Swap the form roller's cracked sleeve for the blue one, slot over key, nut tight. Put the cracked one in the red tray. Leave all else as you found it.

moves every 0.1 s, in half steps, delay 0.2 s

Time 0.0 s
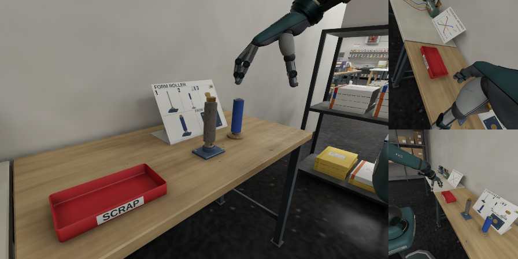C521 R543516364500600499404500528096t515488623i521606624m504606625e653435337

hold
Rm500498500
Ri498500500m500481499
Ri496500500m500456485
Ri495500500m501445462
Rm502459456
Ri498500500
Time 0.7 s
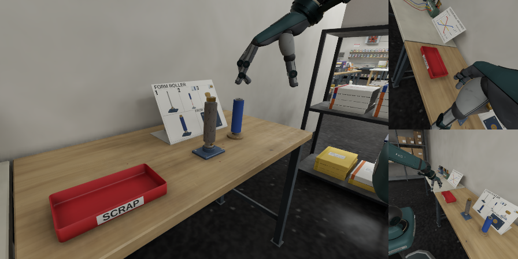C521 R543516364500600499404500528081t515488623i518606624m504562610e653435337

hold
Rm501498493
Rt500501500i499499500m500500495
R496500512500502500500t500511501i499490501
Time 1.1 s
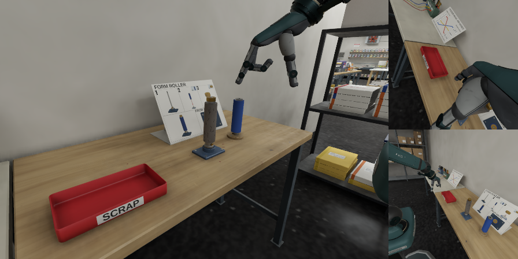C521 R543516364500600499404500528072t515488623i516605624m506543578e653435337

R491502529500508500500t500516504i500484504m500500497
R486506553500514500500t500508501i500493501m500500499
R478508577500518500500t500518501i501482501m500500499
R475508591500520500500t501537497i502464497m500500497
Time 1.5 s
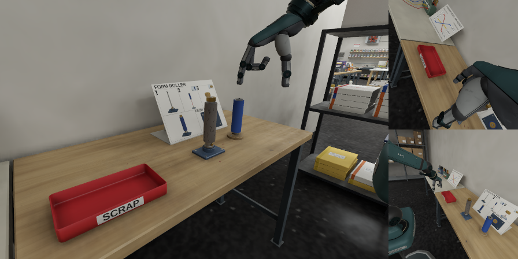C521 R541517370500600499406500534053t515500626i515593627m506543574e649434337

R475510600502520501500t500495499i500506499m500500501
R475510604502520501500
R475510604502518501500
R475510604502516501500
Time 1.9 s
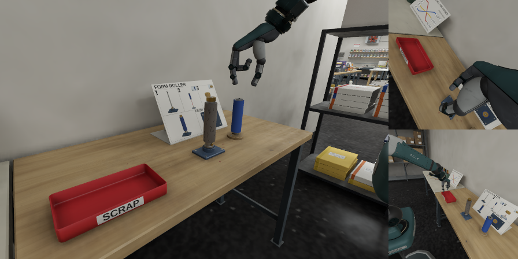C521 R535519390500600499412501547043t515508626i515587627m506543574e635433342

R477508605502516501500t500497499
R477508605502516501500
R475510604502514501500
R476510603502512501500
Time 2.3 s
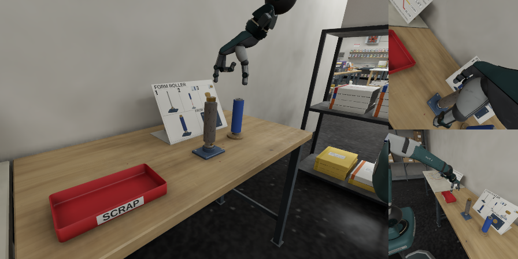C521 R529521412500600499418501558056t515499625i515595626m506543574e622435352

R476508603502512501500
R477508601502510501500
R478508594502510501500
R483508577502508501500
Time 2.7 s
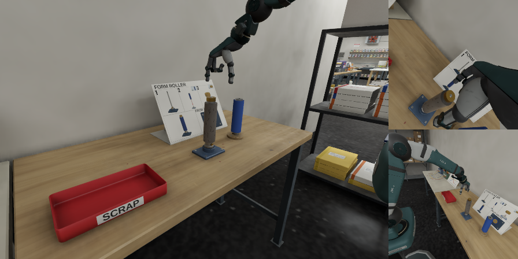C521 R523523433500600499424501565056t515498624i515595626m506543574e611440364

R488504554
R494502533502502501500
hold
hold
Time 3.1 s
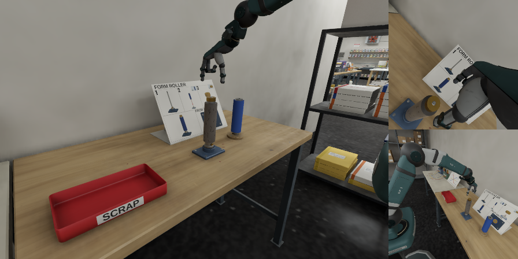C521 R520524445500600500427501568056t515498624i515595626m506543574e605445371

R502498501
hold
hold
R500504500498504504500t500505500i500497500
R501510498496510507500
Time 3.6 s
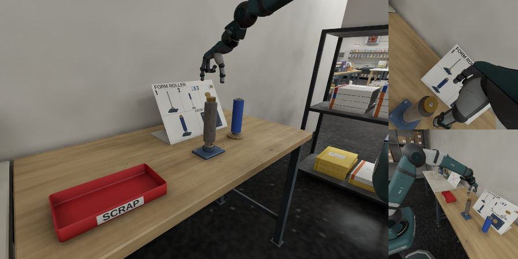C521 R520524446500600500427500568056t515498624i515595626m506543574e605445371

R503518499493516510500t500505500i500497500
R503522499491522513500t500505500i500497500
R504526497490524515500t500505500
R505528496489526517500t500505500i500497500
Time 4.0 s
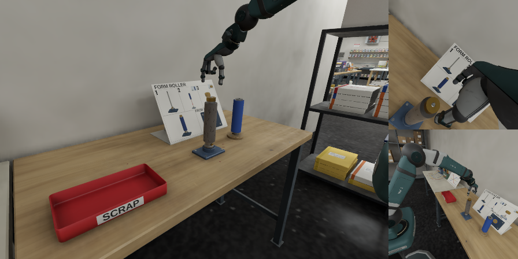C521 R520527446494600496434499575049t515503624i515592626m506543574e605445371

R504528497489526517500t500504500i500497500
R504528497489524517500t500504500
R502532496487524516500t500504500i500497500
R502536496491520513500t500504500i500497500
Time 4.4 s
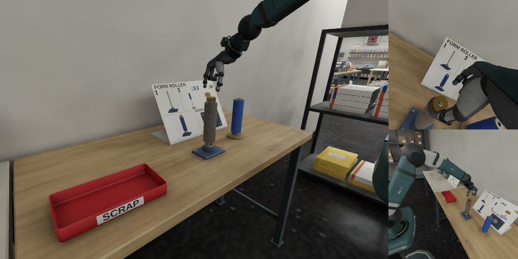C521 R520533445480598490450498586042t515509624i515588626m506543574e606445371

R503538499494512508500t500504500
R502534501i500497500
R500520500t500503500i500497500
R500506500t500497500i500497500
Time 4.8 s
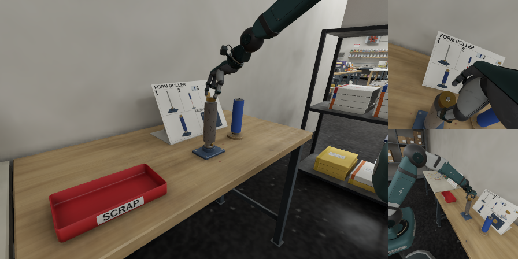C521 R520540444471595487461500592036t515513624i515585626m506543574e604446373

Ri500497500
Ri500496500
Ri500496500
Ri500495500
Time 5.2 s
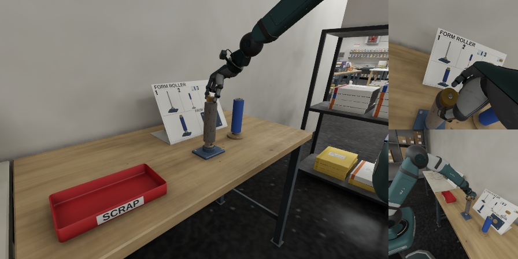C521 R520542444471595487461500592036t515512624i515581626m506543574e604447374

Ri500495500
Ri500494500
Ri500494500
Ri500493500
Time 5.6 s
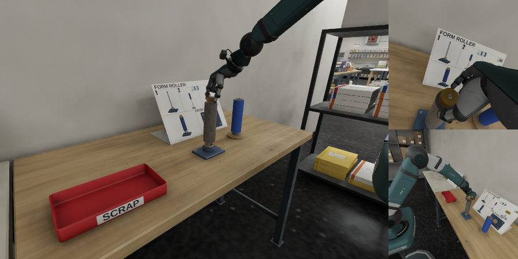C521 R520542444471595487461500592034t515511624i516576626m506543574e604447374

Ri500493500
Ri500493499
Ri500493499
Rt500505500i500495499
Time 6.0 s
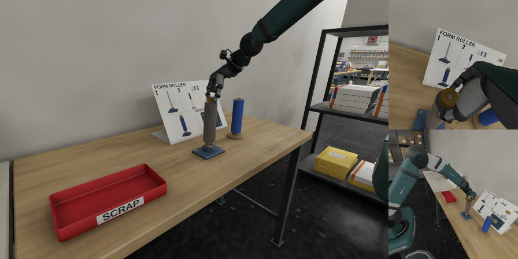C521 R520542444471595487461500592030t515511624i516568626m506543574e604447374

Rt500512499i501489497m500500497
Rt501519498i502483495
Rt501519497i503479493m500500497
Rm500500497
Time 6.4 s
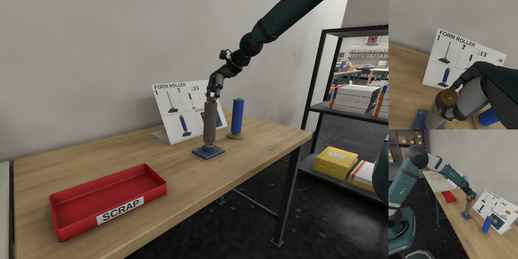C521 R520542444471595487461500592020t515519624i515565625m506543572e604447374

Rt501518496i504477492m500500497
Rt501518496m500500497
Rm500500497
Rm500500497
hold
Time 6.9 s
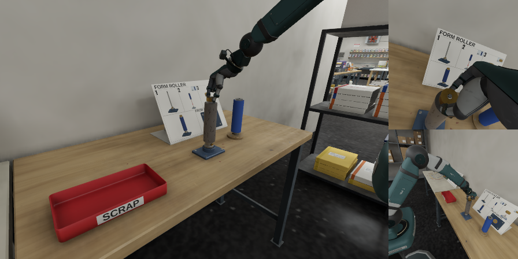C521 R520542445471595487461500592019t516520624i517565626m506544568e604447374

Rm500500497
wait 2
R499496493505488491500m500501498
R498494490509476482500
R498494490510472480500
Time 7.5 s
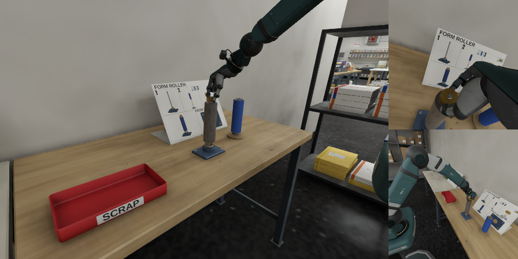C521 R520542444472595487460500591019t516521624i517565626m506544564e604447374

R497494492512472481500
R497496492514472482500
R500496491513472484500
R500496491513472484500t503516496
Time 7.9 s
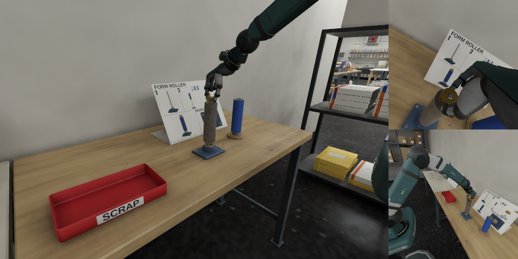C521 R519542444488599492442500581019t515521624i517566626m506545563e602447374

R500496491513470484500
R500496491515470485500
R500498491515472488500
R500498491515472488500
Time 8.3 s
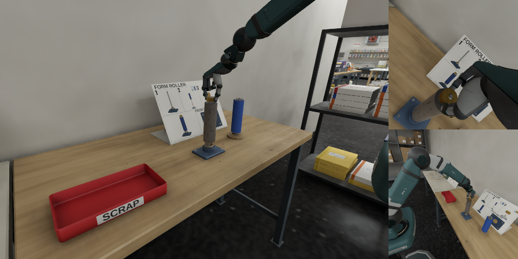C521 R519542444500600501426500567019t516522624i517566626m506545563e601448374

R502498492516470486500
R502498492518470487500
R503498490519472490500
R503500490521472490500
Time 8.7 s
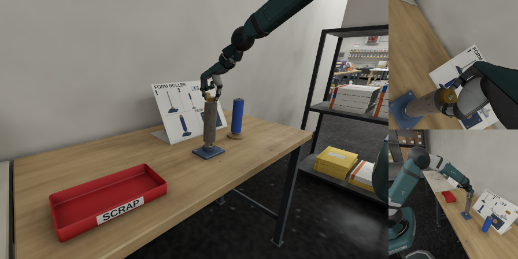C521 R519542443508599514413500549019t516522624i517566626m506545563e601448373

R504500493520474492500
R504500493512484495500
R505498496504494497500
R504498497501498498500
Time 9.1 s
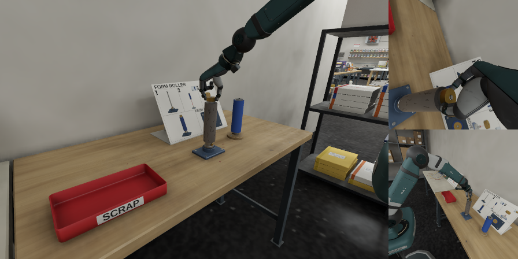C521 R519542443509595530405499532019t516522624i517566626m506545563e601447372

hold
Rt501512498i501481494
Rt500504500i500493499
R504496497t500499500i500501500
Rt501497500i502503500
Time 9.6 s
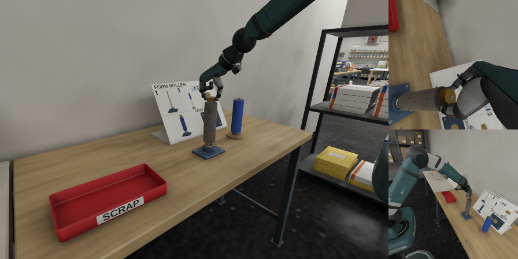C521 R519542443509595530405500530020t516521624i515566626m506545562e601447372

R504498500497502501500t500495500i501504500
R502500501491512504500t500492500i501512499m500499505
R501502503483522507500t499497500i499511498m500498507
R502500505480526508500i499507499m500499509
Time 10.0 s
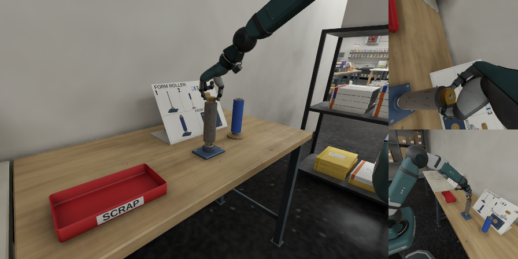C521 R519541443509596527406499534028t516516624i517573626m506544563e602447372

R502498505481528510500i499500500m500500506
R502500505481528510500m500501504
R503500504483528511500m500501502
R512500495483528511500m500500502
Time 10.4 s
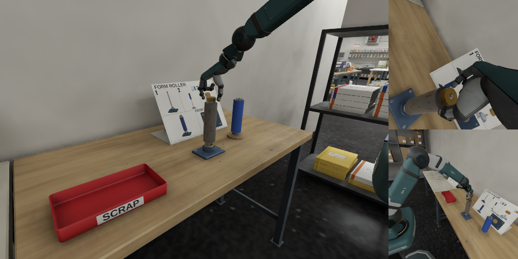C521 R520541443506599511415500553031t516515624i516579625m506543572e601448373

R519498485486526511500
R509498473492512507500
R496500464496500503500i499497500
R501500462500496500500
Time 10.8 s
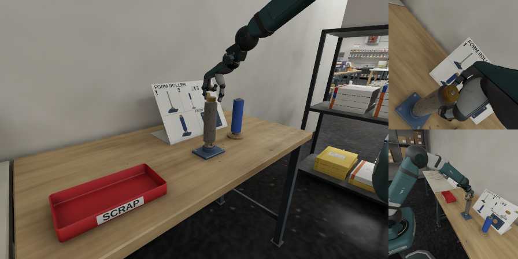C521 R521541440500600500425500566033t516515624i515583626m506543574e603446372

R517498468i500492499
R530498482500500500500
R536500496498504499500i500494499
R537500515498506499500
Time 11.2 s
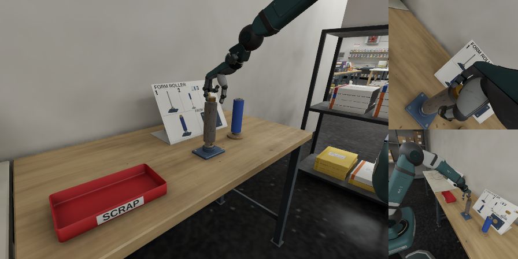C521 R524541433499600500424499565030t516515624i516578625m506543574e606443368

R533500533500508500500i498499500
R521500542500508500500
R504502545i497507501
R485504537i498511501
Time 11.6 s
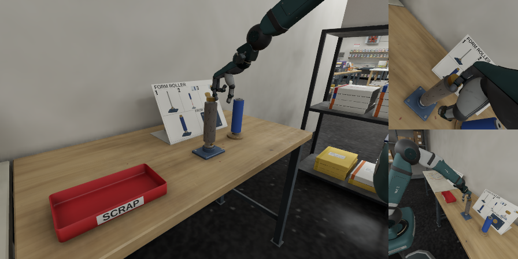C521 R530541437499600500428499569025t516516624i516568624m506543574e608443368

R471504526i498513502
R461504507500496500500i499515502
R455502486501492498500i500512501
R466500466501490498500i501505500
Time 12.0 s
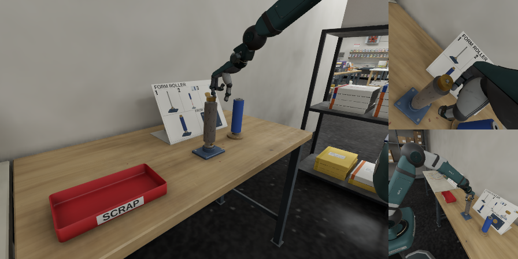C521 R526541443499600500428500570031t516516624i513580626m506543574e605445372

R481498459500490500500i502499500
R499498463i501497500
R514500469i501494500
R526500480500500500500i501494500
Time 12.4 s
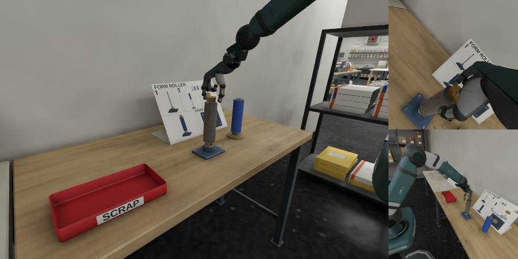C521 R521541436500600500424500565034t516516624i515585626m506543574e604445370

R536500496500502500500i500492500
R537500515500506500500i499491499
R535500532500508500500i498493499
R525500547500510500500
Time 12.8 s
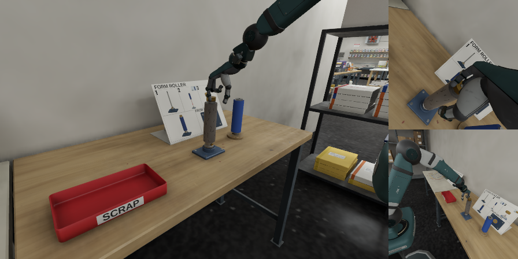C521 R527541433500600500425500566029t516515624i518575625m506543574e608442367

R508502549498508499500i497506501
R484502539i497510501
R469502525500500500500i498512501
R461504507500496500500i499515502
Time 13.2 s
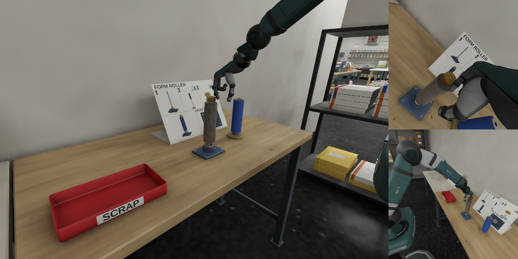C521 R529540441500600500429500570025t516516624i515567624m506543574e607444370

R454502485500492500500i499514501
R461502466501490498500i501506500
R478498459500490500500i502499500
R501498464i502497500
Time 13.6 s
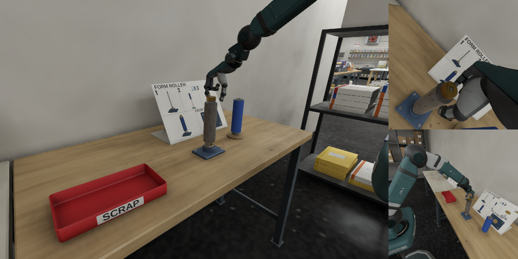C521 R521541439500600500426500567034t516516624i513585625m506543574e604446371

R516500470i501495500
R526500480500500500500i501494500
R536498496500504500500i500492500
R537498515500506500500i499494500
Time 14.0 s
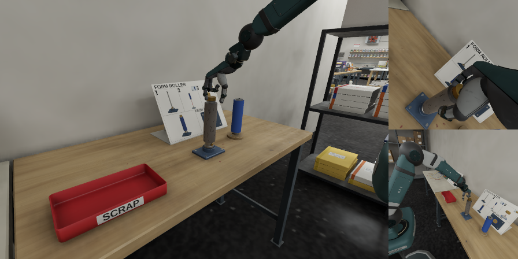C521 R524541433500600500424500565032t516515624i516582625m506543574e606443368

R533500533500508500500i498497500
R522500545500510500500
R505502547i498506501
R484504539i498510501
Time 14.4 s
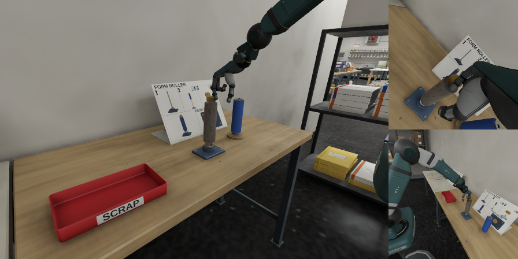C521 R530540437499600500427499569026t516516624i516569625m506543574e609442368

R469504525i498513501
R459504506500496500500i499516501
R454502485500492500500i500514501
R463502467501490498500i501505500
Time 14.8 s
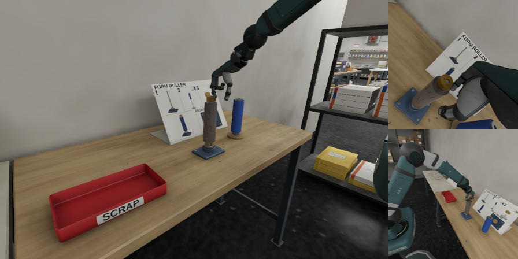C521 R526540443499600500428499569031t516516624i513580625m506543574e605445372

R480498460500492500500i502499500
R499498463i501497500
R515498472500498500500i501495500
R525500482i501494500
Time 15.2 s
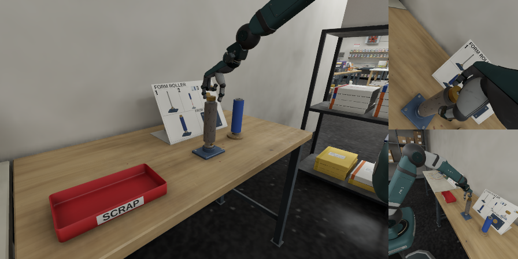C521 R521540435499600500424500565034t516516624i515585625m506543574e604445369

R536500496500504500500i500492500
R540500514498508499500i499491500
R535500532498510499500i498493500
R522500548500510500500i498499500
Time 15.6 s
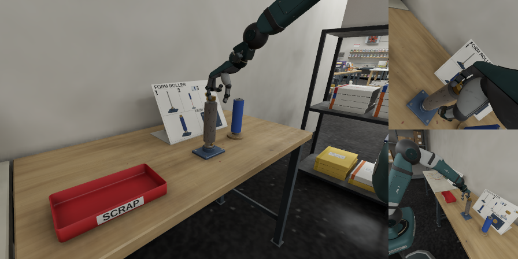C521 R527540433500600500425500566029t516515624i518576625m506543574e608442367

R506502548i497504500
R485504537i497509500
R471502526i497512501
R460502508500496500500i498516502
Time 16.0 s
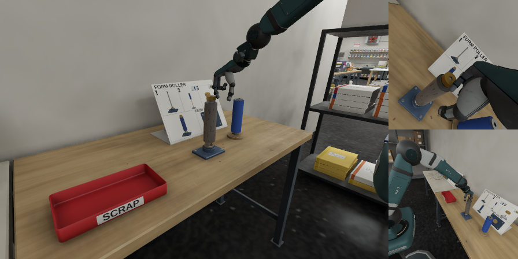C521 R529540441500600500428500570024t516516624i515565624m506543574e607444370

R454504490500494500500i499517501
R464504482500494500500i500510500
R486500488i502502500
Ri501498500
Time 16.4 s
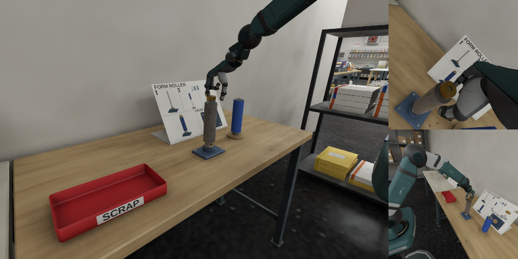C521 R522540441500600500426500568033t516516624i513584625m506543574e604446372

R501500503i501494500
Ri501493500
Ri501493500
R502500496i501493500
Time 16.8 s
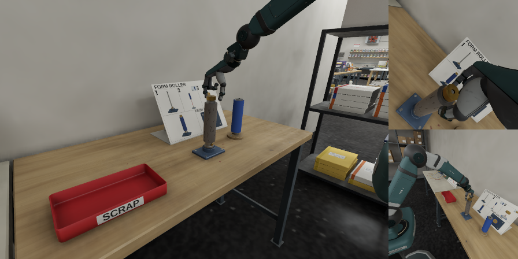C521 R522540441500600500426499567033t516515624i515582625m506543574e604446372

R498500483500496500500i501492500
R493500469500494500500i501491500
R503502463i501490500
R518500466498498499500i500490499
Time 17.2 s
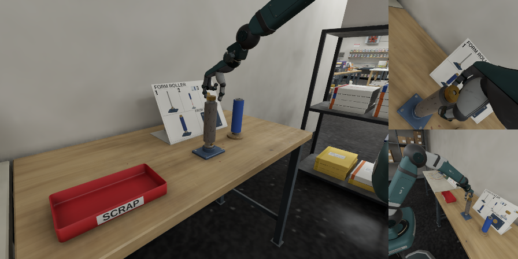C521 R521540438499600501425499566032t516515624i515582626m506543574e604445370

R531500480i500491499
R538500497500504500500i499493499
R537500515500508500500i499498500
R530500529500508500500i499502500
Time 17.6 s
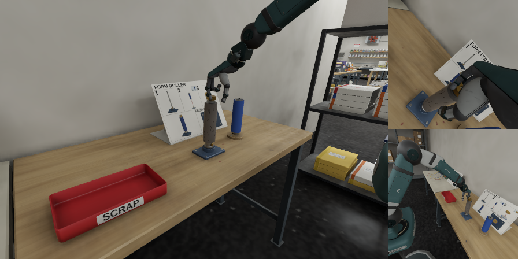C521 R526540433500600500425499566027t516516624i516571625m506543574e608442367

R517502541498508499500i499505501
R502502544498506499500i498508501
R486502536i498511501
R472502524i498514501
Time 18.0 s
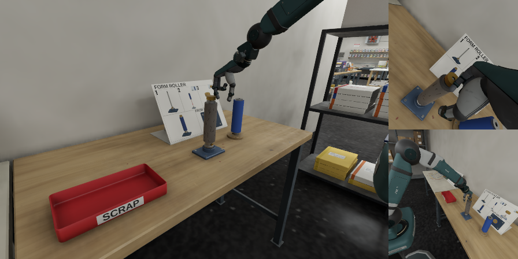C521 R530540440500600500428500570024t516516624i516566624m506543574e608443369

R461504507500496500500i499516501
R457502487500492500500i500514501
R465502468500490500500
R478498459502490501500i502500501
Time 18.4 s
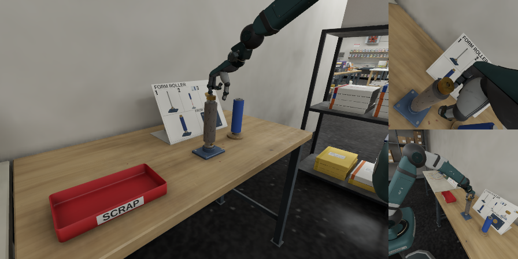C521 R523540442500600500427500568033t516516624i513584625m506543574e604446372

R499498463i502497501
R514500469i501495500
R526500480i500493500
R537500494498504499500i500491499
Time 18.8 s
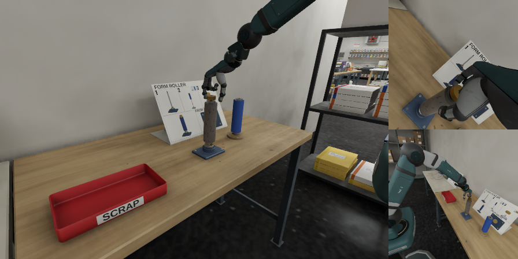C521 R522540434499600501424499565034t516516624i516586626m506543574e605444368

R539500516498508499500i499492499
R534500534498510499500
R523500546500510500500
R506502548i497507501
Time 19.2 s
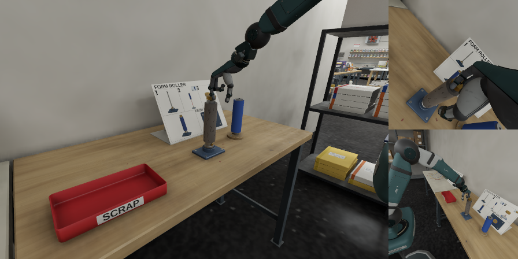C521 R529540435500600500426500568026t516515624i517570624m506543574e609442367

R485504537i497510501
R470504523i498511501
R461502505500496500500i499509501
R461500489500494500500i500505501
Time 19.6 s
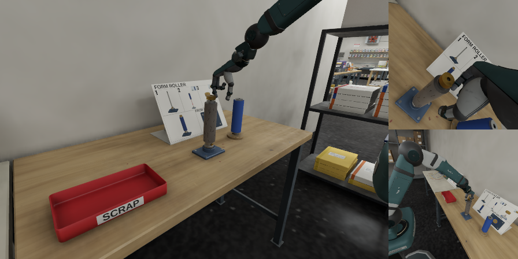C521 R528540443500600500428500570030t516516624i514577625m506543574e606444371

R475500487
R492500494500498500500i502497500
R500500500i502496500
Ri502495500
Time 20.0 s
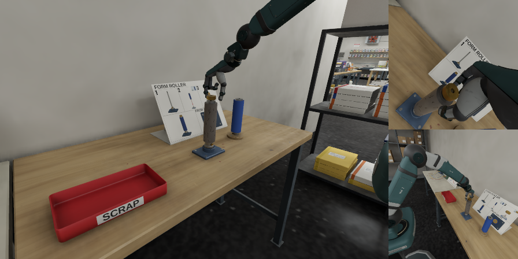C521 R522540441500600500426500568033t516516624i513583626m506543574e604446372

Ri501494500
hold
R496498503t499511501i500501500
R487498511
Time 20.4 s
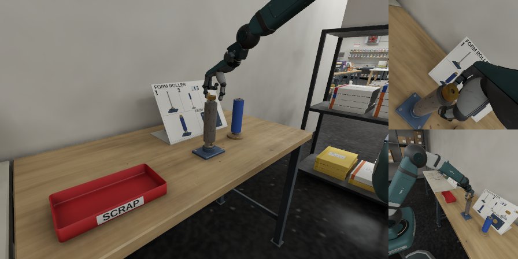C521 R522540441500600500426500568032t516515624i515582626m506543574e604446372

R484498514t500511500
Rt500505500i500499500
Rt501503499i501494500m500500499
Rt501508498i501490499m500500497
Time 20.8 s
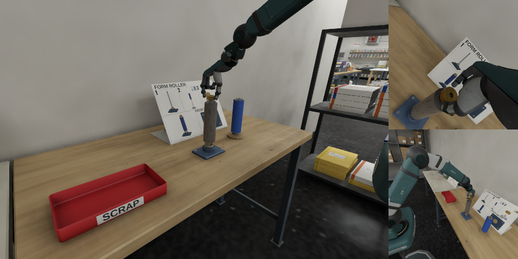C521 R520540443500600500426500567024t515524625i515583626m506543574e602447373

Rt501509497i501490499
Rm500500497
R499490502t501512497i500493499m500500497
R498476504m500500497
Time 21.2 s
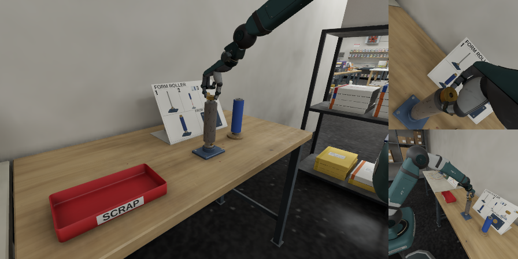C521 R520540443500600500426500567017t515526624i516573625m506543571e602447373

R498466487500498500500m500500497
R498464461500494500500m500500497
R499482432500490500500t500510498i501492498m500500497
R498510413500488500500i501491498m500500497
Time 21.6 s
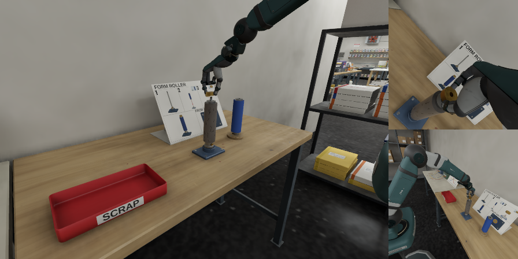C521 R520534439500600500425500566016t516528624i515574625m506543567e604445370

R496540412500486500500m500500497
R497564424500488500500
R498582438498490499500
R497592453500492500500i501491499m500501499
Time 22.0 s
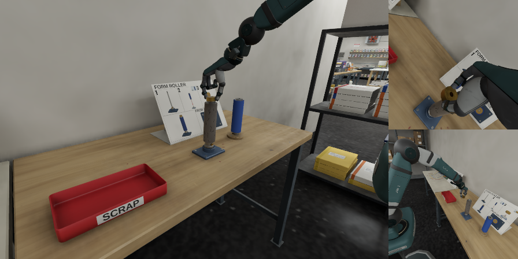C521 R519542422500600500419499558016t515528624i515574625m506543564e606442364

R497600467500494500500
R498602478
R498602487
R499602493
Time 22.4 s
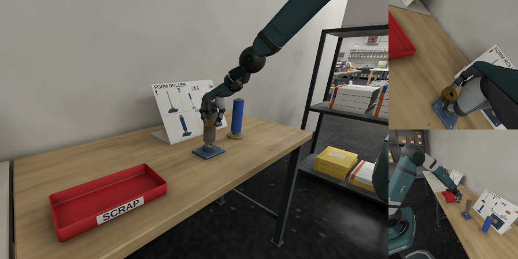C521 R519563414500600500416500555016t515529624i516574625m506544563e597448368

R499602497
R500600500
R501588498
R501566498
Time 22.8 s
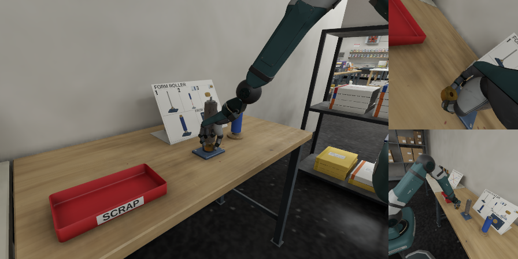C521 R519586413500600500416500555016t515529624i516574625m506544563e585459375

R500546500
R502530501
R502518501500500500500
hold
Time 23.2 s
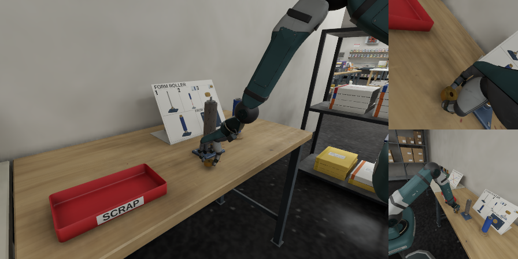C521 R519598413500600500416500555016t515529624i516574625m506544563e580467378

hold
R500502500t500507499i500493499
Rt500502500i500498500
R500502500t500499500i500501500
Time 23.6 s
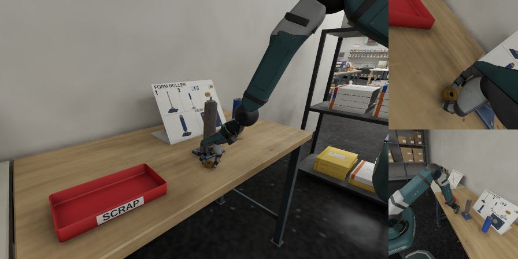C521 R519598413500600500416500555016t515528624i515574625m506544563e579467379

R500500500t500497500i500503500
R500484500503496499500t500495500i500505500
R500468500507492499500t500484499i500511500m500499505
R502458501513486500500t500486500i500506500m500500506
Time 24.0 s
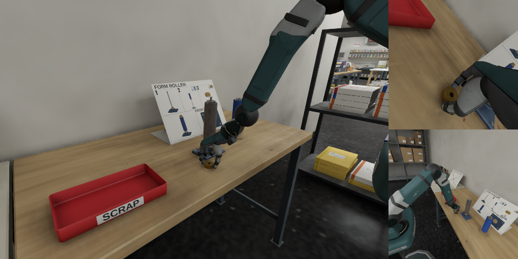C521 R519597413500600501416500554021t515525624i515577625m506544563e580467378

R502458505519480499500i500502500m500501507
R502460510523476499500m500500506
R502460513526476498500m500499505
R503460515526476498500
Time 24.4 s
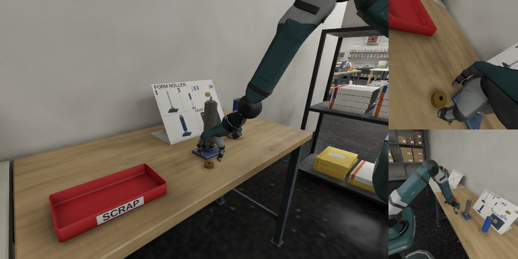C521 R519588415499599514409494541037t515511624i515583625m506544571e584461376

R504462518527476496500
R501462519527478496500m500500501
R502462517527478496500
R504462518529478497500
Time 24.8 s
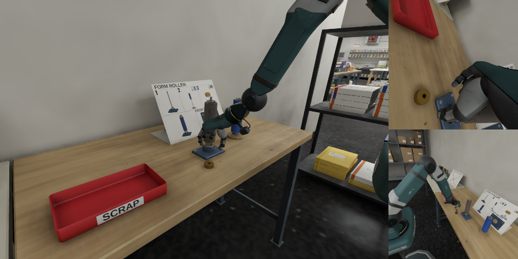C521 R520579419497594534403489522037t515511624i515582625m506543574e588456374

R504464518530480495500
R506464519528480494500
R503464520530482495500
R504464518530482495500
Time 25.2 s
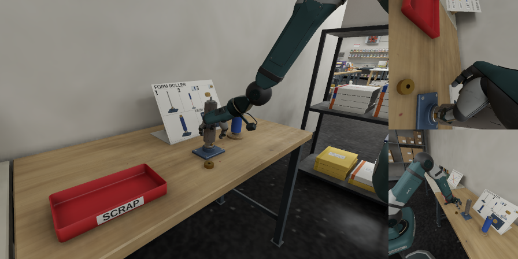C521 R520571424493585553401490503037t515511624i515582625m506543574e592453372

R506464519531482493500
R506466519531484493500
R504470518528486494500
R502476513521490495500
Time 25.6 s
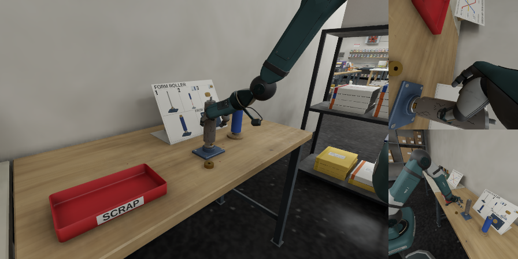C521 R521562428488571570401496488037t515511624i515582625m506543574e595450371

R503484508513494498500
R502492505507496499500
hold
R500500500500500500500
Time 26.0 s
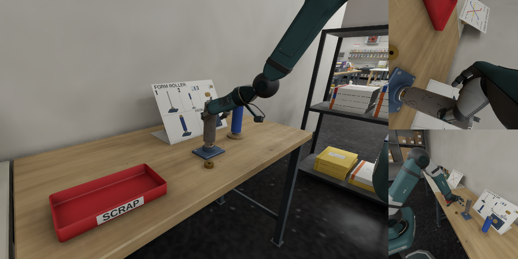C521 R521558431485563577402500482037t515511624i515582625m506543574e597449370

R500500500
hold
Rt500498500i500504501m500500504
Rt500491501i502511501m499505522
Rt500483500i504517500m498527543
Rt501481498i505518498m498552544
Rt501486498i504513498m499556527
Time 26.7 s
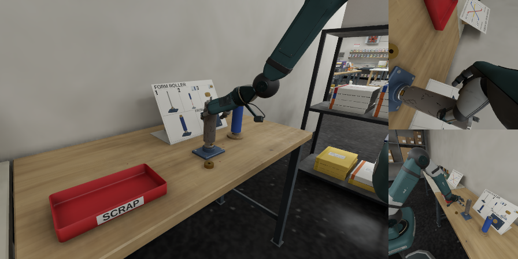C521 R521558431485563577402500482047t515505625i516590626m506544589e597449370

Rm500535507
Rm500518500
Rm500507500
hold
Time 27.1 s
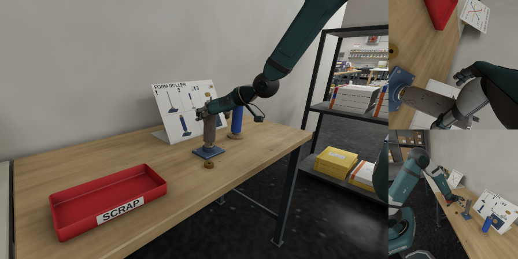C521 R521558431485563577402500482096t515488623i521605624m504601625e597449370

hold
R499512515500502500500t500516501i500488501m500488500
R497526532500504500500
R493536544500506500500t500514501i500488500m500489500
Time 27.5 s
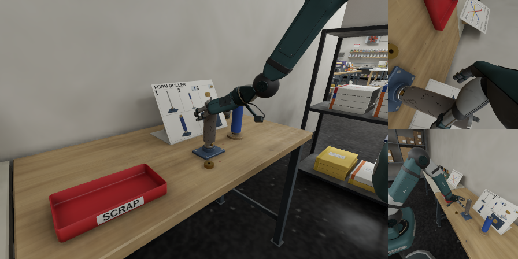C521 R521558431486563577402500482096t516489623i521604625m504606625e596450371

R493536548500506500500t499511500i500491500m500488500
R496530538500506500500t499513500i500490500m500488500
R498522526t500511500i500489500m500488500
R498510512t500510500i500490500m500488500
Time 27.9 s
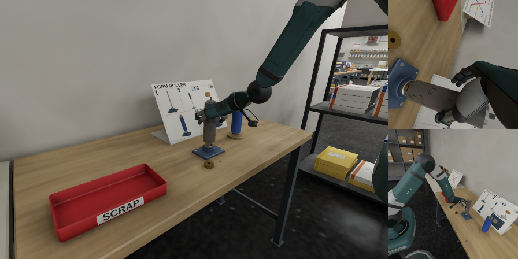C521 R520566440489563577401500486066t515508625i521588626m504589626e591456378

Rt500497500i500489500m500488500
Rt500497500
R500500500t501510498i500494499m500500499
Rt502527495i500489497m500499498
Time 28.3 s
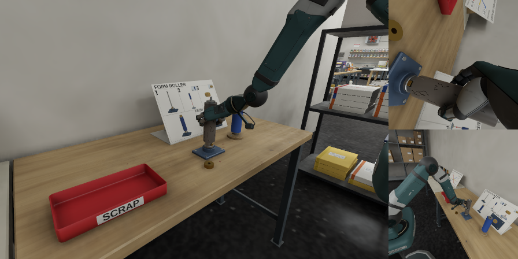C521 R520568443490563577401500487049t515513625i521577626m504575626e590458379

Rt503535491i500483495m500495497
Rt502532492i500481495m500492498
Rt503533491i499476494m500488497
hold
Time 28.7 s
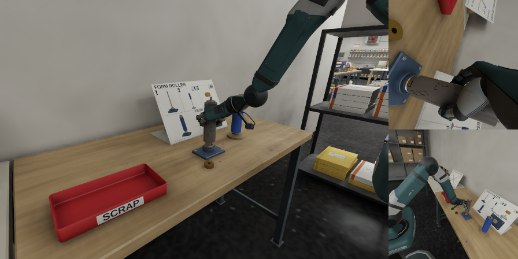C521 R520568443490563577401500487045t515517624i521577625m504576625e590458379

hold
R500484500
R500464500
R500436500
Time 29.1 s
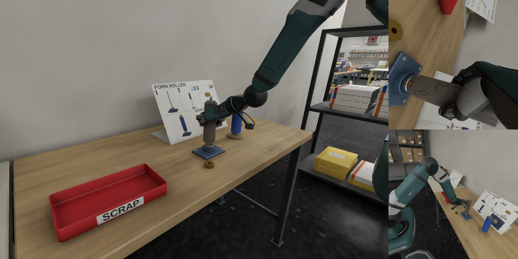C521 R520568443490563577401500487045t516516624i521576625m504575625e591457379

R501416498
R501400498
R499386497
R499382497
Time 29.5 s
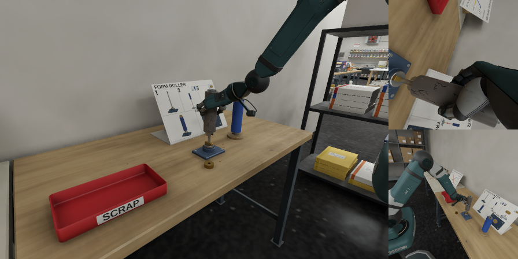C521 R520551443490563577401500487045t516516624i521576625m504575625e599449372

R501384498
R501386498t501534491i499478495m501491498
R500386500
R499386497499500502500
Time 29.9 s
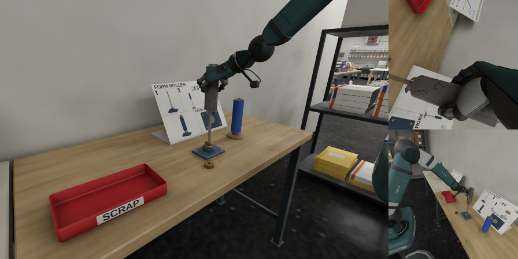C521 R520527443490563577401500487044t516516625i521576625m504574625e610440363

R496390495496502503500
R486396484489504508500
R475410474482508513500
R467440465476510517500
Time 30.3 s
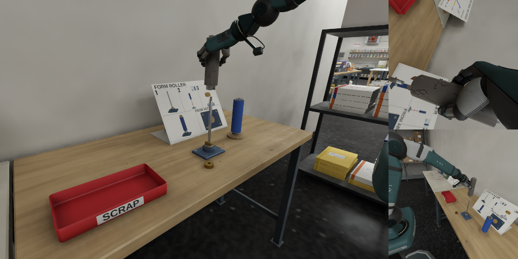C521 R518504441490566575401497489044t516517625i521576626m505575625e617437357

R460474459473512517500
R457496457470512518500t500533490i500477494m500490497
R458508456470512518500
R459512454468512517500
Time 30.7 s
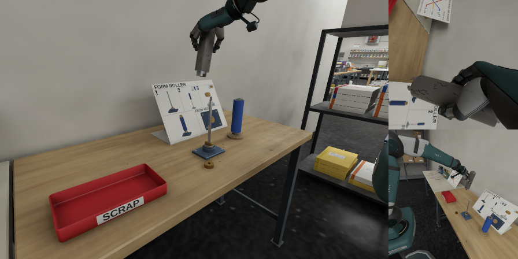C521 R510497432486578561401483499044t516516625i521576626m505575625e617437355

R459512454469512516500
R458516456469512516500
R457520453469514516500
R455524452469514516500
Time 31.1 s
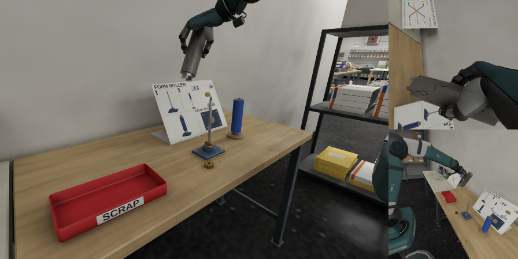C521 R500501422481589542405473514044t515516624i522576625m505575625e612438356

R455526452469512516500
R456532450468514515500
R452538448467514512500
R451544447467512512500
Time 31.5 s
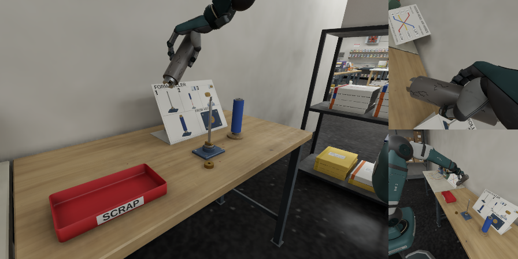C521 R490509411474594522411468531045t514516624i522576625m505575625e606440357

R451548447468514513500
R450556445468512510500
R448562444468512510500t504533491
R448568444469512511500
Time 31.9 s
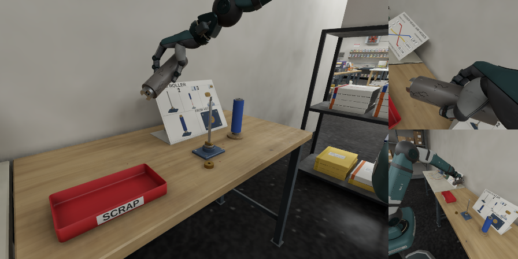C521 R479520399468595501417471548045t513516624i522576625m504575625e597445358

R452572446470512509500
R455576447472510506500t505534491
R454576449474510507500
R455578452477510506500
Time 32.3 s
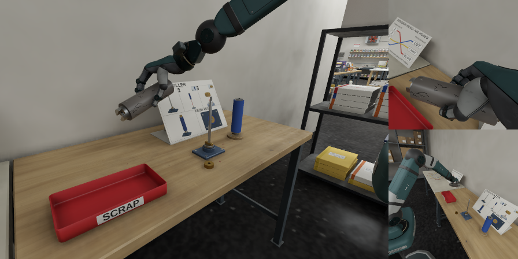C521 R467537386462591483424479561045t513516624i522576625m504575625e585453358

R455580452477510506500
R455580452478510504500
R457578453478510504500t506534490
R459576454478510504500
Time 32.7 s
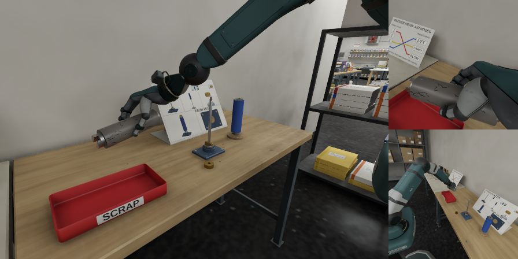C521 R456555375457585470429489570045t513516624i522576625m504575625e572465357

R463570458480508503500
R472552467485506503500
R482534479490504502500
R491514491495502502500
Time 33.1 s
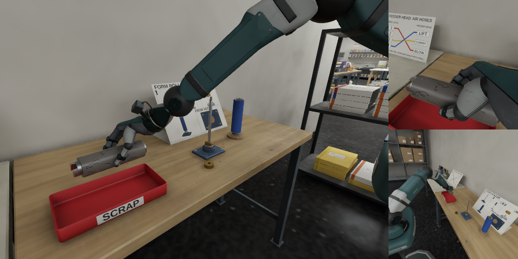C521 R448571365453579460434499575045t514516624i522576625m504575625e563478354

hold
hold
R504494502500500500500
Rt506534490
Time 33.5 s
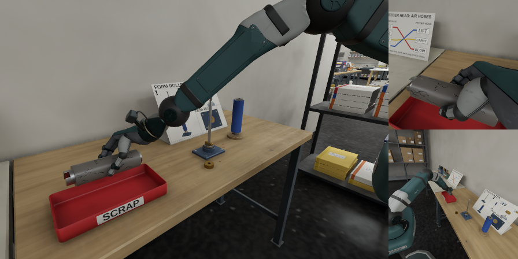C521 R447574364453578459435500576045t514516624i522576625m504575625e561481354

hold
R502494501
hold
R503494499
R503494499
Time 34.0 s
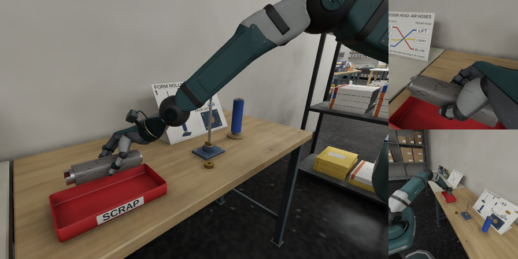C521 R447573364453578459435500576045t515516624i522576625m504575625e562480354

hold
hold
R502512501
R502532501501500498500
R501552503502498496500
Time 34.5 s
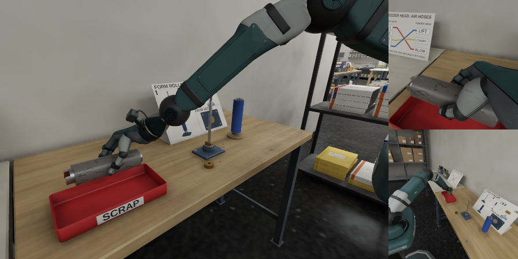C521 R447574364453578459435500576045t515516624i522576625m504575625e561481354

R501564503
R501562503503498499500
R504554502
R504536502
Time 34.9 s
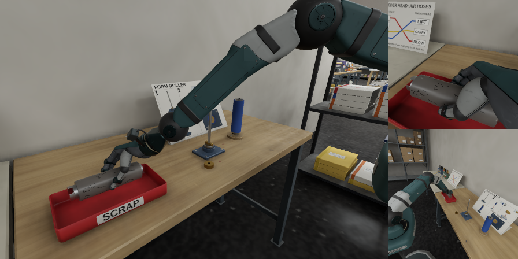C521 R446588364455580460434500575045t515516624i522576625m504575625e557490355

R502520501500500500500
R502506501
hold
hold
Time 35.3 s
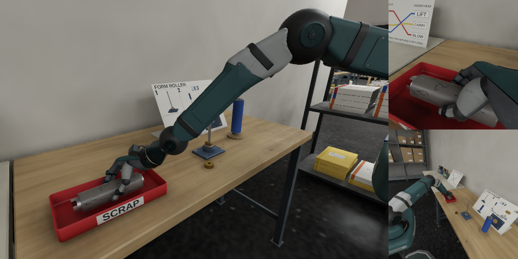C521 R447594364455580460433500575045t515516624i522576625m504575625e556495355

hold
R500500500t503518497i499488498m500495499
Rt499500500i500499500m500499500
Rt500498500i500502500m500502500
R502496501t500496500i500504500m500504500
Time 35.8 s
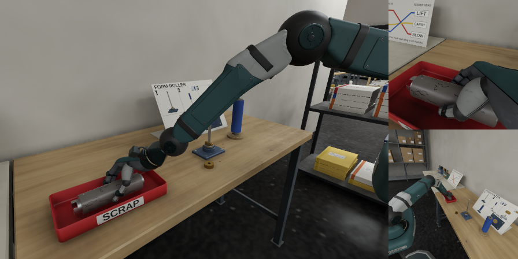C521 R447595364455580460433500575046t515515624i521576625m504576625e556495355

R502478501t501491500i500510500m500511500
R504458502t501488499i500512500m500512500
R511438510501500498500t500492500i500508500m500508500
R522428523505500496500t500498500i500503500
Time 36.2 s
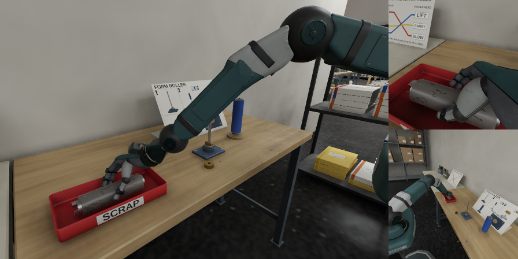C521 R447590365455580460434500575065t515506624i521586626m504585625e557492355

R538430540509500496500t500502500
R550434555512500495500
R555436563512500490500
R557436563512500490500
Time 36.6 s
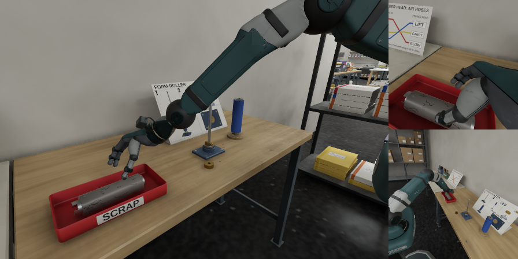C521 R454575373457583464434497575069t515504624i521589626m504588625e564477358

R557438563512500490500
R558438566512500490500
R558438566512500490500
R558438566510500489500
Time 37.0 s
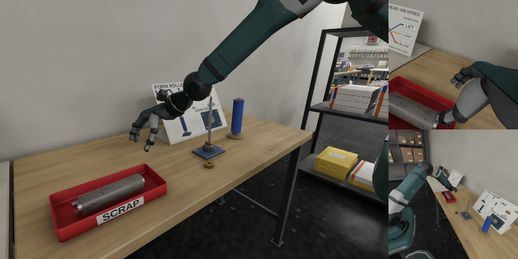C521 R467561387462588472433495575069t515505624i521589626m504588625e575463362

R558440566510500489500
R559442569510500489500
R561446570510502489500
R562450573510502489500
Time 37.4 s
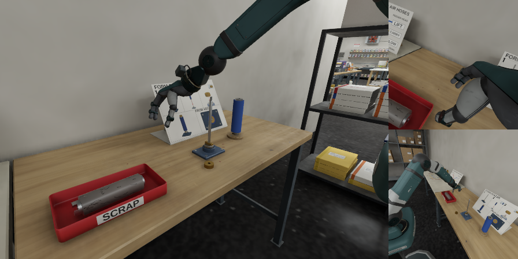C521 R480548402469593480433494574069t515505624i521589626m504588625e586454364

R563454573508502488500
R565458574508502488500
R566462577508502488500
R568464578508502488500
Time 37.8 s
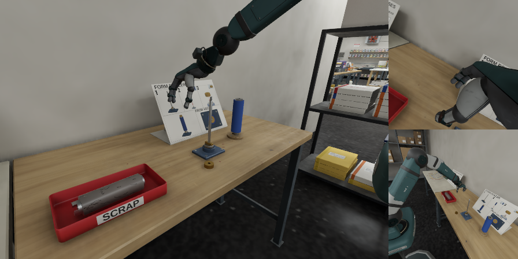C521 R494538418476596487434494575069t515505624i521589626m504588625e595448366

R569470581508502488500
R569476581506504488500
R570480582506504488500
R570486582506504488500
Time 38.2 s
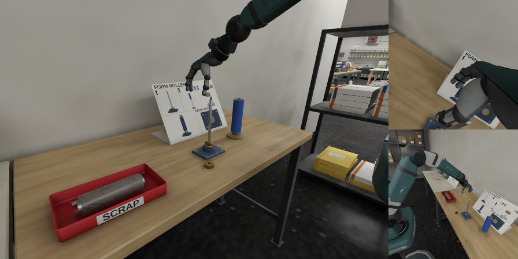C521 R509531435484598493436495576069t515505624i521589626m504588625e602446369

R572492583506504488500
R574498583505504487500
R572504583504506488500
R572510583505508491500
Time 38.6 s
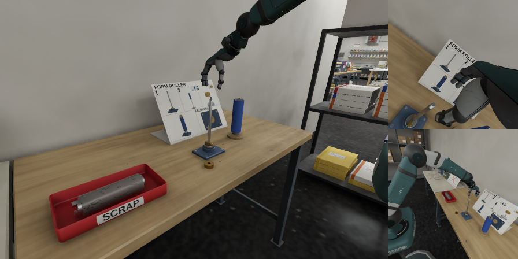C521 R524529452493600497438498578069t515505624i521589626m504588625e606446374

R572516583504510493500
R573522581503512495500
R571528580502512496500
R571530580502514496500
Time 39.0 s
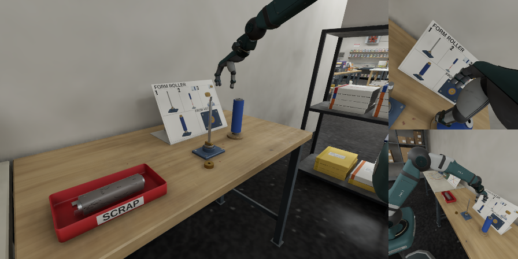C521 R539533470498600500443499582069t515505624i521589626m504588625e608449382

R569532576501514498500
R563532569500514500500
R549526553500512500500
R535518536
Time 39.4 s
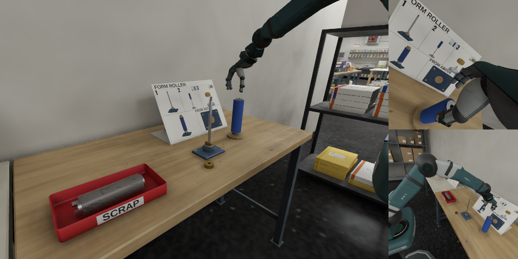C521 R553540486500600500452500588069t515505624i521589626m504588625e610454391

R519508519503504499500
R508502506502502501500
R502500501500500500500
hold
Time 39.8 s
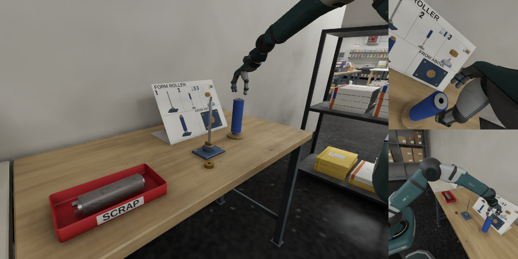C521 R558542491500600500456500590069t515505624i521589626m504588625e611456394

hold
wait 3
R498502499
hold
hold
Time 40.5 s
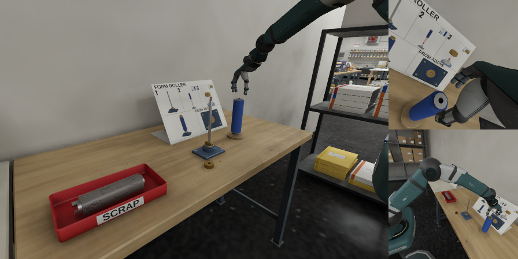C521 R558542491500600500455500590069t515505624i521589626m504588625e611456394

hold
Rm500499500
Rt500496501i498505501m500487496
Rt500490501i496511500m500466480
Rt500486499i495514498m501460462
Rt500488498i496511497m502471459
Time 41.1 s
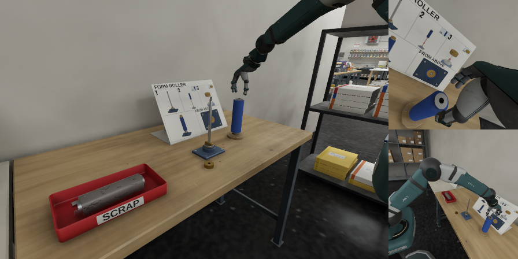C521 R558542491500600500455500589069t515502625i520592626m504580623e611456394

Rt500492498
Rt500496499
Rm501499494
Rm500500495
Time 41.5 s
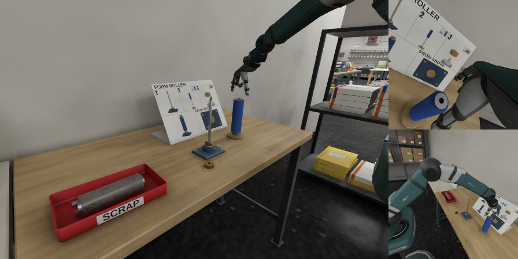C521 R558542491500600500455500589071t515488623i516605624m506543580e611456394

hold
R501508498t500516501i499481502
R501524498
R500538500t500514500i500484501
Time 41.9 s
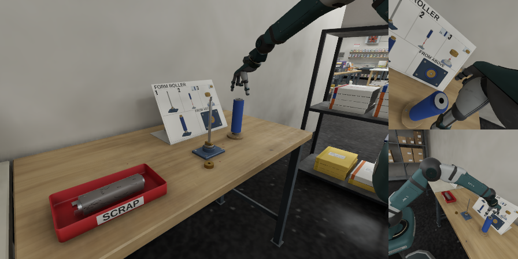C521 R558542491500600500455500589071t515488623i516605624m506543574e611456394

R500546500t500512500i500488500
R500544500t500514500i500488500
R501536498t500514500i500488500
R501522498t500511500i500488500
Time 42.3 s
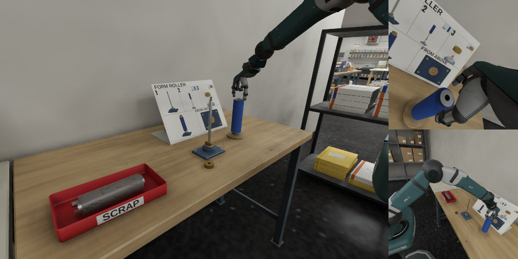C521 R558551491500600500455500589040t515508624i515582625m506543574e609459396

R500510500t500501500i500496500
Rt501511499i502486498m500500498
Rt502521496i503477494m501500497
Rt503525495i503474493m501500497
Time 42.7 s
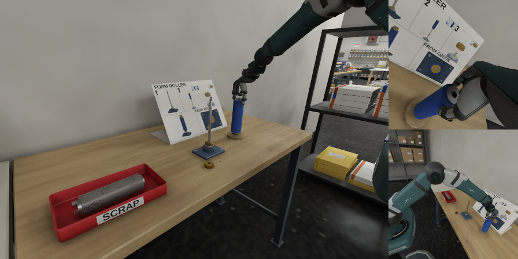C521 R558554491500600500455500589031t515514625i515577626m506543574e609460397

Rt503528494i503473493m500500497
Rm500500497
Rm500500497
Rm500500497
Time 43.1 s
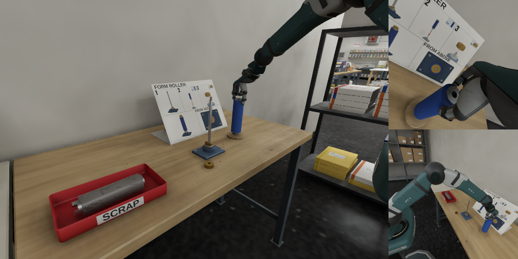C521 R558555491500600500455500589029t515516624i515575625m506543570e609460397

hold
R501500498m500500497
R500496500
R500488500
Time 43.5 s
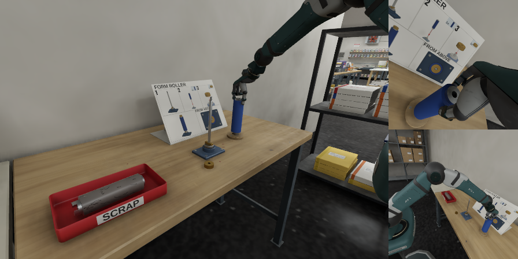C521 R558554491500600500455500589029t515516624i515575625m506543566e609460397

R500472500m500501498
R499454502
R500438500
R500422500
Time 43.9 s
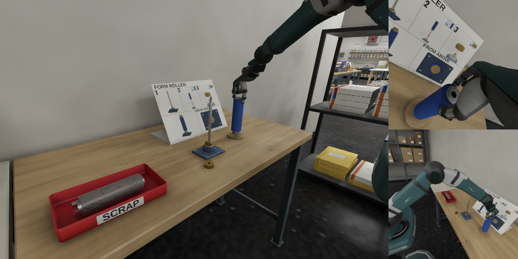C521 R557550491500600500455500589029t515515625i515575625m506544564e610458396

R499410497
R496404495500498500500
R492402489
R489398486500498500500
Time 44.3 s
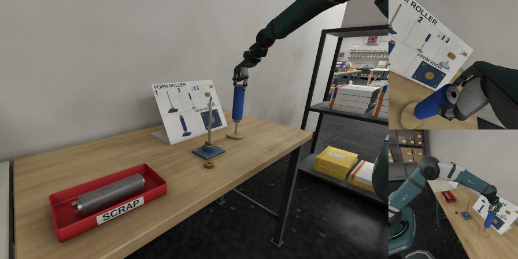C521 R557532491500600500455500589029t515515625i515575625m506544563e612454391

R484400478500496500500
R477404470500494500500
R468414461500492500500
R462424451500490500500
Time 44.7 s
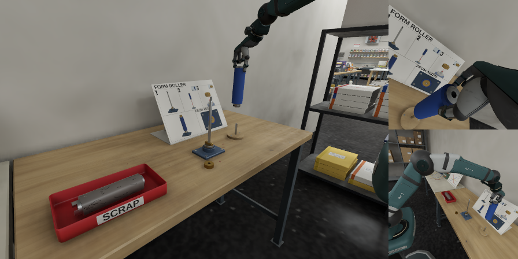C521 R553511486500600500452500588029t515515625i515575625m506544563e613449385

R453432442500488500500
R448444435500486500500
R442456429498484499500
R439468426498484499500
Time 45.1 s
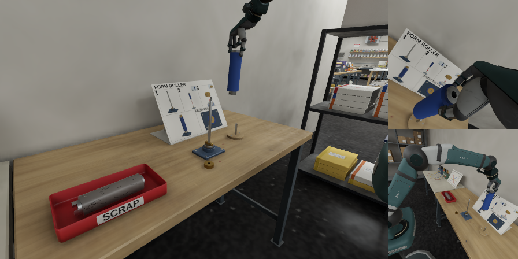C521 R544497474500600501444499583029t516515625i515575625m506544563e613445378

R437478422500484500500
R439484421499484502500
R443492428500484500500
R447496437500486500500
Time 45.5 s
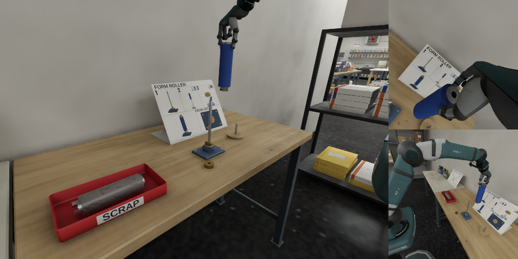C521 R531493458500600500435500576029t516515625i515575625m506544563e611443371

R456502446500488500500
R467504456500492500500
R476504467499494502500
R484504478500496500500
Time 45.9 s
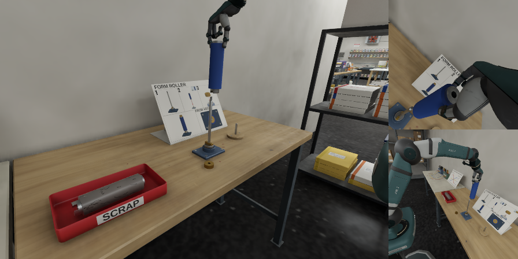C521 R522493447500600500428500569029t516515625i515575625m506544563e610442368

R490502488
R495498493
R498496495500500500500
R501496498
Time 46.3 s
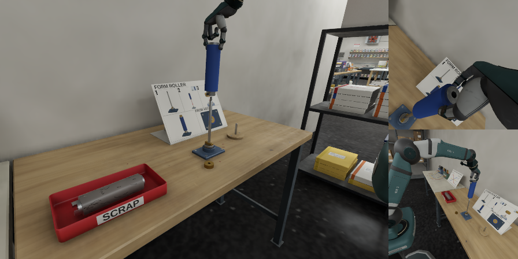C521 R519495444500600500426500568029t516515625i515575625m506544563e609442367

hold
hold
hold
hold
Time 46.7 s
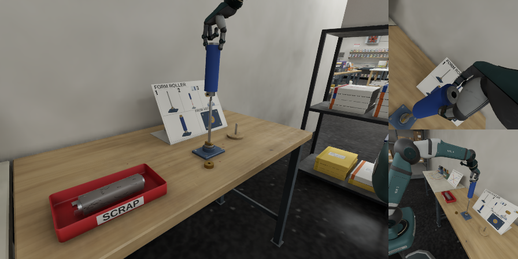C521 R519495443500600500426500567029t516515625i515575625m506544563e609442367

hold
hold
R502496501
R504494502
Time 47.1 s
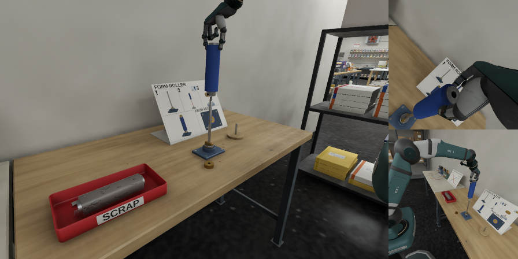C521 R519495443500600500426500567029t516515625i515575625m506544563e609442367

R504494502
hold
R502496501
hold
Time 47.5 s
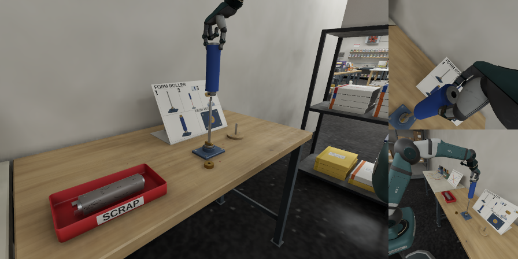C521 R520495444500600500426500568029t516515625i515575625m506544563e609442367

hold
R503496499
hold
hold
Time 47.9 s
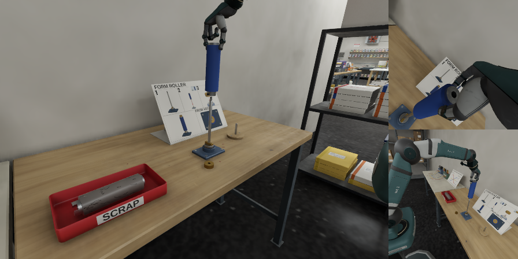C521 R520495444500600500426500568029t516515625i515575625m506544563e609442367

hold
hold
R503496499
R503500499
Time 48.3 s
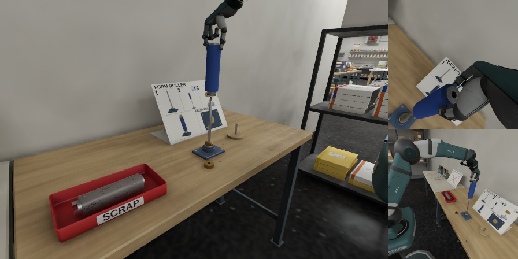C521 R520495444500600500426500568029t516515625i515575625m506544563e609442367

R502504501
R500506500
R501506498
R501506498
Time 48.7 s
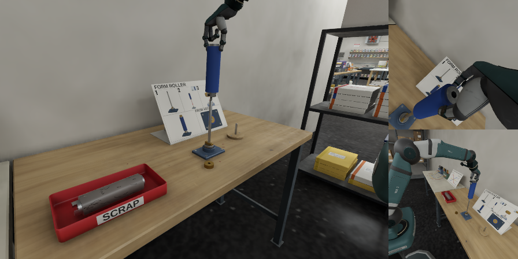C521 R520497444500600500426500568029t516515625i515575625m506544563e609442367

R503506499
R502506501
R500506500
R501506498
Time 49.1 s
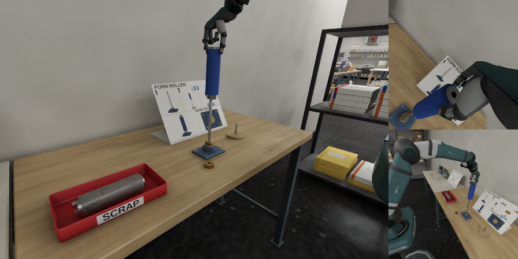C521 R520499444500600500426500568029t516515625i515575625m506544563e609442367

R501506498
R503502499
hold
hold
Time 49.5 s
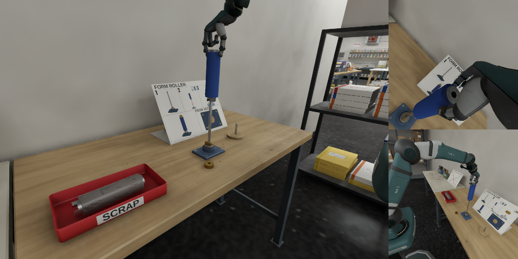C521 R520501444500600500426500568029t516515625i515575625m506544563e609442367

R500496500
hold
R501506498
R499524497
R499548497
R497572496
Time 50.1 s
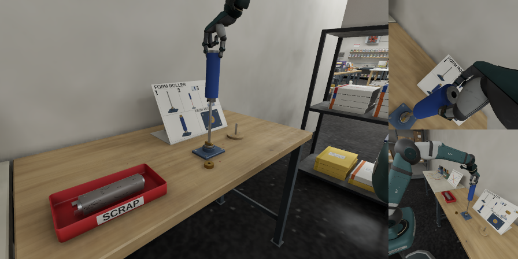C521 R520503444500600500426500568029t516515625i515575625m506544563e609442367

R497584496
R499590497
R500590500
R502590501
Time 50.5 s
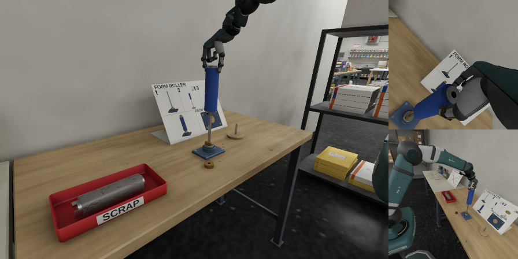C521 R519520444500600500426500567029t516515625i515575625m506544563e606444370

R503578499
R501564498
R501546498
R501528498
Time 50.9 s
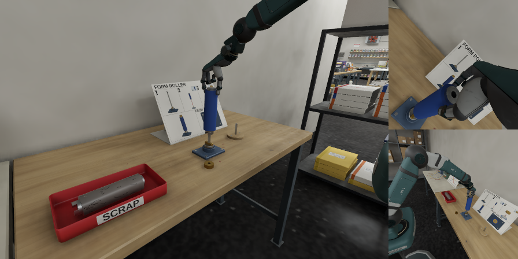C521 R519539444500600500426500568029t516515625i515575625m506544563e602448374

R503512499
hold
R500496500
hold
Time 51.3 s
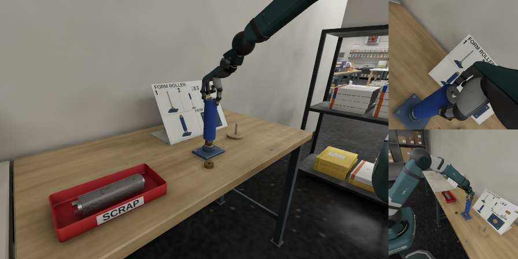C521 R520545444500600500426500568029t516515625i515575625m506544563e600449375

hold
R501500498t500514498i501486498
Rt501500500i500499500
Rt500498500i500502500
R500500496t500496500i500504500
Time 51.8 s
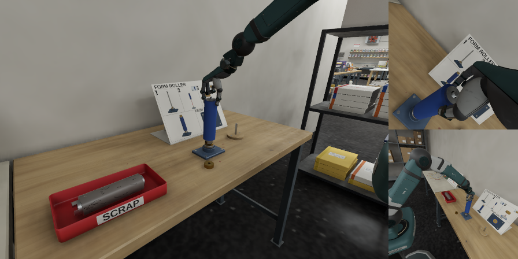C521 R519546443500600500426500567030t516515625i515576626m506544563e600449375

R499500472500496500500t500491500i501510500m500499503
R500498448500492500500t500486499i501517499m500500506
R513498448t500490500i501516499m500499507
R526500466t499495500i500508499m500500506
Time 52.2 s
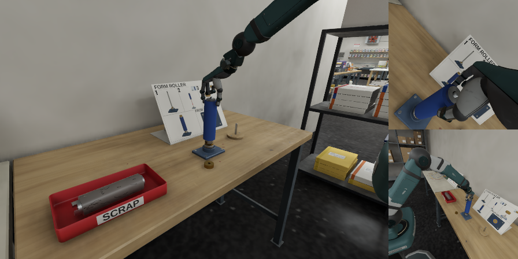C521 R519545439500600500425500566041t516508625i515585626m506544565e601447372

R519500490i499500500m500500505
R507500508498502499500i499495501
R503500515t500501500i499492501
R508500520500504500500i498491501m500500501
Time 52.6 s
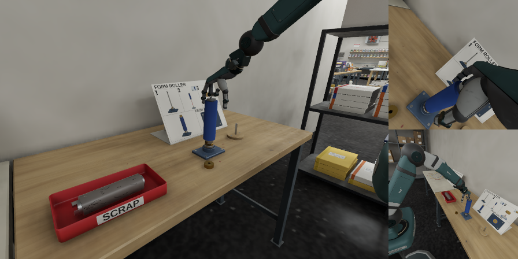C521 R522545434500600500424499565056t515501625i516599624m506543573e604445370

R513500523i497492501
R518500523500506500500i497491501
R522500523498506499500i496491501
R526500520498506499500i496489501
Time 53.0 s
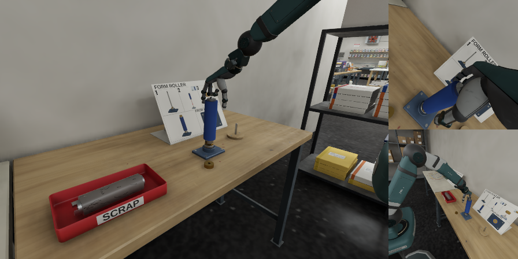C521 R522545437500600501425499566054t515502625i518596625m506543574e604446371

R529500517500506500500i496487501
R529500513500506500500i496484501
R530500507i497482501
R529500501500504500500i499481502
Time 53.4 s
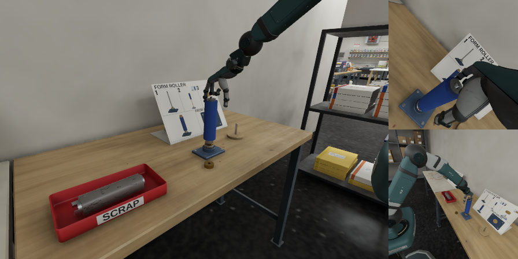C521 R525545441500600501427499568055t515502625i515600624m506543574e605445372

R522500496i502482502
R517500493498502499500
R517500502498504499500i503485501
R517500511500504500500i503488501
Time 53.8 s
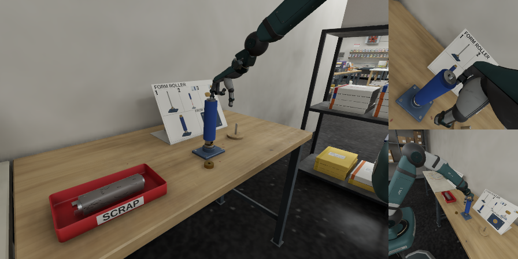C521 R530545442499600500429499570052t515502625i512593625m506543574e607444371

R510500512i503496500
Ri501508500
R501500503i500512500
Ri500511500
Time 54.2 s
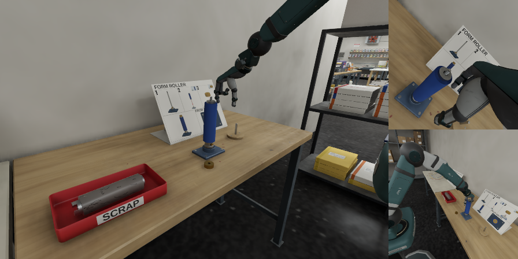C521 R533545443500600500430500572045t515502625i515579626m506543574e607444372

Ri500506499
hold
R501500503
hold
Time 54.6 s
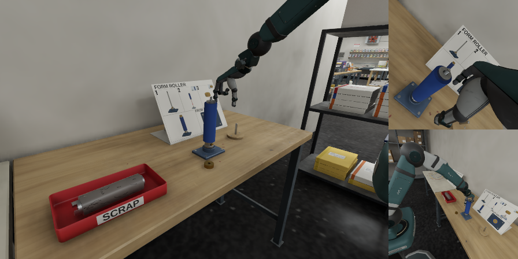C521 R533545443500600500430500572051t515502625i515591626m506543574e607444372

hold
hold
R507500481
R513500457500496500500
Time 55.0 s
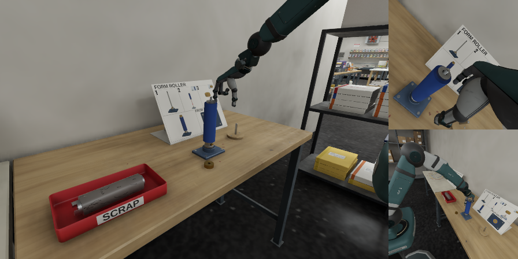C521 R533545443500600500430500572051t515502625i515592625m506543574e607444372

R516498430500492500500
R510500411500488500500
R480502404498482499500
R450502413498480499500
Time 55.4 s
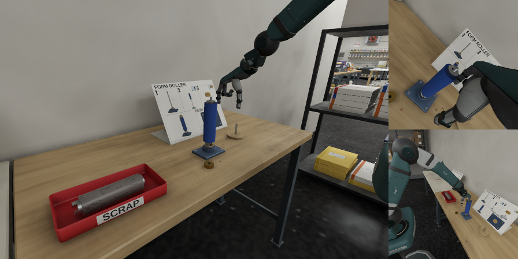C521 R536545430499600501427499568051t515502625i515592625m506543574e612440365

R429514434498480499500
R418532453500482500500
R441562471500488500500
R470590484
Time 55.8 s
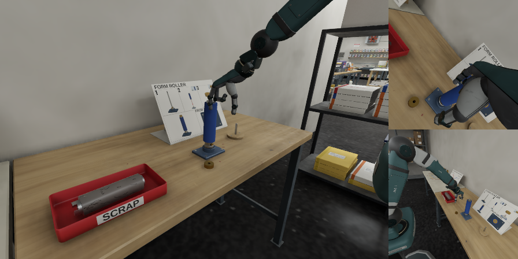C521 R523548416500600500417500556051t515502625i515592625m506543574e606442363

R488604494
R495608497
R499604497
R501594498
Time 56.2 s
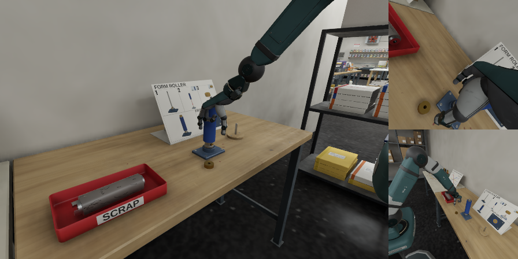C521 R519570414500600500416500555051t515502625i515592625m506543574e594451370

R500572500
R500548500
R501526498
hold
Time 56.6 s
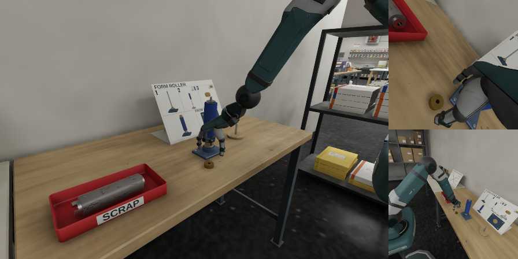C521 R519586413500600500416500555051t515502625i515592625m506543574e585459375

R502500501500500500500
hold
R500502500t500505500i500493500
R499516502t500511500i500487500
R498532504t500511500i500487500
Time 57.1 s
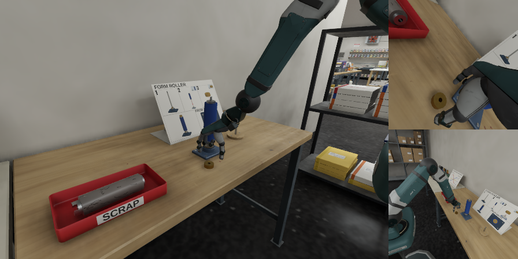C521 R519587414500600500416500555051t515502625i515592625m506543574e585460375

R495538504t500510500i500487500
R496538503t500510500i500488500
R499532502t500509500i500488500
R500524500t500509500i500489500
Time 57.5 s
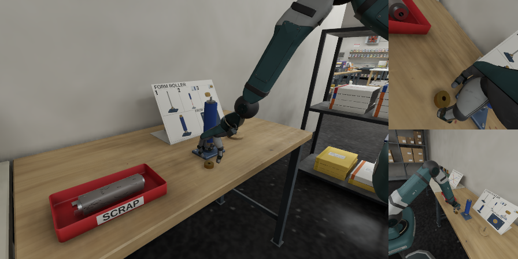C521 R518594414500600500416500555031t515514625i515576625m506543574e581466378

R502514501t500510500i500498500
Rt500500499i500499499
Rt500503499i501495499m500500499
R500500500t501506498i502489498m500500497
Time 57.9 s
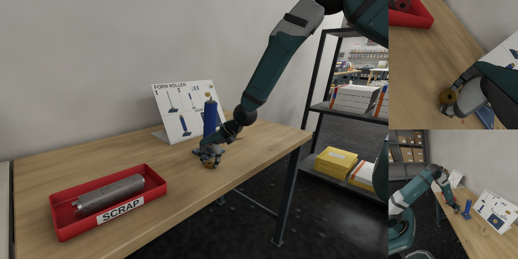C521 R518599414500600500416500555019t515522625i515569626m506543574e579468379

Rt501509498i502489497
Rt501511498i501488497m500500497
Rm500500497
Ri501490498m500500497
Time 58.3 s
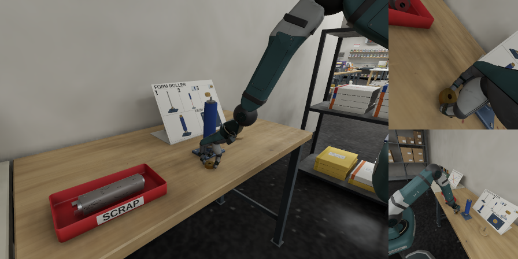C521 R519599414500600500416500555019t515521624i516566625m506543571e579468379

R500496500m500500497
R500478500
R500456500m500500497
R500428500
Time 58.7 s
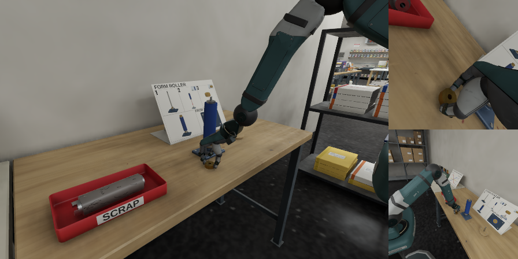C521 R519598414500600500416500555019t515521624i515566625m507544568e580467379

R500408500m500500497
R500396500
R500394500
R500394500m500501499
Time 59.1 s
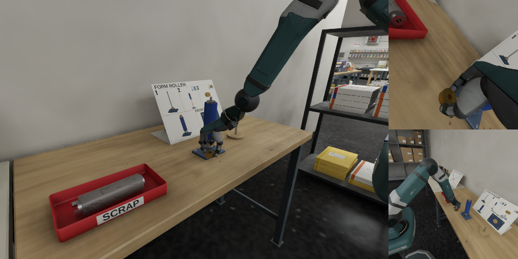C521 R518581414500600500416500555019t515521624i516566625m507544565e589455373

R501394503
R501394507500502500500
R501398516500504500500
R500406534500506500500
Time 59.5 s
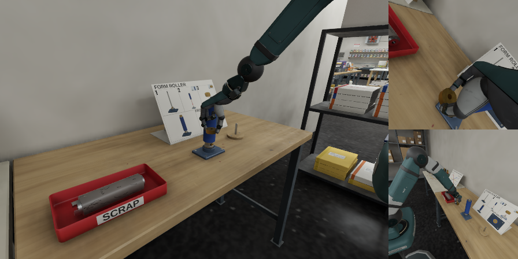C521 R518558415500600500416499555019t515521624i516566625m507544563e601445365

R502418553498508499500
R502436571498512499500
R503454581500512500500
R505472586500512500500
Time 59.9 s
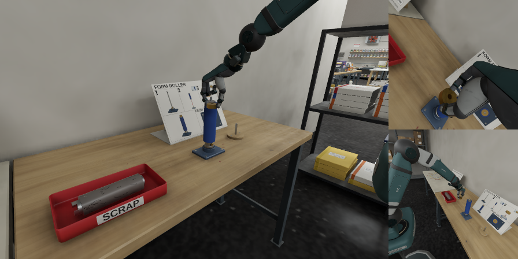C521 R518538423500600500420500559020t515521624i516566625m507544563e606442365

R503488585500512500500
R504506563500508500500
R504518536502504501500
R504514518502502501500
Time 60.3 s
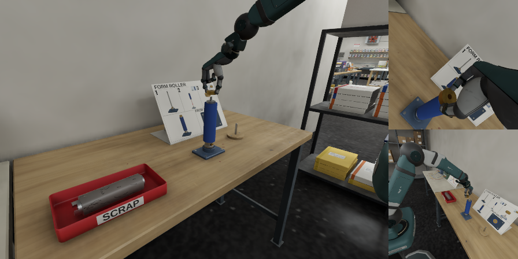C521 R519534441500600499425500567020t515521624i516566625m507544563e603446372

hold
hold
hold
hold
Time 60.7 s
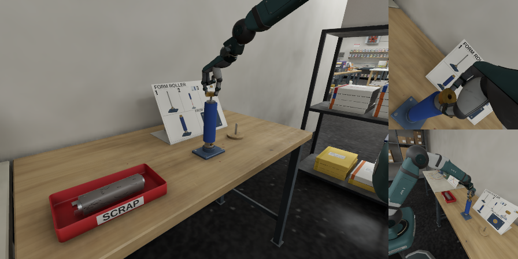C521 R519536444500600500426500568020t515521624i516566625m507544563e602447373

hold
R501500498
hold
R501504498
R500508500
R500510500
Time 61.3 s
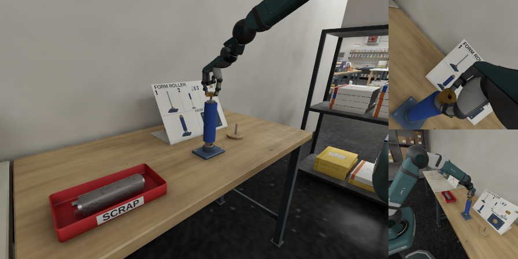C521 R519536444500600500426500568020t515521624i516566625m507544563e602447373

R500510500
R500510500
R500508500
hold
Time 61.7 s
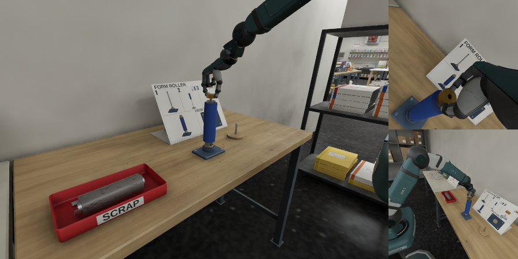C521 R519539444500600500426500568020t515521624i516566625m507544563e602448374

hold
hold
R500500500
hold
hold
R501500498
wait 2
R500502500t502508499i501492498
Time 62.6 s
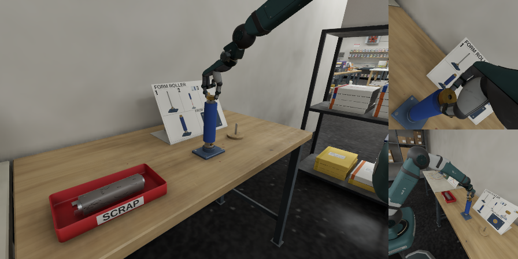C521 R519540444500600500426500568020t515521625i515567626m507544563e602448374

Rt500503500i500497500
Rt500499500i500501500
R502502496t500497500i500503500
R511502488t500495500i500505500
R521500482t500493500i500511500m500499505
R531500492500504500500t500497500i500509499m500500506
R539502507500506500500m500500506
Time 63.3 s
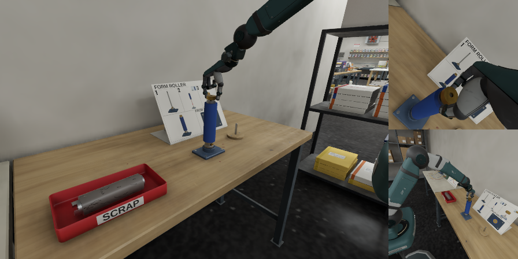C521 R521540442500600500426500567030t515516625i515578626m507544564e603446372

R539500502m500500506
R535498489t500501500i500494500m500499505
R523500474i501492500
R508500463498496499500i502491500
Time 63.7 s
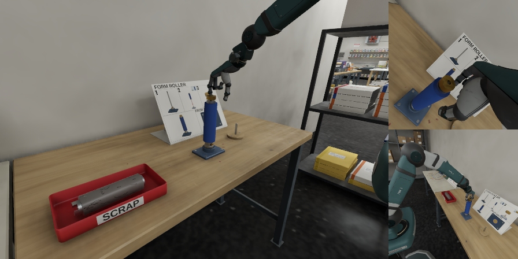C521 R529540442500600500428499570034t515515625i514585625m507543572e607444370

R489500460498492499500i503489500
R469502459500490500500i504490500
R451504468501490498500
R451504490499492497500i502504501
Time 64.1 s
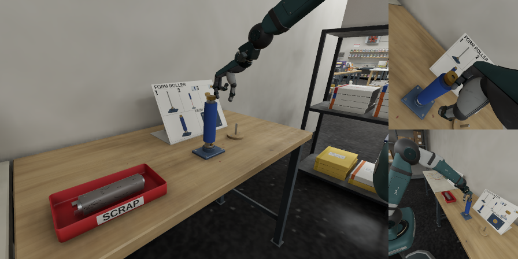C521 R529540435499600500426499568026t515516625i515570624m507543574e609442367

R466504514i500506501
R478500525500500500500i499506501
R492498532501504503500i498507501
R510500541499508502500i498507501
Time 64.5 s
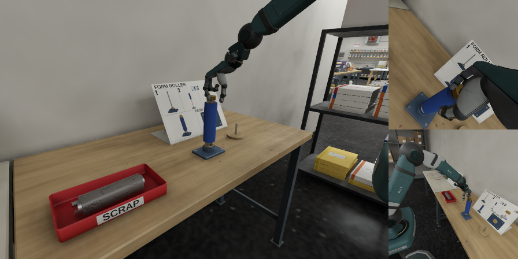C521 R521540436500600500424500565027t515516625i517573625m507543574e604445370

R530500538500508500500i497505500
R542500527500508500500
R542500506500506500500i498495499
R535500489i499493500
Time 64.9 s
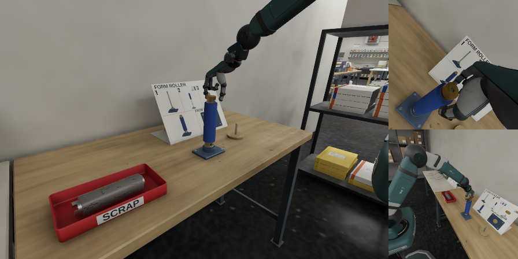C521 R525540443500600500427500569033t515516625i515585626m507543574e605445372

R523500474500500500500i500493500
R508500463500496500500i501492500
R489500460500492500500i502491500
R467500458500490500500i502492500
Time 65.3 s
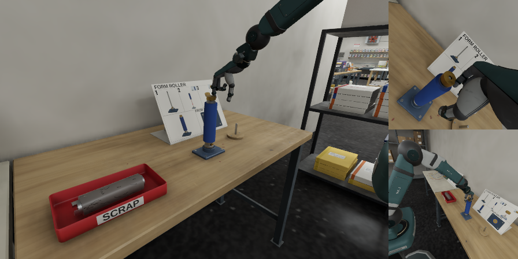C521 R531540439500600500428500570031t515516625i513581625m507543574e609443369

R454502472500490500500i501500500
R454504492i501505500
R466504514i501508501
R477502526i500510501
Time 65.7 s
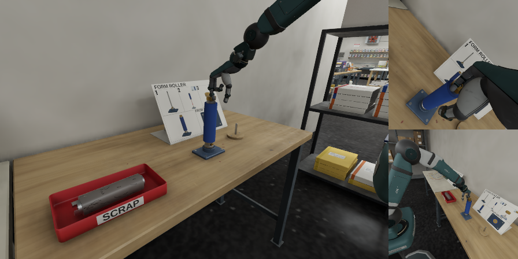C521 R524540433499600500424499565025t515516625i516569624m507543574e606443368

R492502537500504500500i499511501
R510500541500506500500i499509500
R530500538500508500500i498506500
R541500526500508500500i498500500
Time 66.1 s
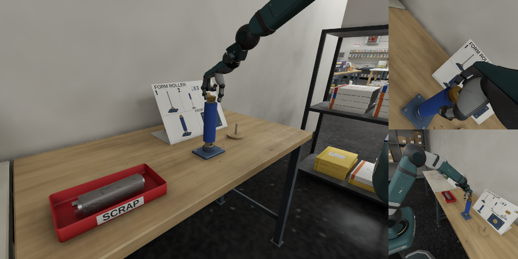C521 R521541439500600500425500567032t515516625i517582626m507543574e603446371

R540500505500506500500i498496500
R535498489i499493500
R522500475500500500500i500492500
R507500465500496500500i501490500
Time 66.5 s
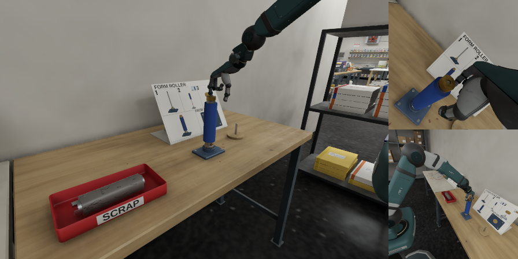C521 R529541442500600500428500570034t515516624i514586625m507543574e607444371

R489500460500492500500i502490500
R468500457501490498500i503491500
R453502469499490497500
R451504490498492499500i501504501
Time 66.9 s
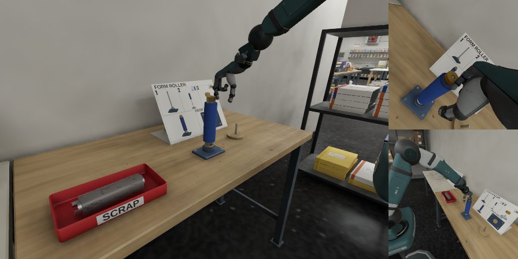C521 R529540435499600500426499567026t515516625i515570625m507543574e609442367

R464504513500496500500i500507501
R477502526500500500500i500506501
R493500535500504500500i500507500
R510500541500508500500i499507500
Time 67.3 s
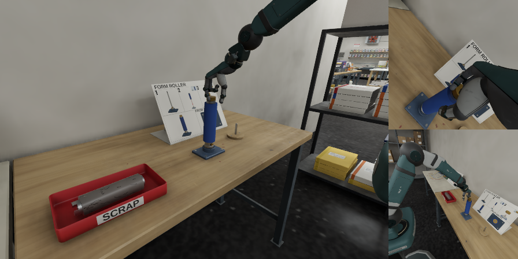C521 R521541436500600500424500565027t515516625i517572625m507543574e604445370

R530500538500510500500i498506500
R542500527500508500500i498500500
R542500506500506500500i498496500
R536500487i498493500
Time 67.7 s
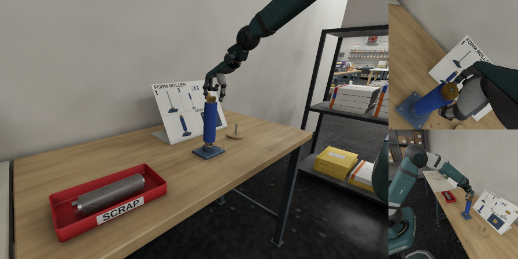C521 R525541443500600500427500569033t515516625i516585626m507543574e605446372

R523500474500500500500i500492499
R507500465500496500500i501492499
R489500460500492500500i502491500
R467500458500490500500i502493500
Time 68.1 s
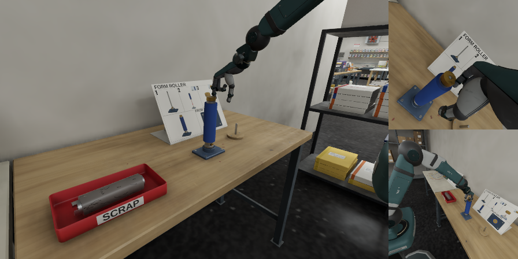C521 R531541439500600500428500570031t515516625i513580625m507543574e608443369

R454502472501490498500i502500501
R453504491501492498500i501505501
R466504514i500508501
R477502526500502500500i500509501
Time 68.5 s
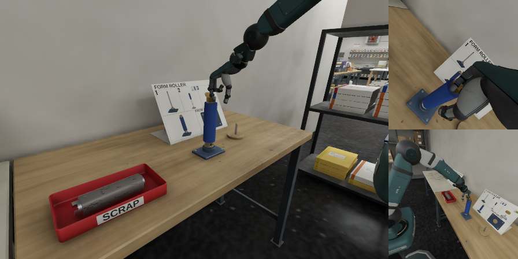C521 R524541433500600500424500565025t515516625i516569625m507543574e606443368

R493502535500504500500i499511501
R508502540500506500500i499509500
R514500530500506500500i498506500
hold
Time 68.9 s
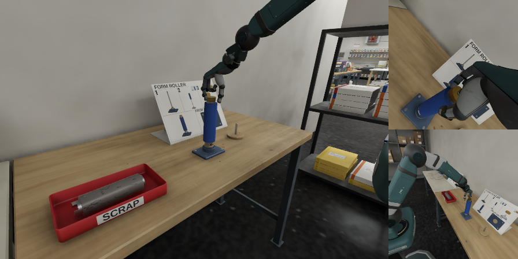C521 R521541439500600500425500566031t515516625i517581626m507543574e603446372

Ri498498500
R500500500i498496500
Ri499494500
Ri500493500
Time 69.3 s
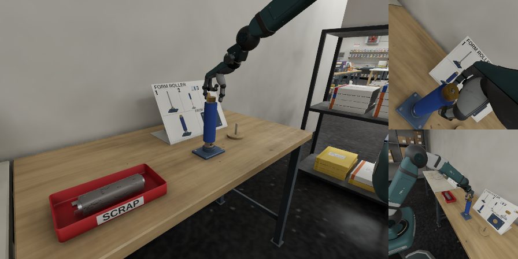C521 R522541441500600500426500567033t515516624i514584625m507543574e603446372

R512500504500502500500i501493500
R523498508500504500500
R535498507500506500500i501492499
R544500502500506500500i501490499
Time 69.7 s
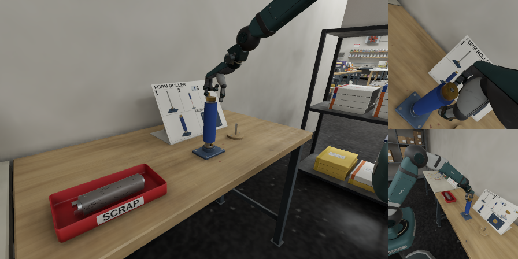C521 R524541442500600500427500568032t515516625i514583626m507543574e604446372

R507498513i501489499
R447498533500498500500
R422502525500492500500i501497500
R431504489500490500500i500502501
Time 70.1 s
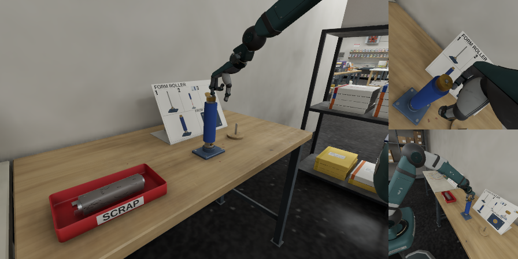C521 R524541446500600500428500570027t515516625i515573625m507543574e603447374

R445496476502490501500i500505501
R448496487502492501500t506509500
R490502488500498500500t504511500i500503500
R555502472499504502500
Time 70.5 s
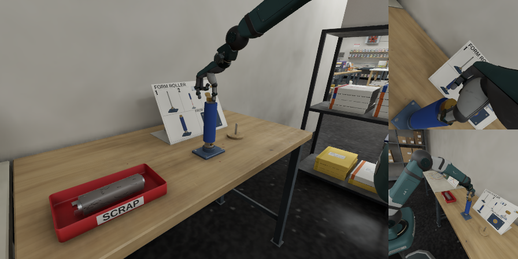C521 R511541443500600500423500564034t515511625i515576626m507543574e596452376

R582494477501508503500t499501500
R569496506500510500500
R550504521499508497500
R548504511499506497500i500491500
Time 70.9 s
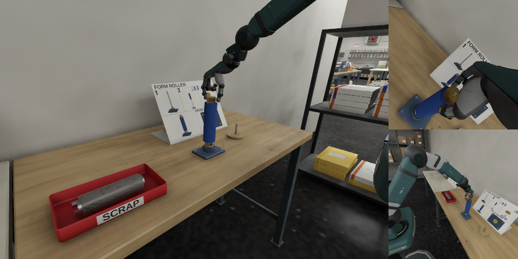C521 R523541441499600500427499568032t516517625i515586626m507543574e604446372

R512498515i500490500
R451498533500498500500t500499500i501491499
R421504527500494500500
R430504491500490500500i500499500
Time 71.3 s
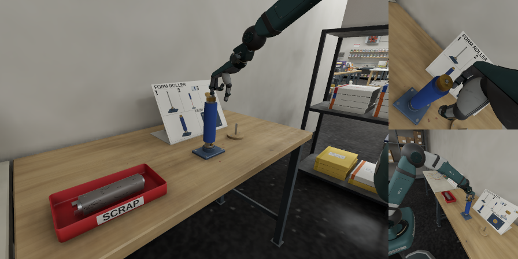C521 R524541446500600500428500569028t515516625i515576625m507543574e603447374

R447496477502490501500i500503501
R448496487502492501500t504509500
R490502488500498500500t503511500
R553502471499504502500t501509500i500501500
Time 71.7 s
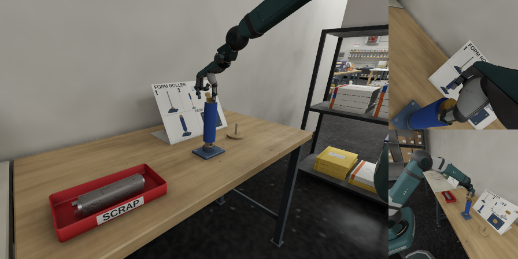C521 R511541443500600500423500564034t516511625i515576626m507543574e596452376

R582494477501508503500t500502500
R569496506500510500500t499499500
R551504520499508497500
R548506511499506497500t499498500i500491500
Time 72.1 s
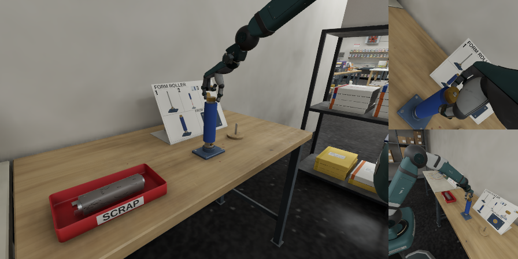C521 R523541441499600500427499568032t516518625i516585626m507543574e604446372

R512498515i500490499
R451498533500498500500i500490499
R422504525500494500500i500495499
R430504491500490500500i501500500
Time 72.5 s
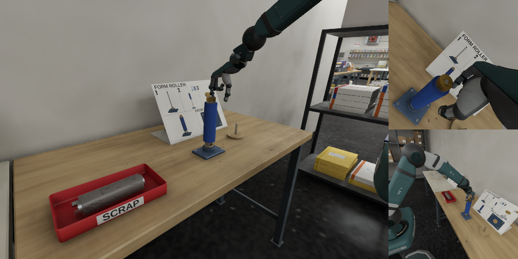C521 R524541446500600500428499569029t515516625i515576625m507543574e603447374

R444496478502490501500i500503501
R447496488502492501500t502509500
R463502494503492499500t502511499
R488502485505486496500t500509499
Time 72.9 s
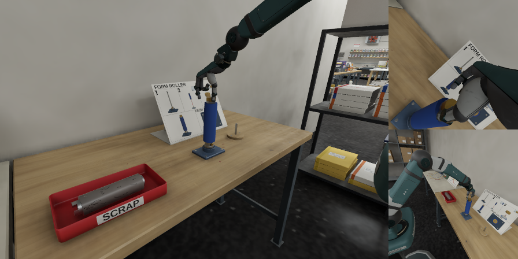C521 R511541443500600500424500564035t516511625i515577626m507543574e596452376

R507498474507484495500t500502500
R510498472509484496500t499498500
R523500482513480493500
R544500498517476489500
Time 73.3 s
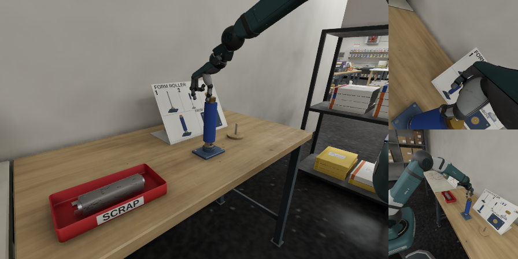C521 R510541439503600506417500556028t516518624i515578626m507543574e597450374

R548500511522474489500
R532500521523474490500
R513502518516480490500
hold
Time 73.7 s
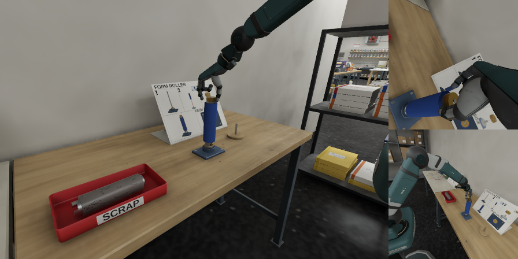C521 R519542442509597523408499539030t515516624i515578626m507543574e601447372

hold
hold
R502498501t500502500i500496499
Rt500512500i500486499
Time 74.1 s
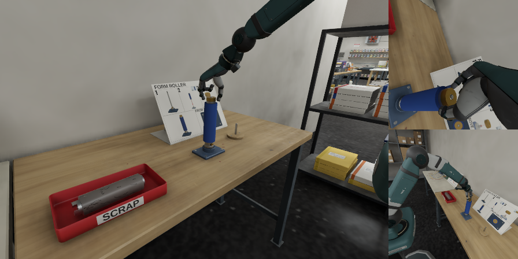C521 R519542443510596526406500535030t515516624i515578626m507543574e601447372

Ri500487500
Rt500511500i501489500
Rt500502499i501496499
R502502501499502502500t501509497i502489496m500500498
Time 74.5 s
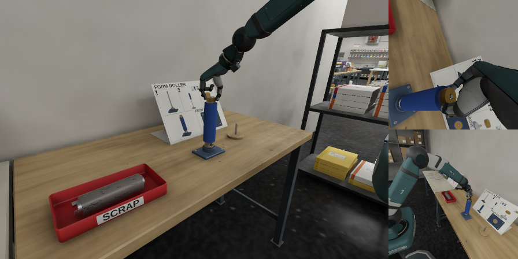C521 R519541443510596526406500535019t515523625i514569626m507543574e601447372

R501502503491512504500t501517495i503481494m500500497
R501500503483524507500t502520495i503480494m500500497
R503498504481530510500t502520495i503479494m500500497
R503498504480530512500m500500497
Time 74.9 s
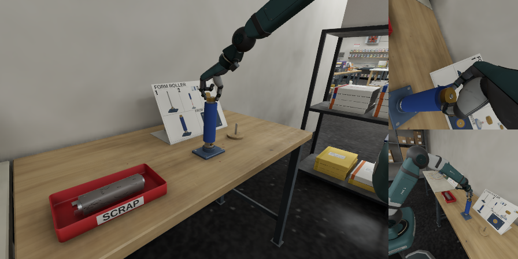C521 R519542443509598518410500544018t514523624i516568625m507543571e601448373

R503500504483530511500m500500497
R504500505483530511500t504520495m500500497
R504500505484530514500
R505500503485530515500m500500497
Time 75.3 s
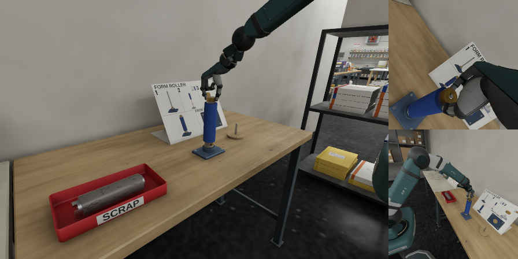C521 R520541443502600503423500563017t513524624i516568625m507543567e601448374

R505500503485530515500
R505500503485530515500
R505500503486530518500t505519495m500501498
R506500501488530519500
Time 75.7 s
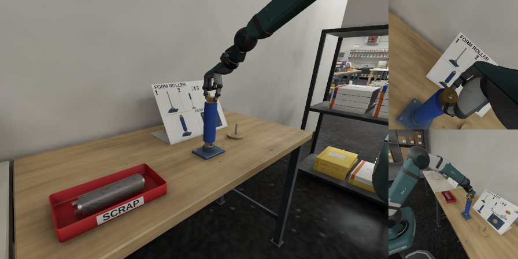C521 R520541443490599492439500579017t513524624i516568625m507543565e602447374

R506500501489530521500
R506502501489528521500
R506500501492522516500
R504500500493518514500t507519495m500501500
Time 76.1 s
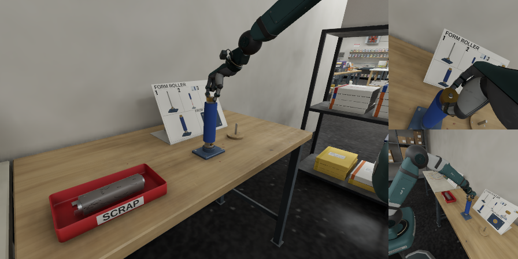C521 R520542443473595488458500591017t513524624i516568625m507544563e604446373

R504502500495516513500
R506502501496514512500
R504500500498508508500
Rt509519495
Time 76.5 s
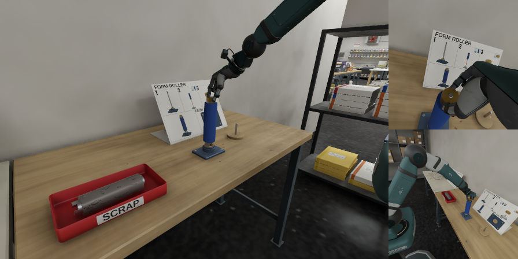C521 R520542443462592488469500595017t512525624i516568625m507545563e605446373

hold
hold
Rt504510498i501489497
R502498501t497500500i501500500
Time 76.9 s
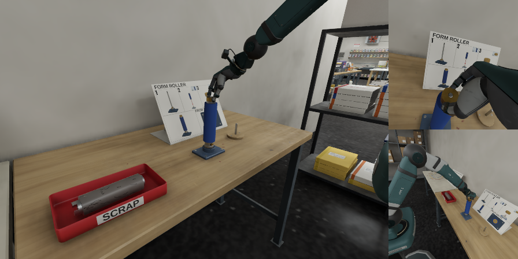C521 R520542444460591488470500596018t515524624i516569625m507545563e605445372

Rt497498500i500502500
R500498500t498496500i500504500
R500498500501494494500t500491500i500509500m500499503
R497498501504488488500t501492500i499509500m500499506
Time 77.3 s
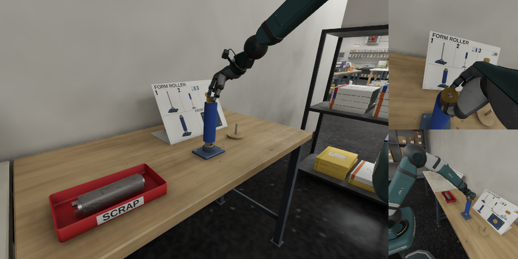C521 R520542443460591488470500596022t513522624i516572626m507545563e605445372

R497500501505486487500t502495500i499505500m500498507
R497500501505484487500m499499507
R496500498507478483500m499500505
R496500498510474480500
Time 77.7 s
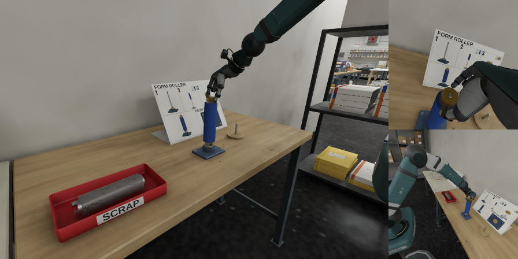C521 R520541444471595488461500592031t514515624i515579626m507543571e604446373

R496498500512472481500m500500502
R496498500512470481500
R496498498512470481500
R496500498514470482500
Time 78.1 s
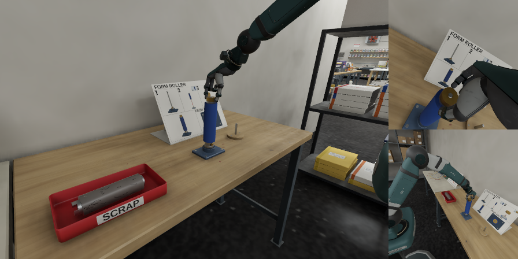C521 R520542444487599492442500582032t515515624i515579626m506543574e603447374

R497500496515470485500
R497500496515472485500
R497500496516470486500
R496500495515470488500
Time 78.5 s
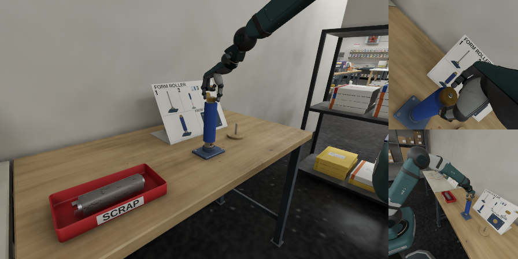C521 R520541443501600501425500566032t515515624i515579626m506543574e602448374

R497500496517472489500
R498500495519470490500
R500500496519470490500
R499500497519472490500
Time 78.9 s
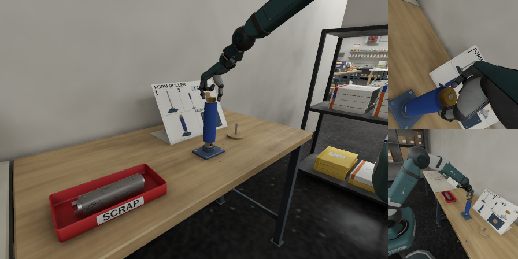C521 R520542443508598516412500547032t515515624i515579626m506543574e601448373

R499500497512484495500
hold
hold
R500500500500500500500t500506501i500494500
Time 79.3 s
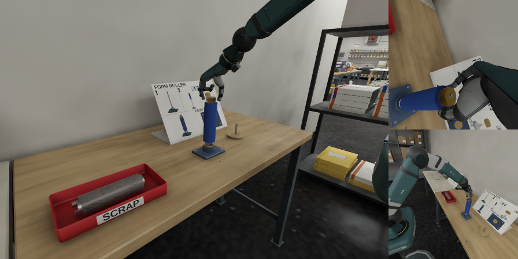C521 R520541443510596526407500536032t515515624i515579626m506543574e601447372

R500498500t500512501i500488500
Ri500487500
R500500500t500512500i500487500
R500502500t501504499i501495499
R500502500497502501500t501512496i502488496m500500497
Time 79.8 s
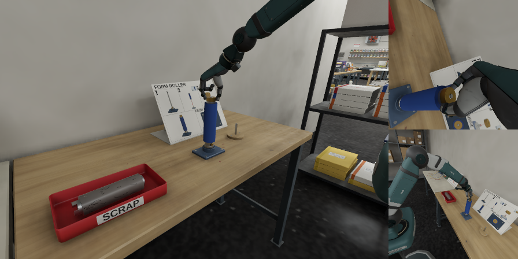C521 R520541443510596526407500536019t515523625i515570626m506543574e602447372

R501502503491512504500t502520494i503480493
R501500503483524507500t502521494m500500497
R501500503479528510500t503522493i503478493m500500497
R502500505481530510500m500500497
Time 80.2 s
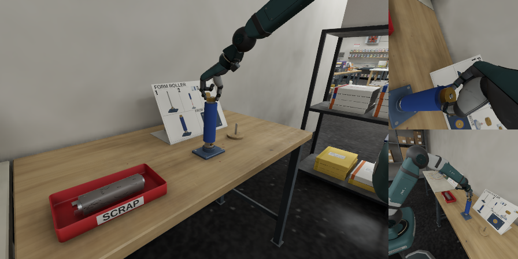C521 R520541443509597521409500542017t514524624i516568625m506543572e601447373

R504498505482530513500t506522494m500500497
R504500505482530513500t507522494m500500497
R504500505484530514500
R504500505484530514500t509522494m500500497
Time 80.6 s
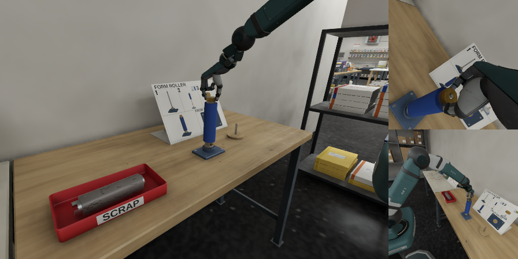C521 R519541443503600505421499561017t511524624i517568625m506543568e601448374

R504500505485530515500
R507500504487530516500
R507500504486530518500t510522494i501479493m500501498
R507500504486530518500
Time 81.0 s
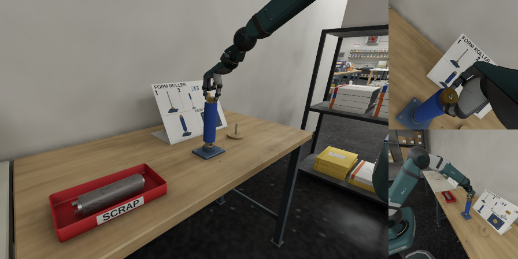C521 R519541443492599494436500577016t510524624i517568625m506543565e602447374

R509500505487530520500t512522494
R510502503489530521500
R510502503493524519500t514522494i502479494m500501499
R510502503494520515500
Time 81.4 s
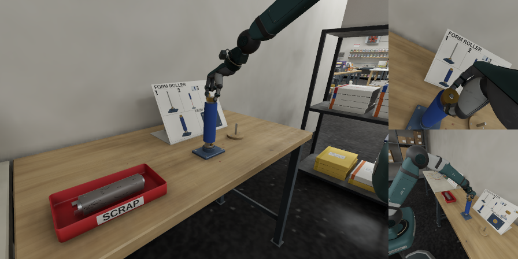C521 R519541443476596488455500589017t509525624i516569625m506544563e604446373

R509502505494518512500
R509502505494516511500t515522494
R507502504498510508500
hold
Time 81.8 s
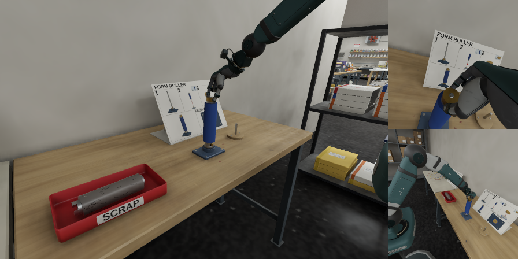C521 R520541443463592487468500595018t509525624i516570626m506545562e605446372

Rt501517495
R509500505498502499500
Rt499517495
R510500503
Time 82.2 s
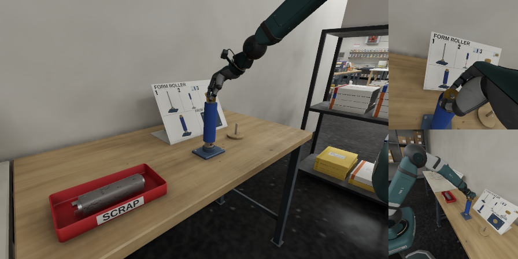C521 R519542443460591488470499595015t522528624i515568626m506545562e605446372

Rt499514496i502484495
Rt499505499i500494499
R510498503t500499500i500501500
Rt500497500i500503500
Rt500495500i500504500
R504498502503494495500t496489500i500509499m500499505
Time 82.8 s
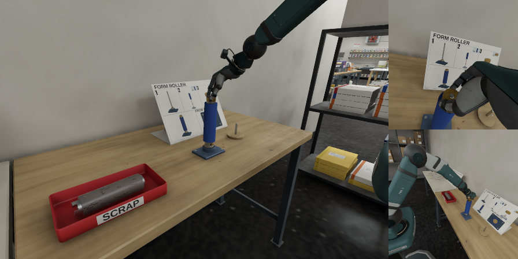C521 R520541443460591488471500596018t522525624i515571626m506545562e605445372

R497500501504488488500t494488500i500509499m500498507
R496500500505486487500t495493500i500505500m500499508
R497500501505484487500t497499500m500500506
R497500501507478483500i500498500m500500505
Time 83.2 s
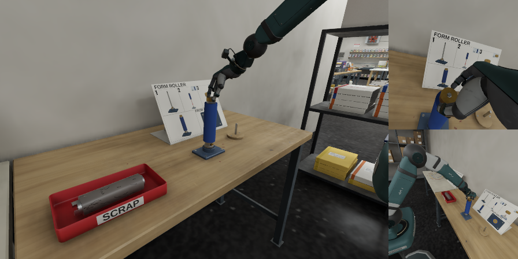C521 R520542444466593487465500594033t518514624i515580625m506544568e605446373

R496500498510474480500t499501500
R495498497513470480500
R496498500513470480500
R496498498512470481500
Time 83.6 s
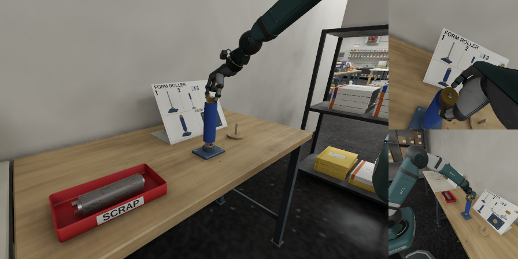C521 R520542443481598489450500586032t516515624i515579625m506543574e603447374

R496500498513472484500
R497500496515472485500
R497500496515470485500
R497500496516470486500
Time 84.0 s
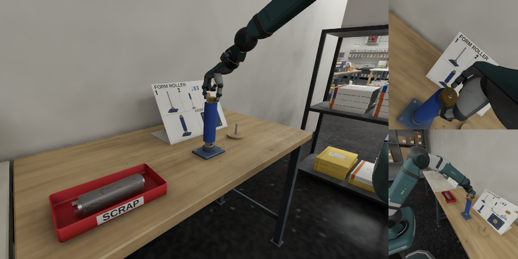C521 R520542443496600497431500573032t516515624i515578625m506543574e602448374

R496500495515470488500
R497500496517470489500
R497500496519470490500
R500500496519470490500
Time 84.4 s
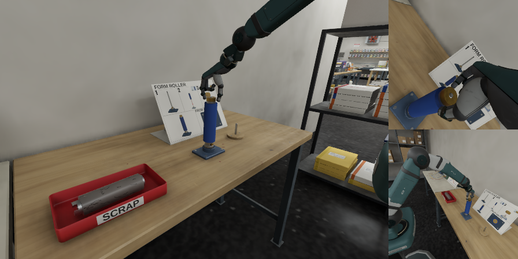C521 R520541443506599509416500555032t516515624i515578625m506543574e601448373

R500500496518474491500
R499500497512484495500
hold
R500500500
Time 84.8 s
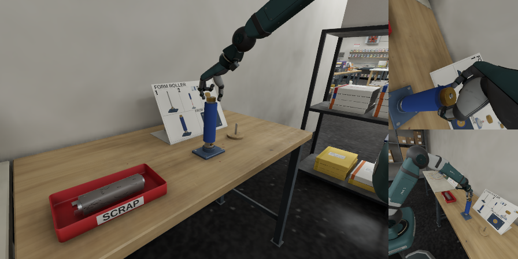C521 R520542443510596525407500537032t516515624i515578625m506543574e601447372

R500500500500500500500
Rt500506500i500494500
R500498500t500512500i500488500
Ri500488500
Rt499511500i500488500
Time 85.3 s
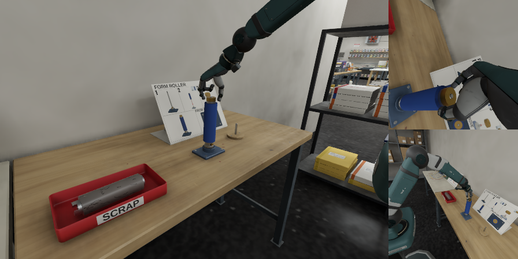C521 R520542443510596526407500536027t516517624i515575625m506543574e601447372

R500500500t500503499i501496499
R500502500t501511497i502488496m500500498
R502502501499502502500t502519494i503481493m500500497
R501500503491512504500t502520495i502480494m500500497
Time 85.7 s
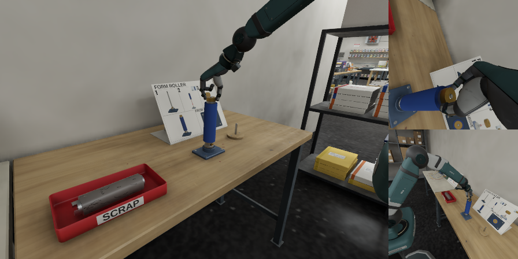C521 R519541443510596526407500536021t515522625i515570626m506543574e601447372

R501498503483524507500t502521494i502479494m500500497
R502498505479528510500m500500497
R503500506481530510500m500500497
R505500507482532513500t502520495m500500497
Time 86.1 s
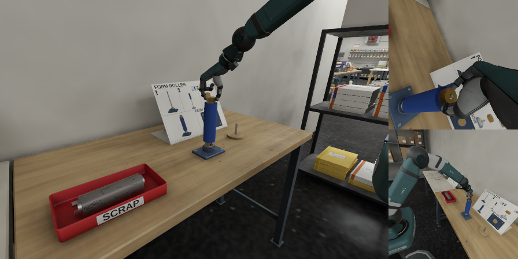C521 R519542443508598516411500546018t515524624i515569625m506544570e601448373

R507500508482532513500
R507500508484530514500t504519495m500500497
R506500505485530515500
R507500504485530515500
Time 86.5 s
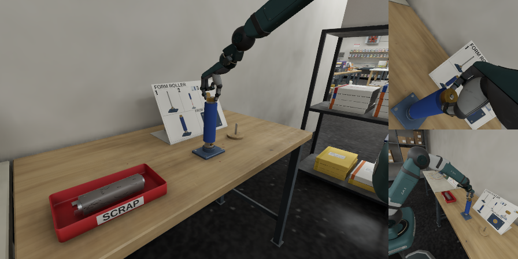C521 R519541443501600501424500565017t514524624i515568625m506544567e601448374

R507500504485530515500m500501498
R507500504486530518500
R507500504488530519500t507519495
R510500503487530520500
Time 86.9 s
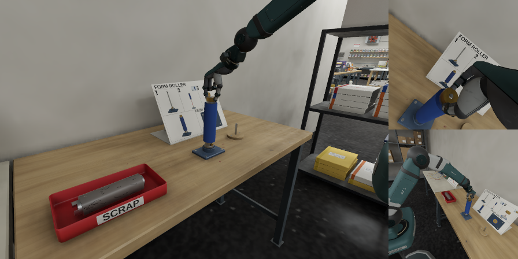C521 R519541443488599492441500581017t511524624i515568625m506544564e603447374

R510502503489530521500t510519495
R510502503491524518500
R510502503494518515500
R509502505495516513500
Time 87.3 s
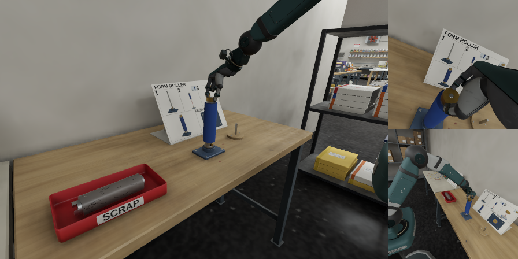C521 R520541443471595488459500591017t510525623i516569625m506545563e604446373

R509502505494516512500t513519495
R507502504
hold
R509502505500502500500
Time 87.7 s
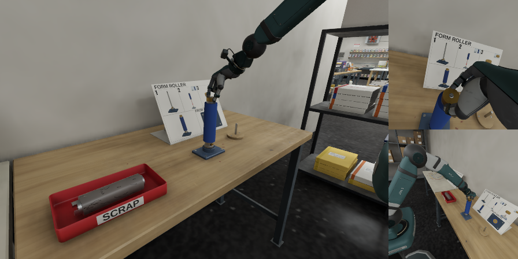C521 R520541443461591487469500595018t510525623i516569625m506545563e605446372

Rt500516496
R510500503t499512497i501485496
R510498503t500504499i500495499
Rt500499500i500501500
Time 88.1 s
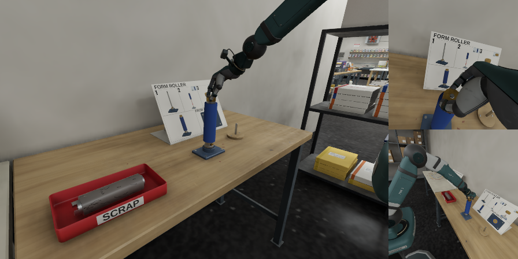C521 R519542443461591488470500595015t520526624i516568625m506545563e605446372

R508498502t500497500i500503500
Rt499496500i500504500
R502498501503494495500t497491500i500508500m500499505
R499500502504488488500t495490500i500508499m500500506
R497500501505486487500t496493501i500505500m500500506
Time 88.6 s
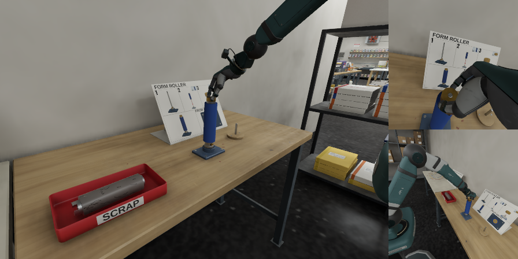C521 R520541443461591488470500595022t521522624i516573625m506545563e605446372

R497500501505484487500t497498500i500501500m500500506
R496500498508480484500m500499505
R496500498510474480500t499501500
R496498500511470479500
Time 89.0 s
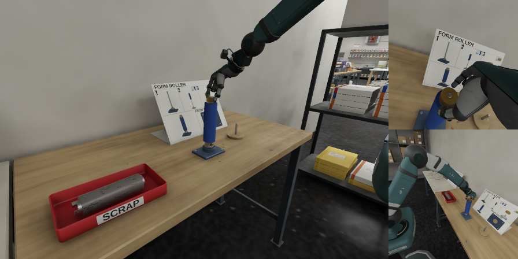C521 R520542444472595488459500591032t516514624i515580625m506544572e604446373

R496498500512470481500
R495498497514472482500
R495498497513470484500
R496500498513470484500
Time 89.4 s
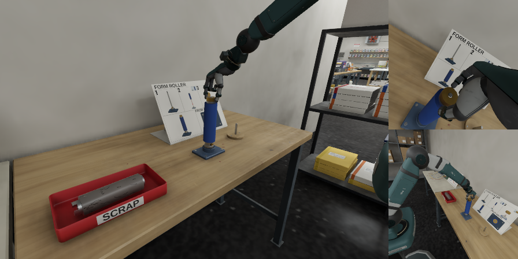C521 R520542444489599492440500580031t515515624i516579625m506543574e602447374

R497500496515470485500
R497500496515470488500
R497500496515472488500
R498500495517470489500
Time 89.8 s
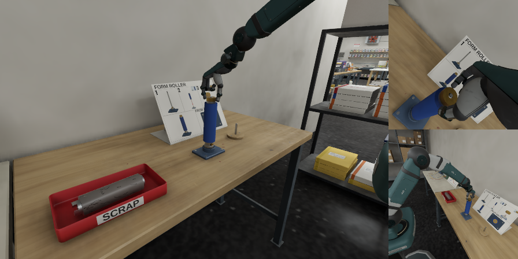C521 R520541443502600503423500564031t515515624i516579625m506543574e601448374

R498500495519470490500
R500500496519470490500
R499500497519472490500
R499502497512484495500
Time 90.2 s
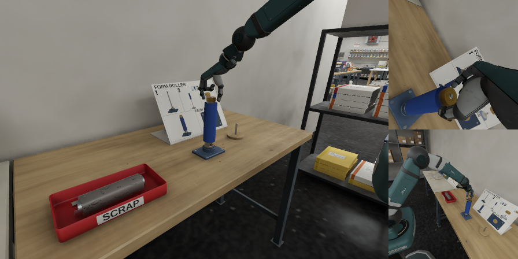C521 R520541443508598518411500545031t515515624i516579625m506543574e601447373

hold
hold
R500498500500500500500
Rt500506500i500494500
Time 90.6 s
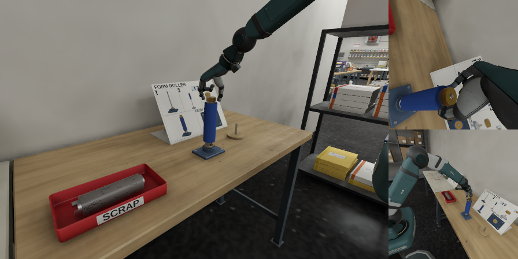C521 R520542443510596526407500536031t515515624i516579625m506543574e601447372

R500498500t500512500i500488500
R500498500i500488500
Rt500511500i500488500
Rt500503499i500496499
Rt501511497i502489497m500500498
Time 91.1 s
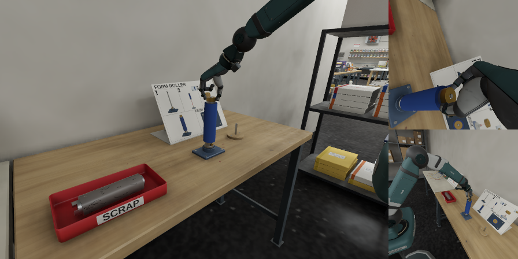C521 R520541443510596526407500536020t515522625i515570626m506543574e601447372

R501502503500502500500t502519494i503482494m500500497
R501500503491512504500t502520494i503481494m500500497
R501498503482524509500t502522494i502479494m500500497
R502498505479530510500m500500497
R503498506481530510500t503522494m500500497
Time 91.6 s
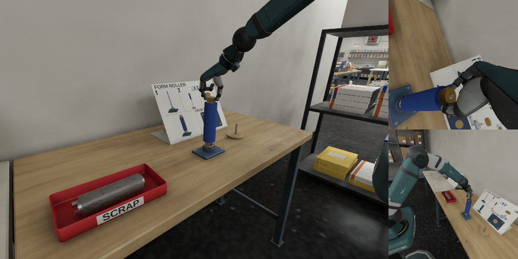C521 R519541443509597521409499541019t515523624i517569625m506543571e601447373

R505500507483530511500m500500497
R507500508482530513500
R507500508484532514500m500500497
R509500509484532514500
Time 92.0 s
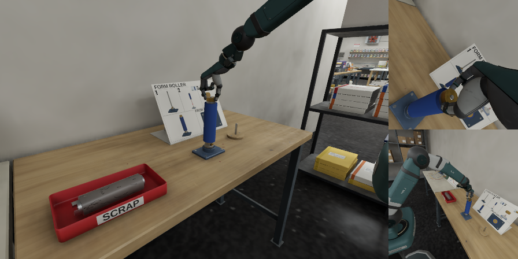C521 R519541442503600505420500561017t514524624i517568625m506543567e601448374

R510500507485530515500t506521495m500501497
R508500506486530518500
R507500504486530518500
R507502504486530518500
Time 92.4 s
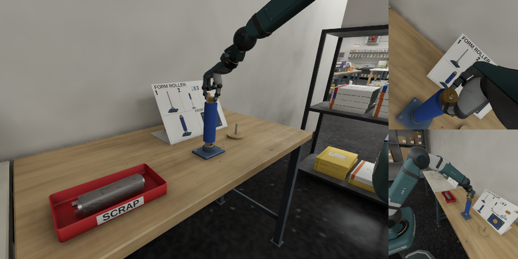C521 R519541443492599494436500577017t513524624i516568625m506544564e602447374

R509502505487530520500t508520495m500501499
R509502505489530521500
R507502504493524519500t511520495
R507502504494518515500
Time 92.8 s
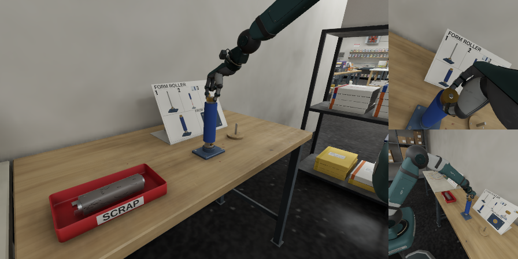C521 R520541443475596488455500589017t510525624i517569626m506545563e604446373

R507502504495516513500
R507502504494516512500t513520495
R507502504496510507500
hold
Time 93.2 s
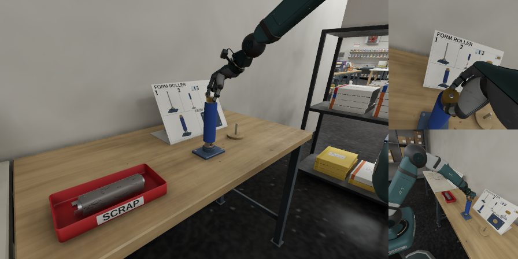C521 R520541443463592488467500595017t510525624i517569626m506545562e605446372

Rt502517495
hold
Rt500512497i501485496
R510498503t500504499i500495499
Rt500499500i500501500
R508498502t500497500i500503500
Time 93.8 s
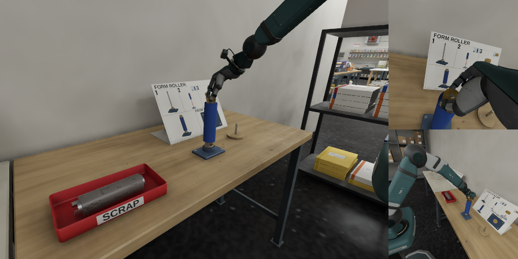C521 R519541443461591488470500595015t521527624i517568626m506545562e605446372

R505494503t499496500i500504500
R504480502t496482500i499516499m500499505
R503464499501498498500t494467499i499531498m500498507
R510452489504492493500t495465498i499530498m500499508
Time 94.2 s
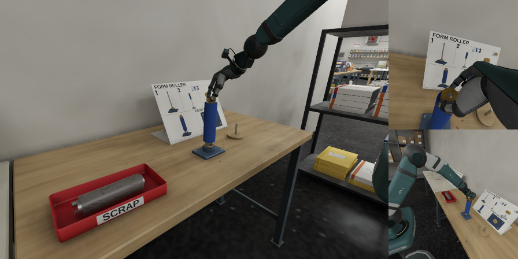C521 R520541444461591488470500596022t521522624i517573626m506545562e606445372

R519448481509484487500t497479498m500500506
R525458474511478483500m500500505
R525470473510474480500
R525474474511474479500
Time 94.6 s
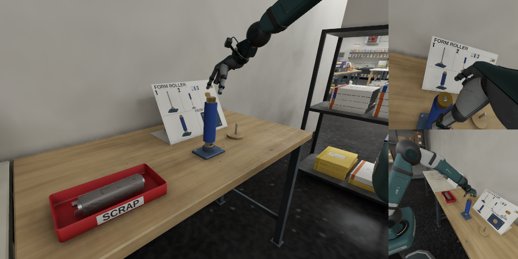C521 R524531441468594489462498593073t516487623i516606624m506544572e611441366

R525474473512474481500
R526474471512474481500
R526476471510472480500
R525478474509474482500
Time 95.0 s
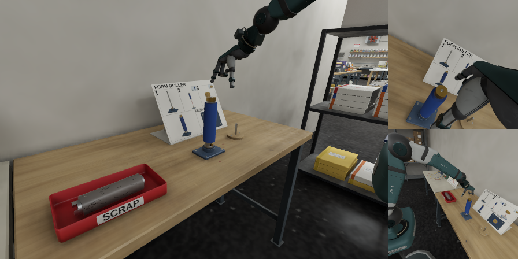C521 R530525435484598493444497583073t516487623i516606624m506543574e617438361

R521480477508476484500
R516484481506482488500
R511490488505488491500
R505494494
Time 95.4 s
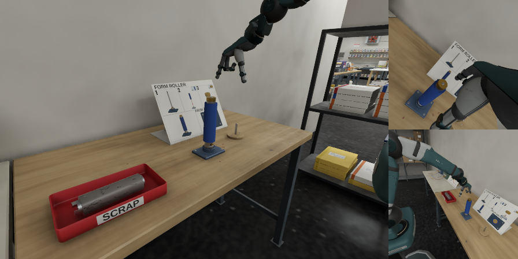C521 R536520430497600499429499571073t516487623i516606624m506543574e621436356

hold
hold
hold
hold
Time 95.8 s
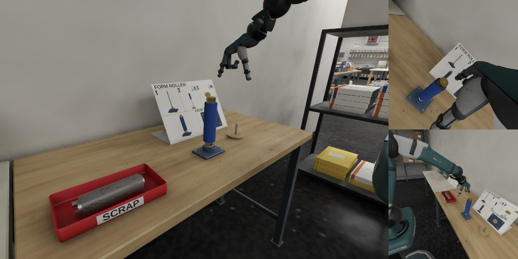C521 R537519429500600500427500568073t516487623i516606624m506543574e622436355

R500500500500500500500
hold
hold
hold
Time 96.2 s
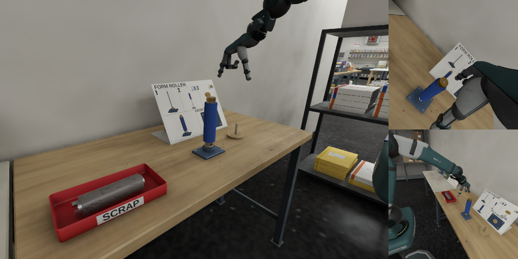C521 R537519429500600500427500568073t516487623i516606624m506543574e622436355

hold
hold
hold
hold
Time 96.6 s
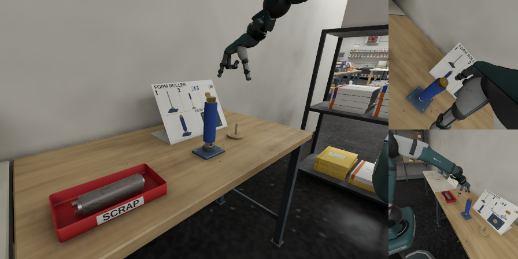C521 R537519429500600500427500568073t516487623i516606624m506543574e622436355

done
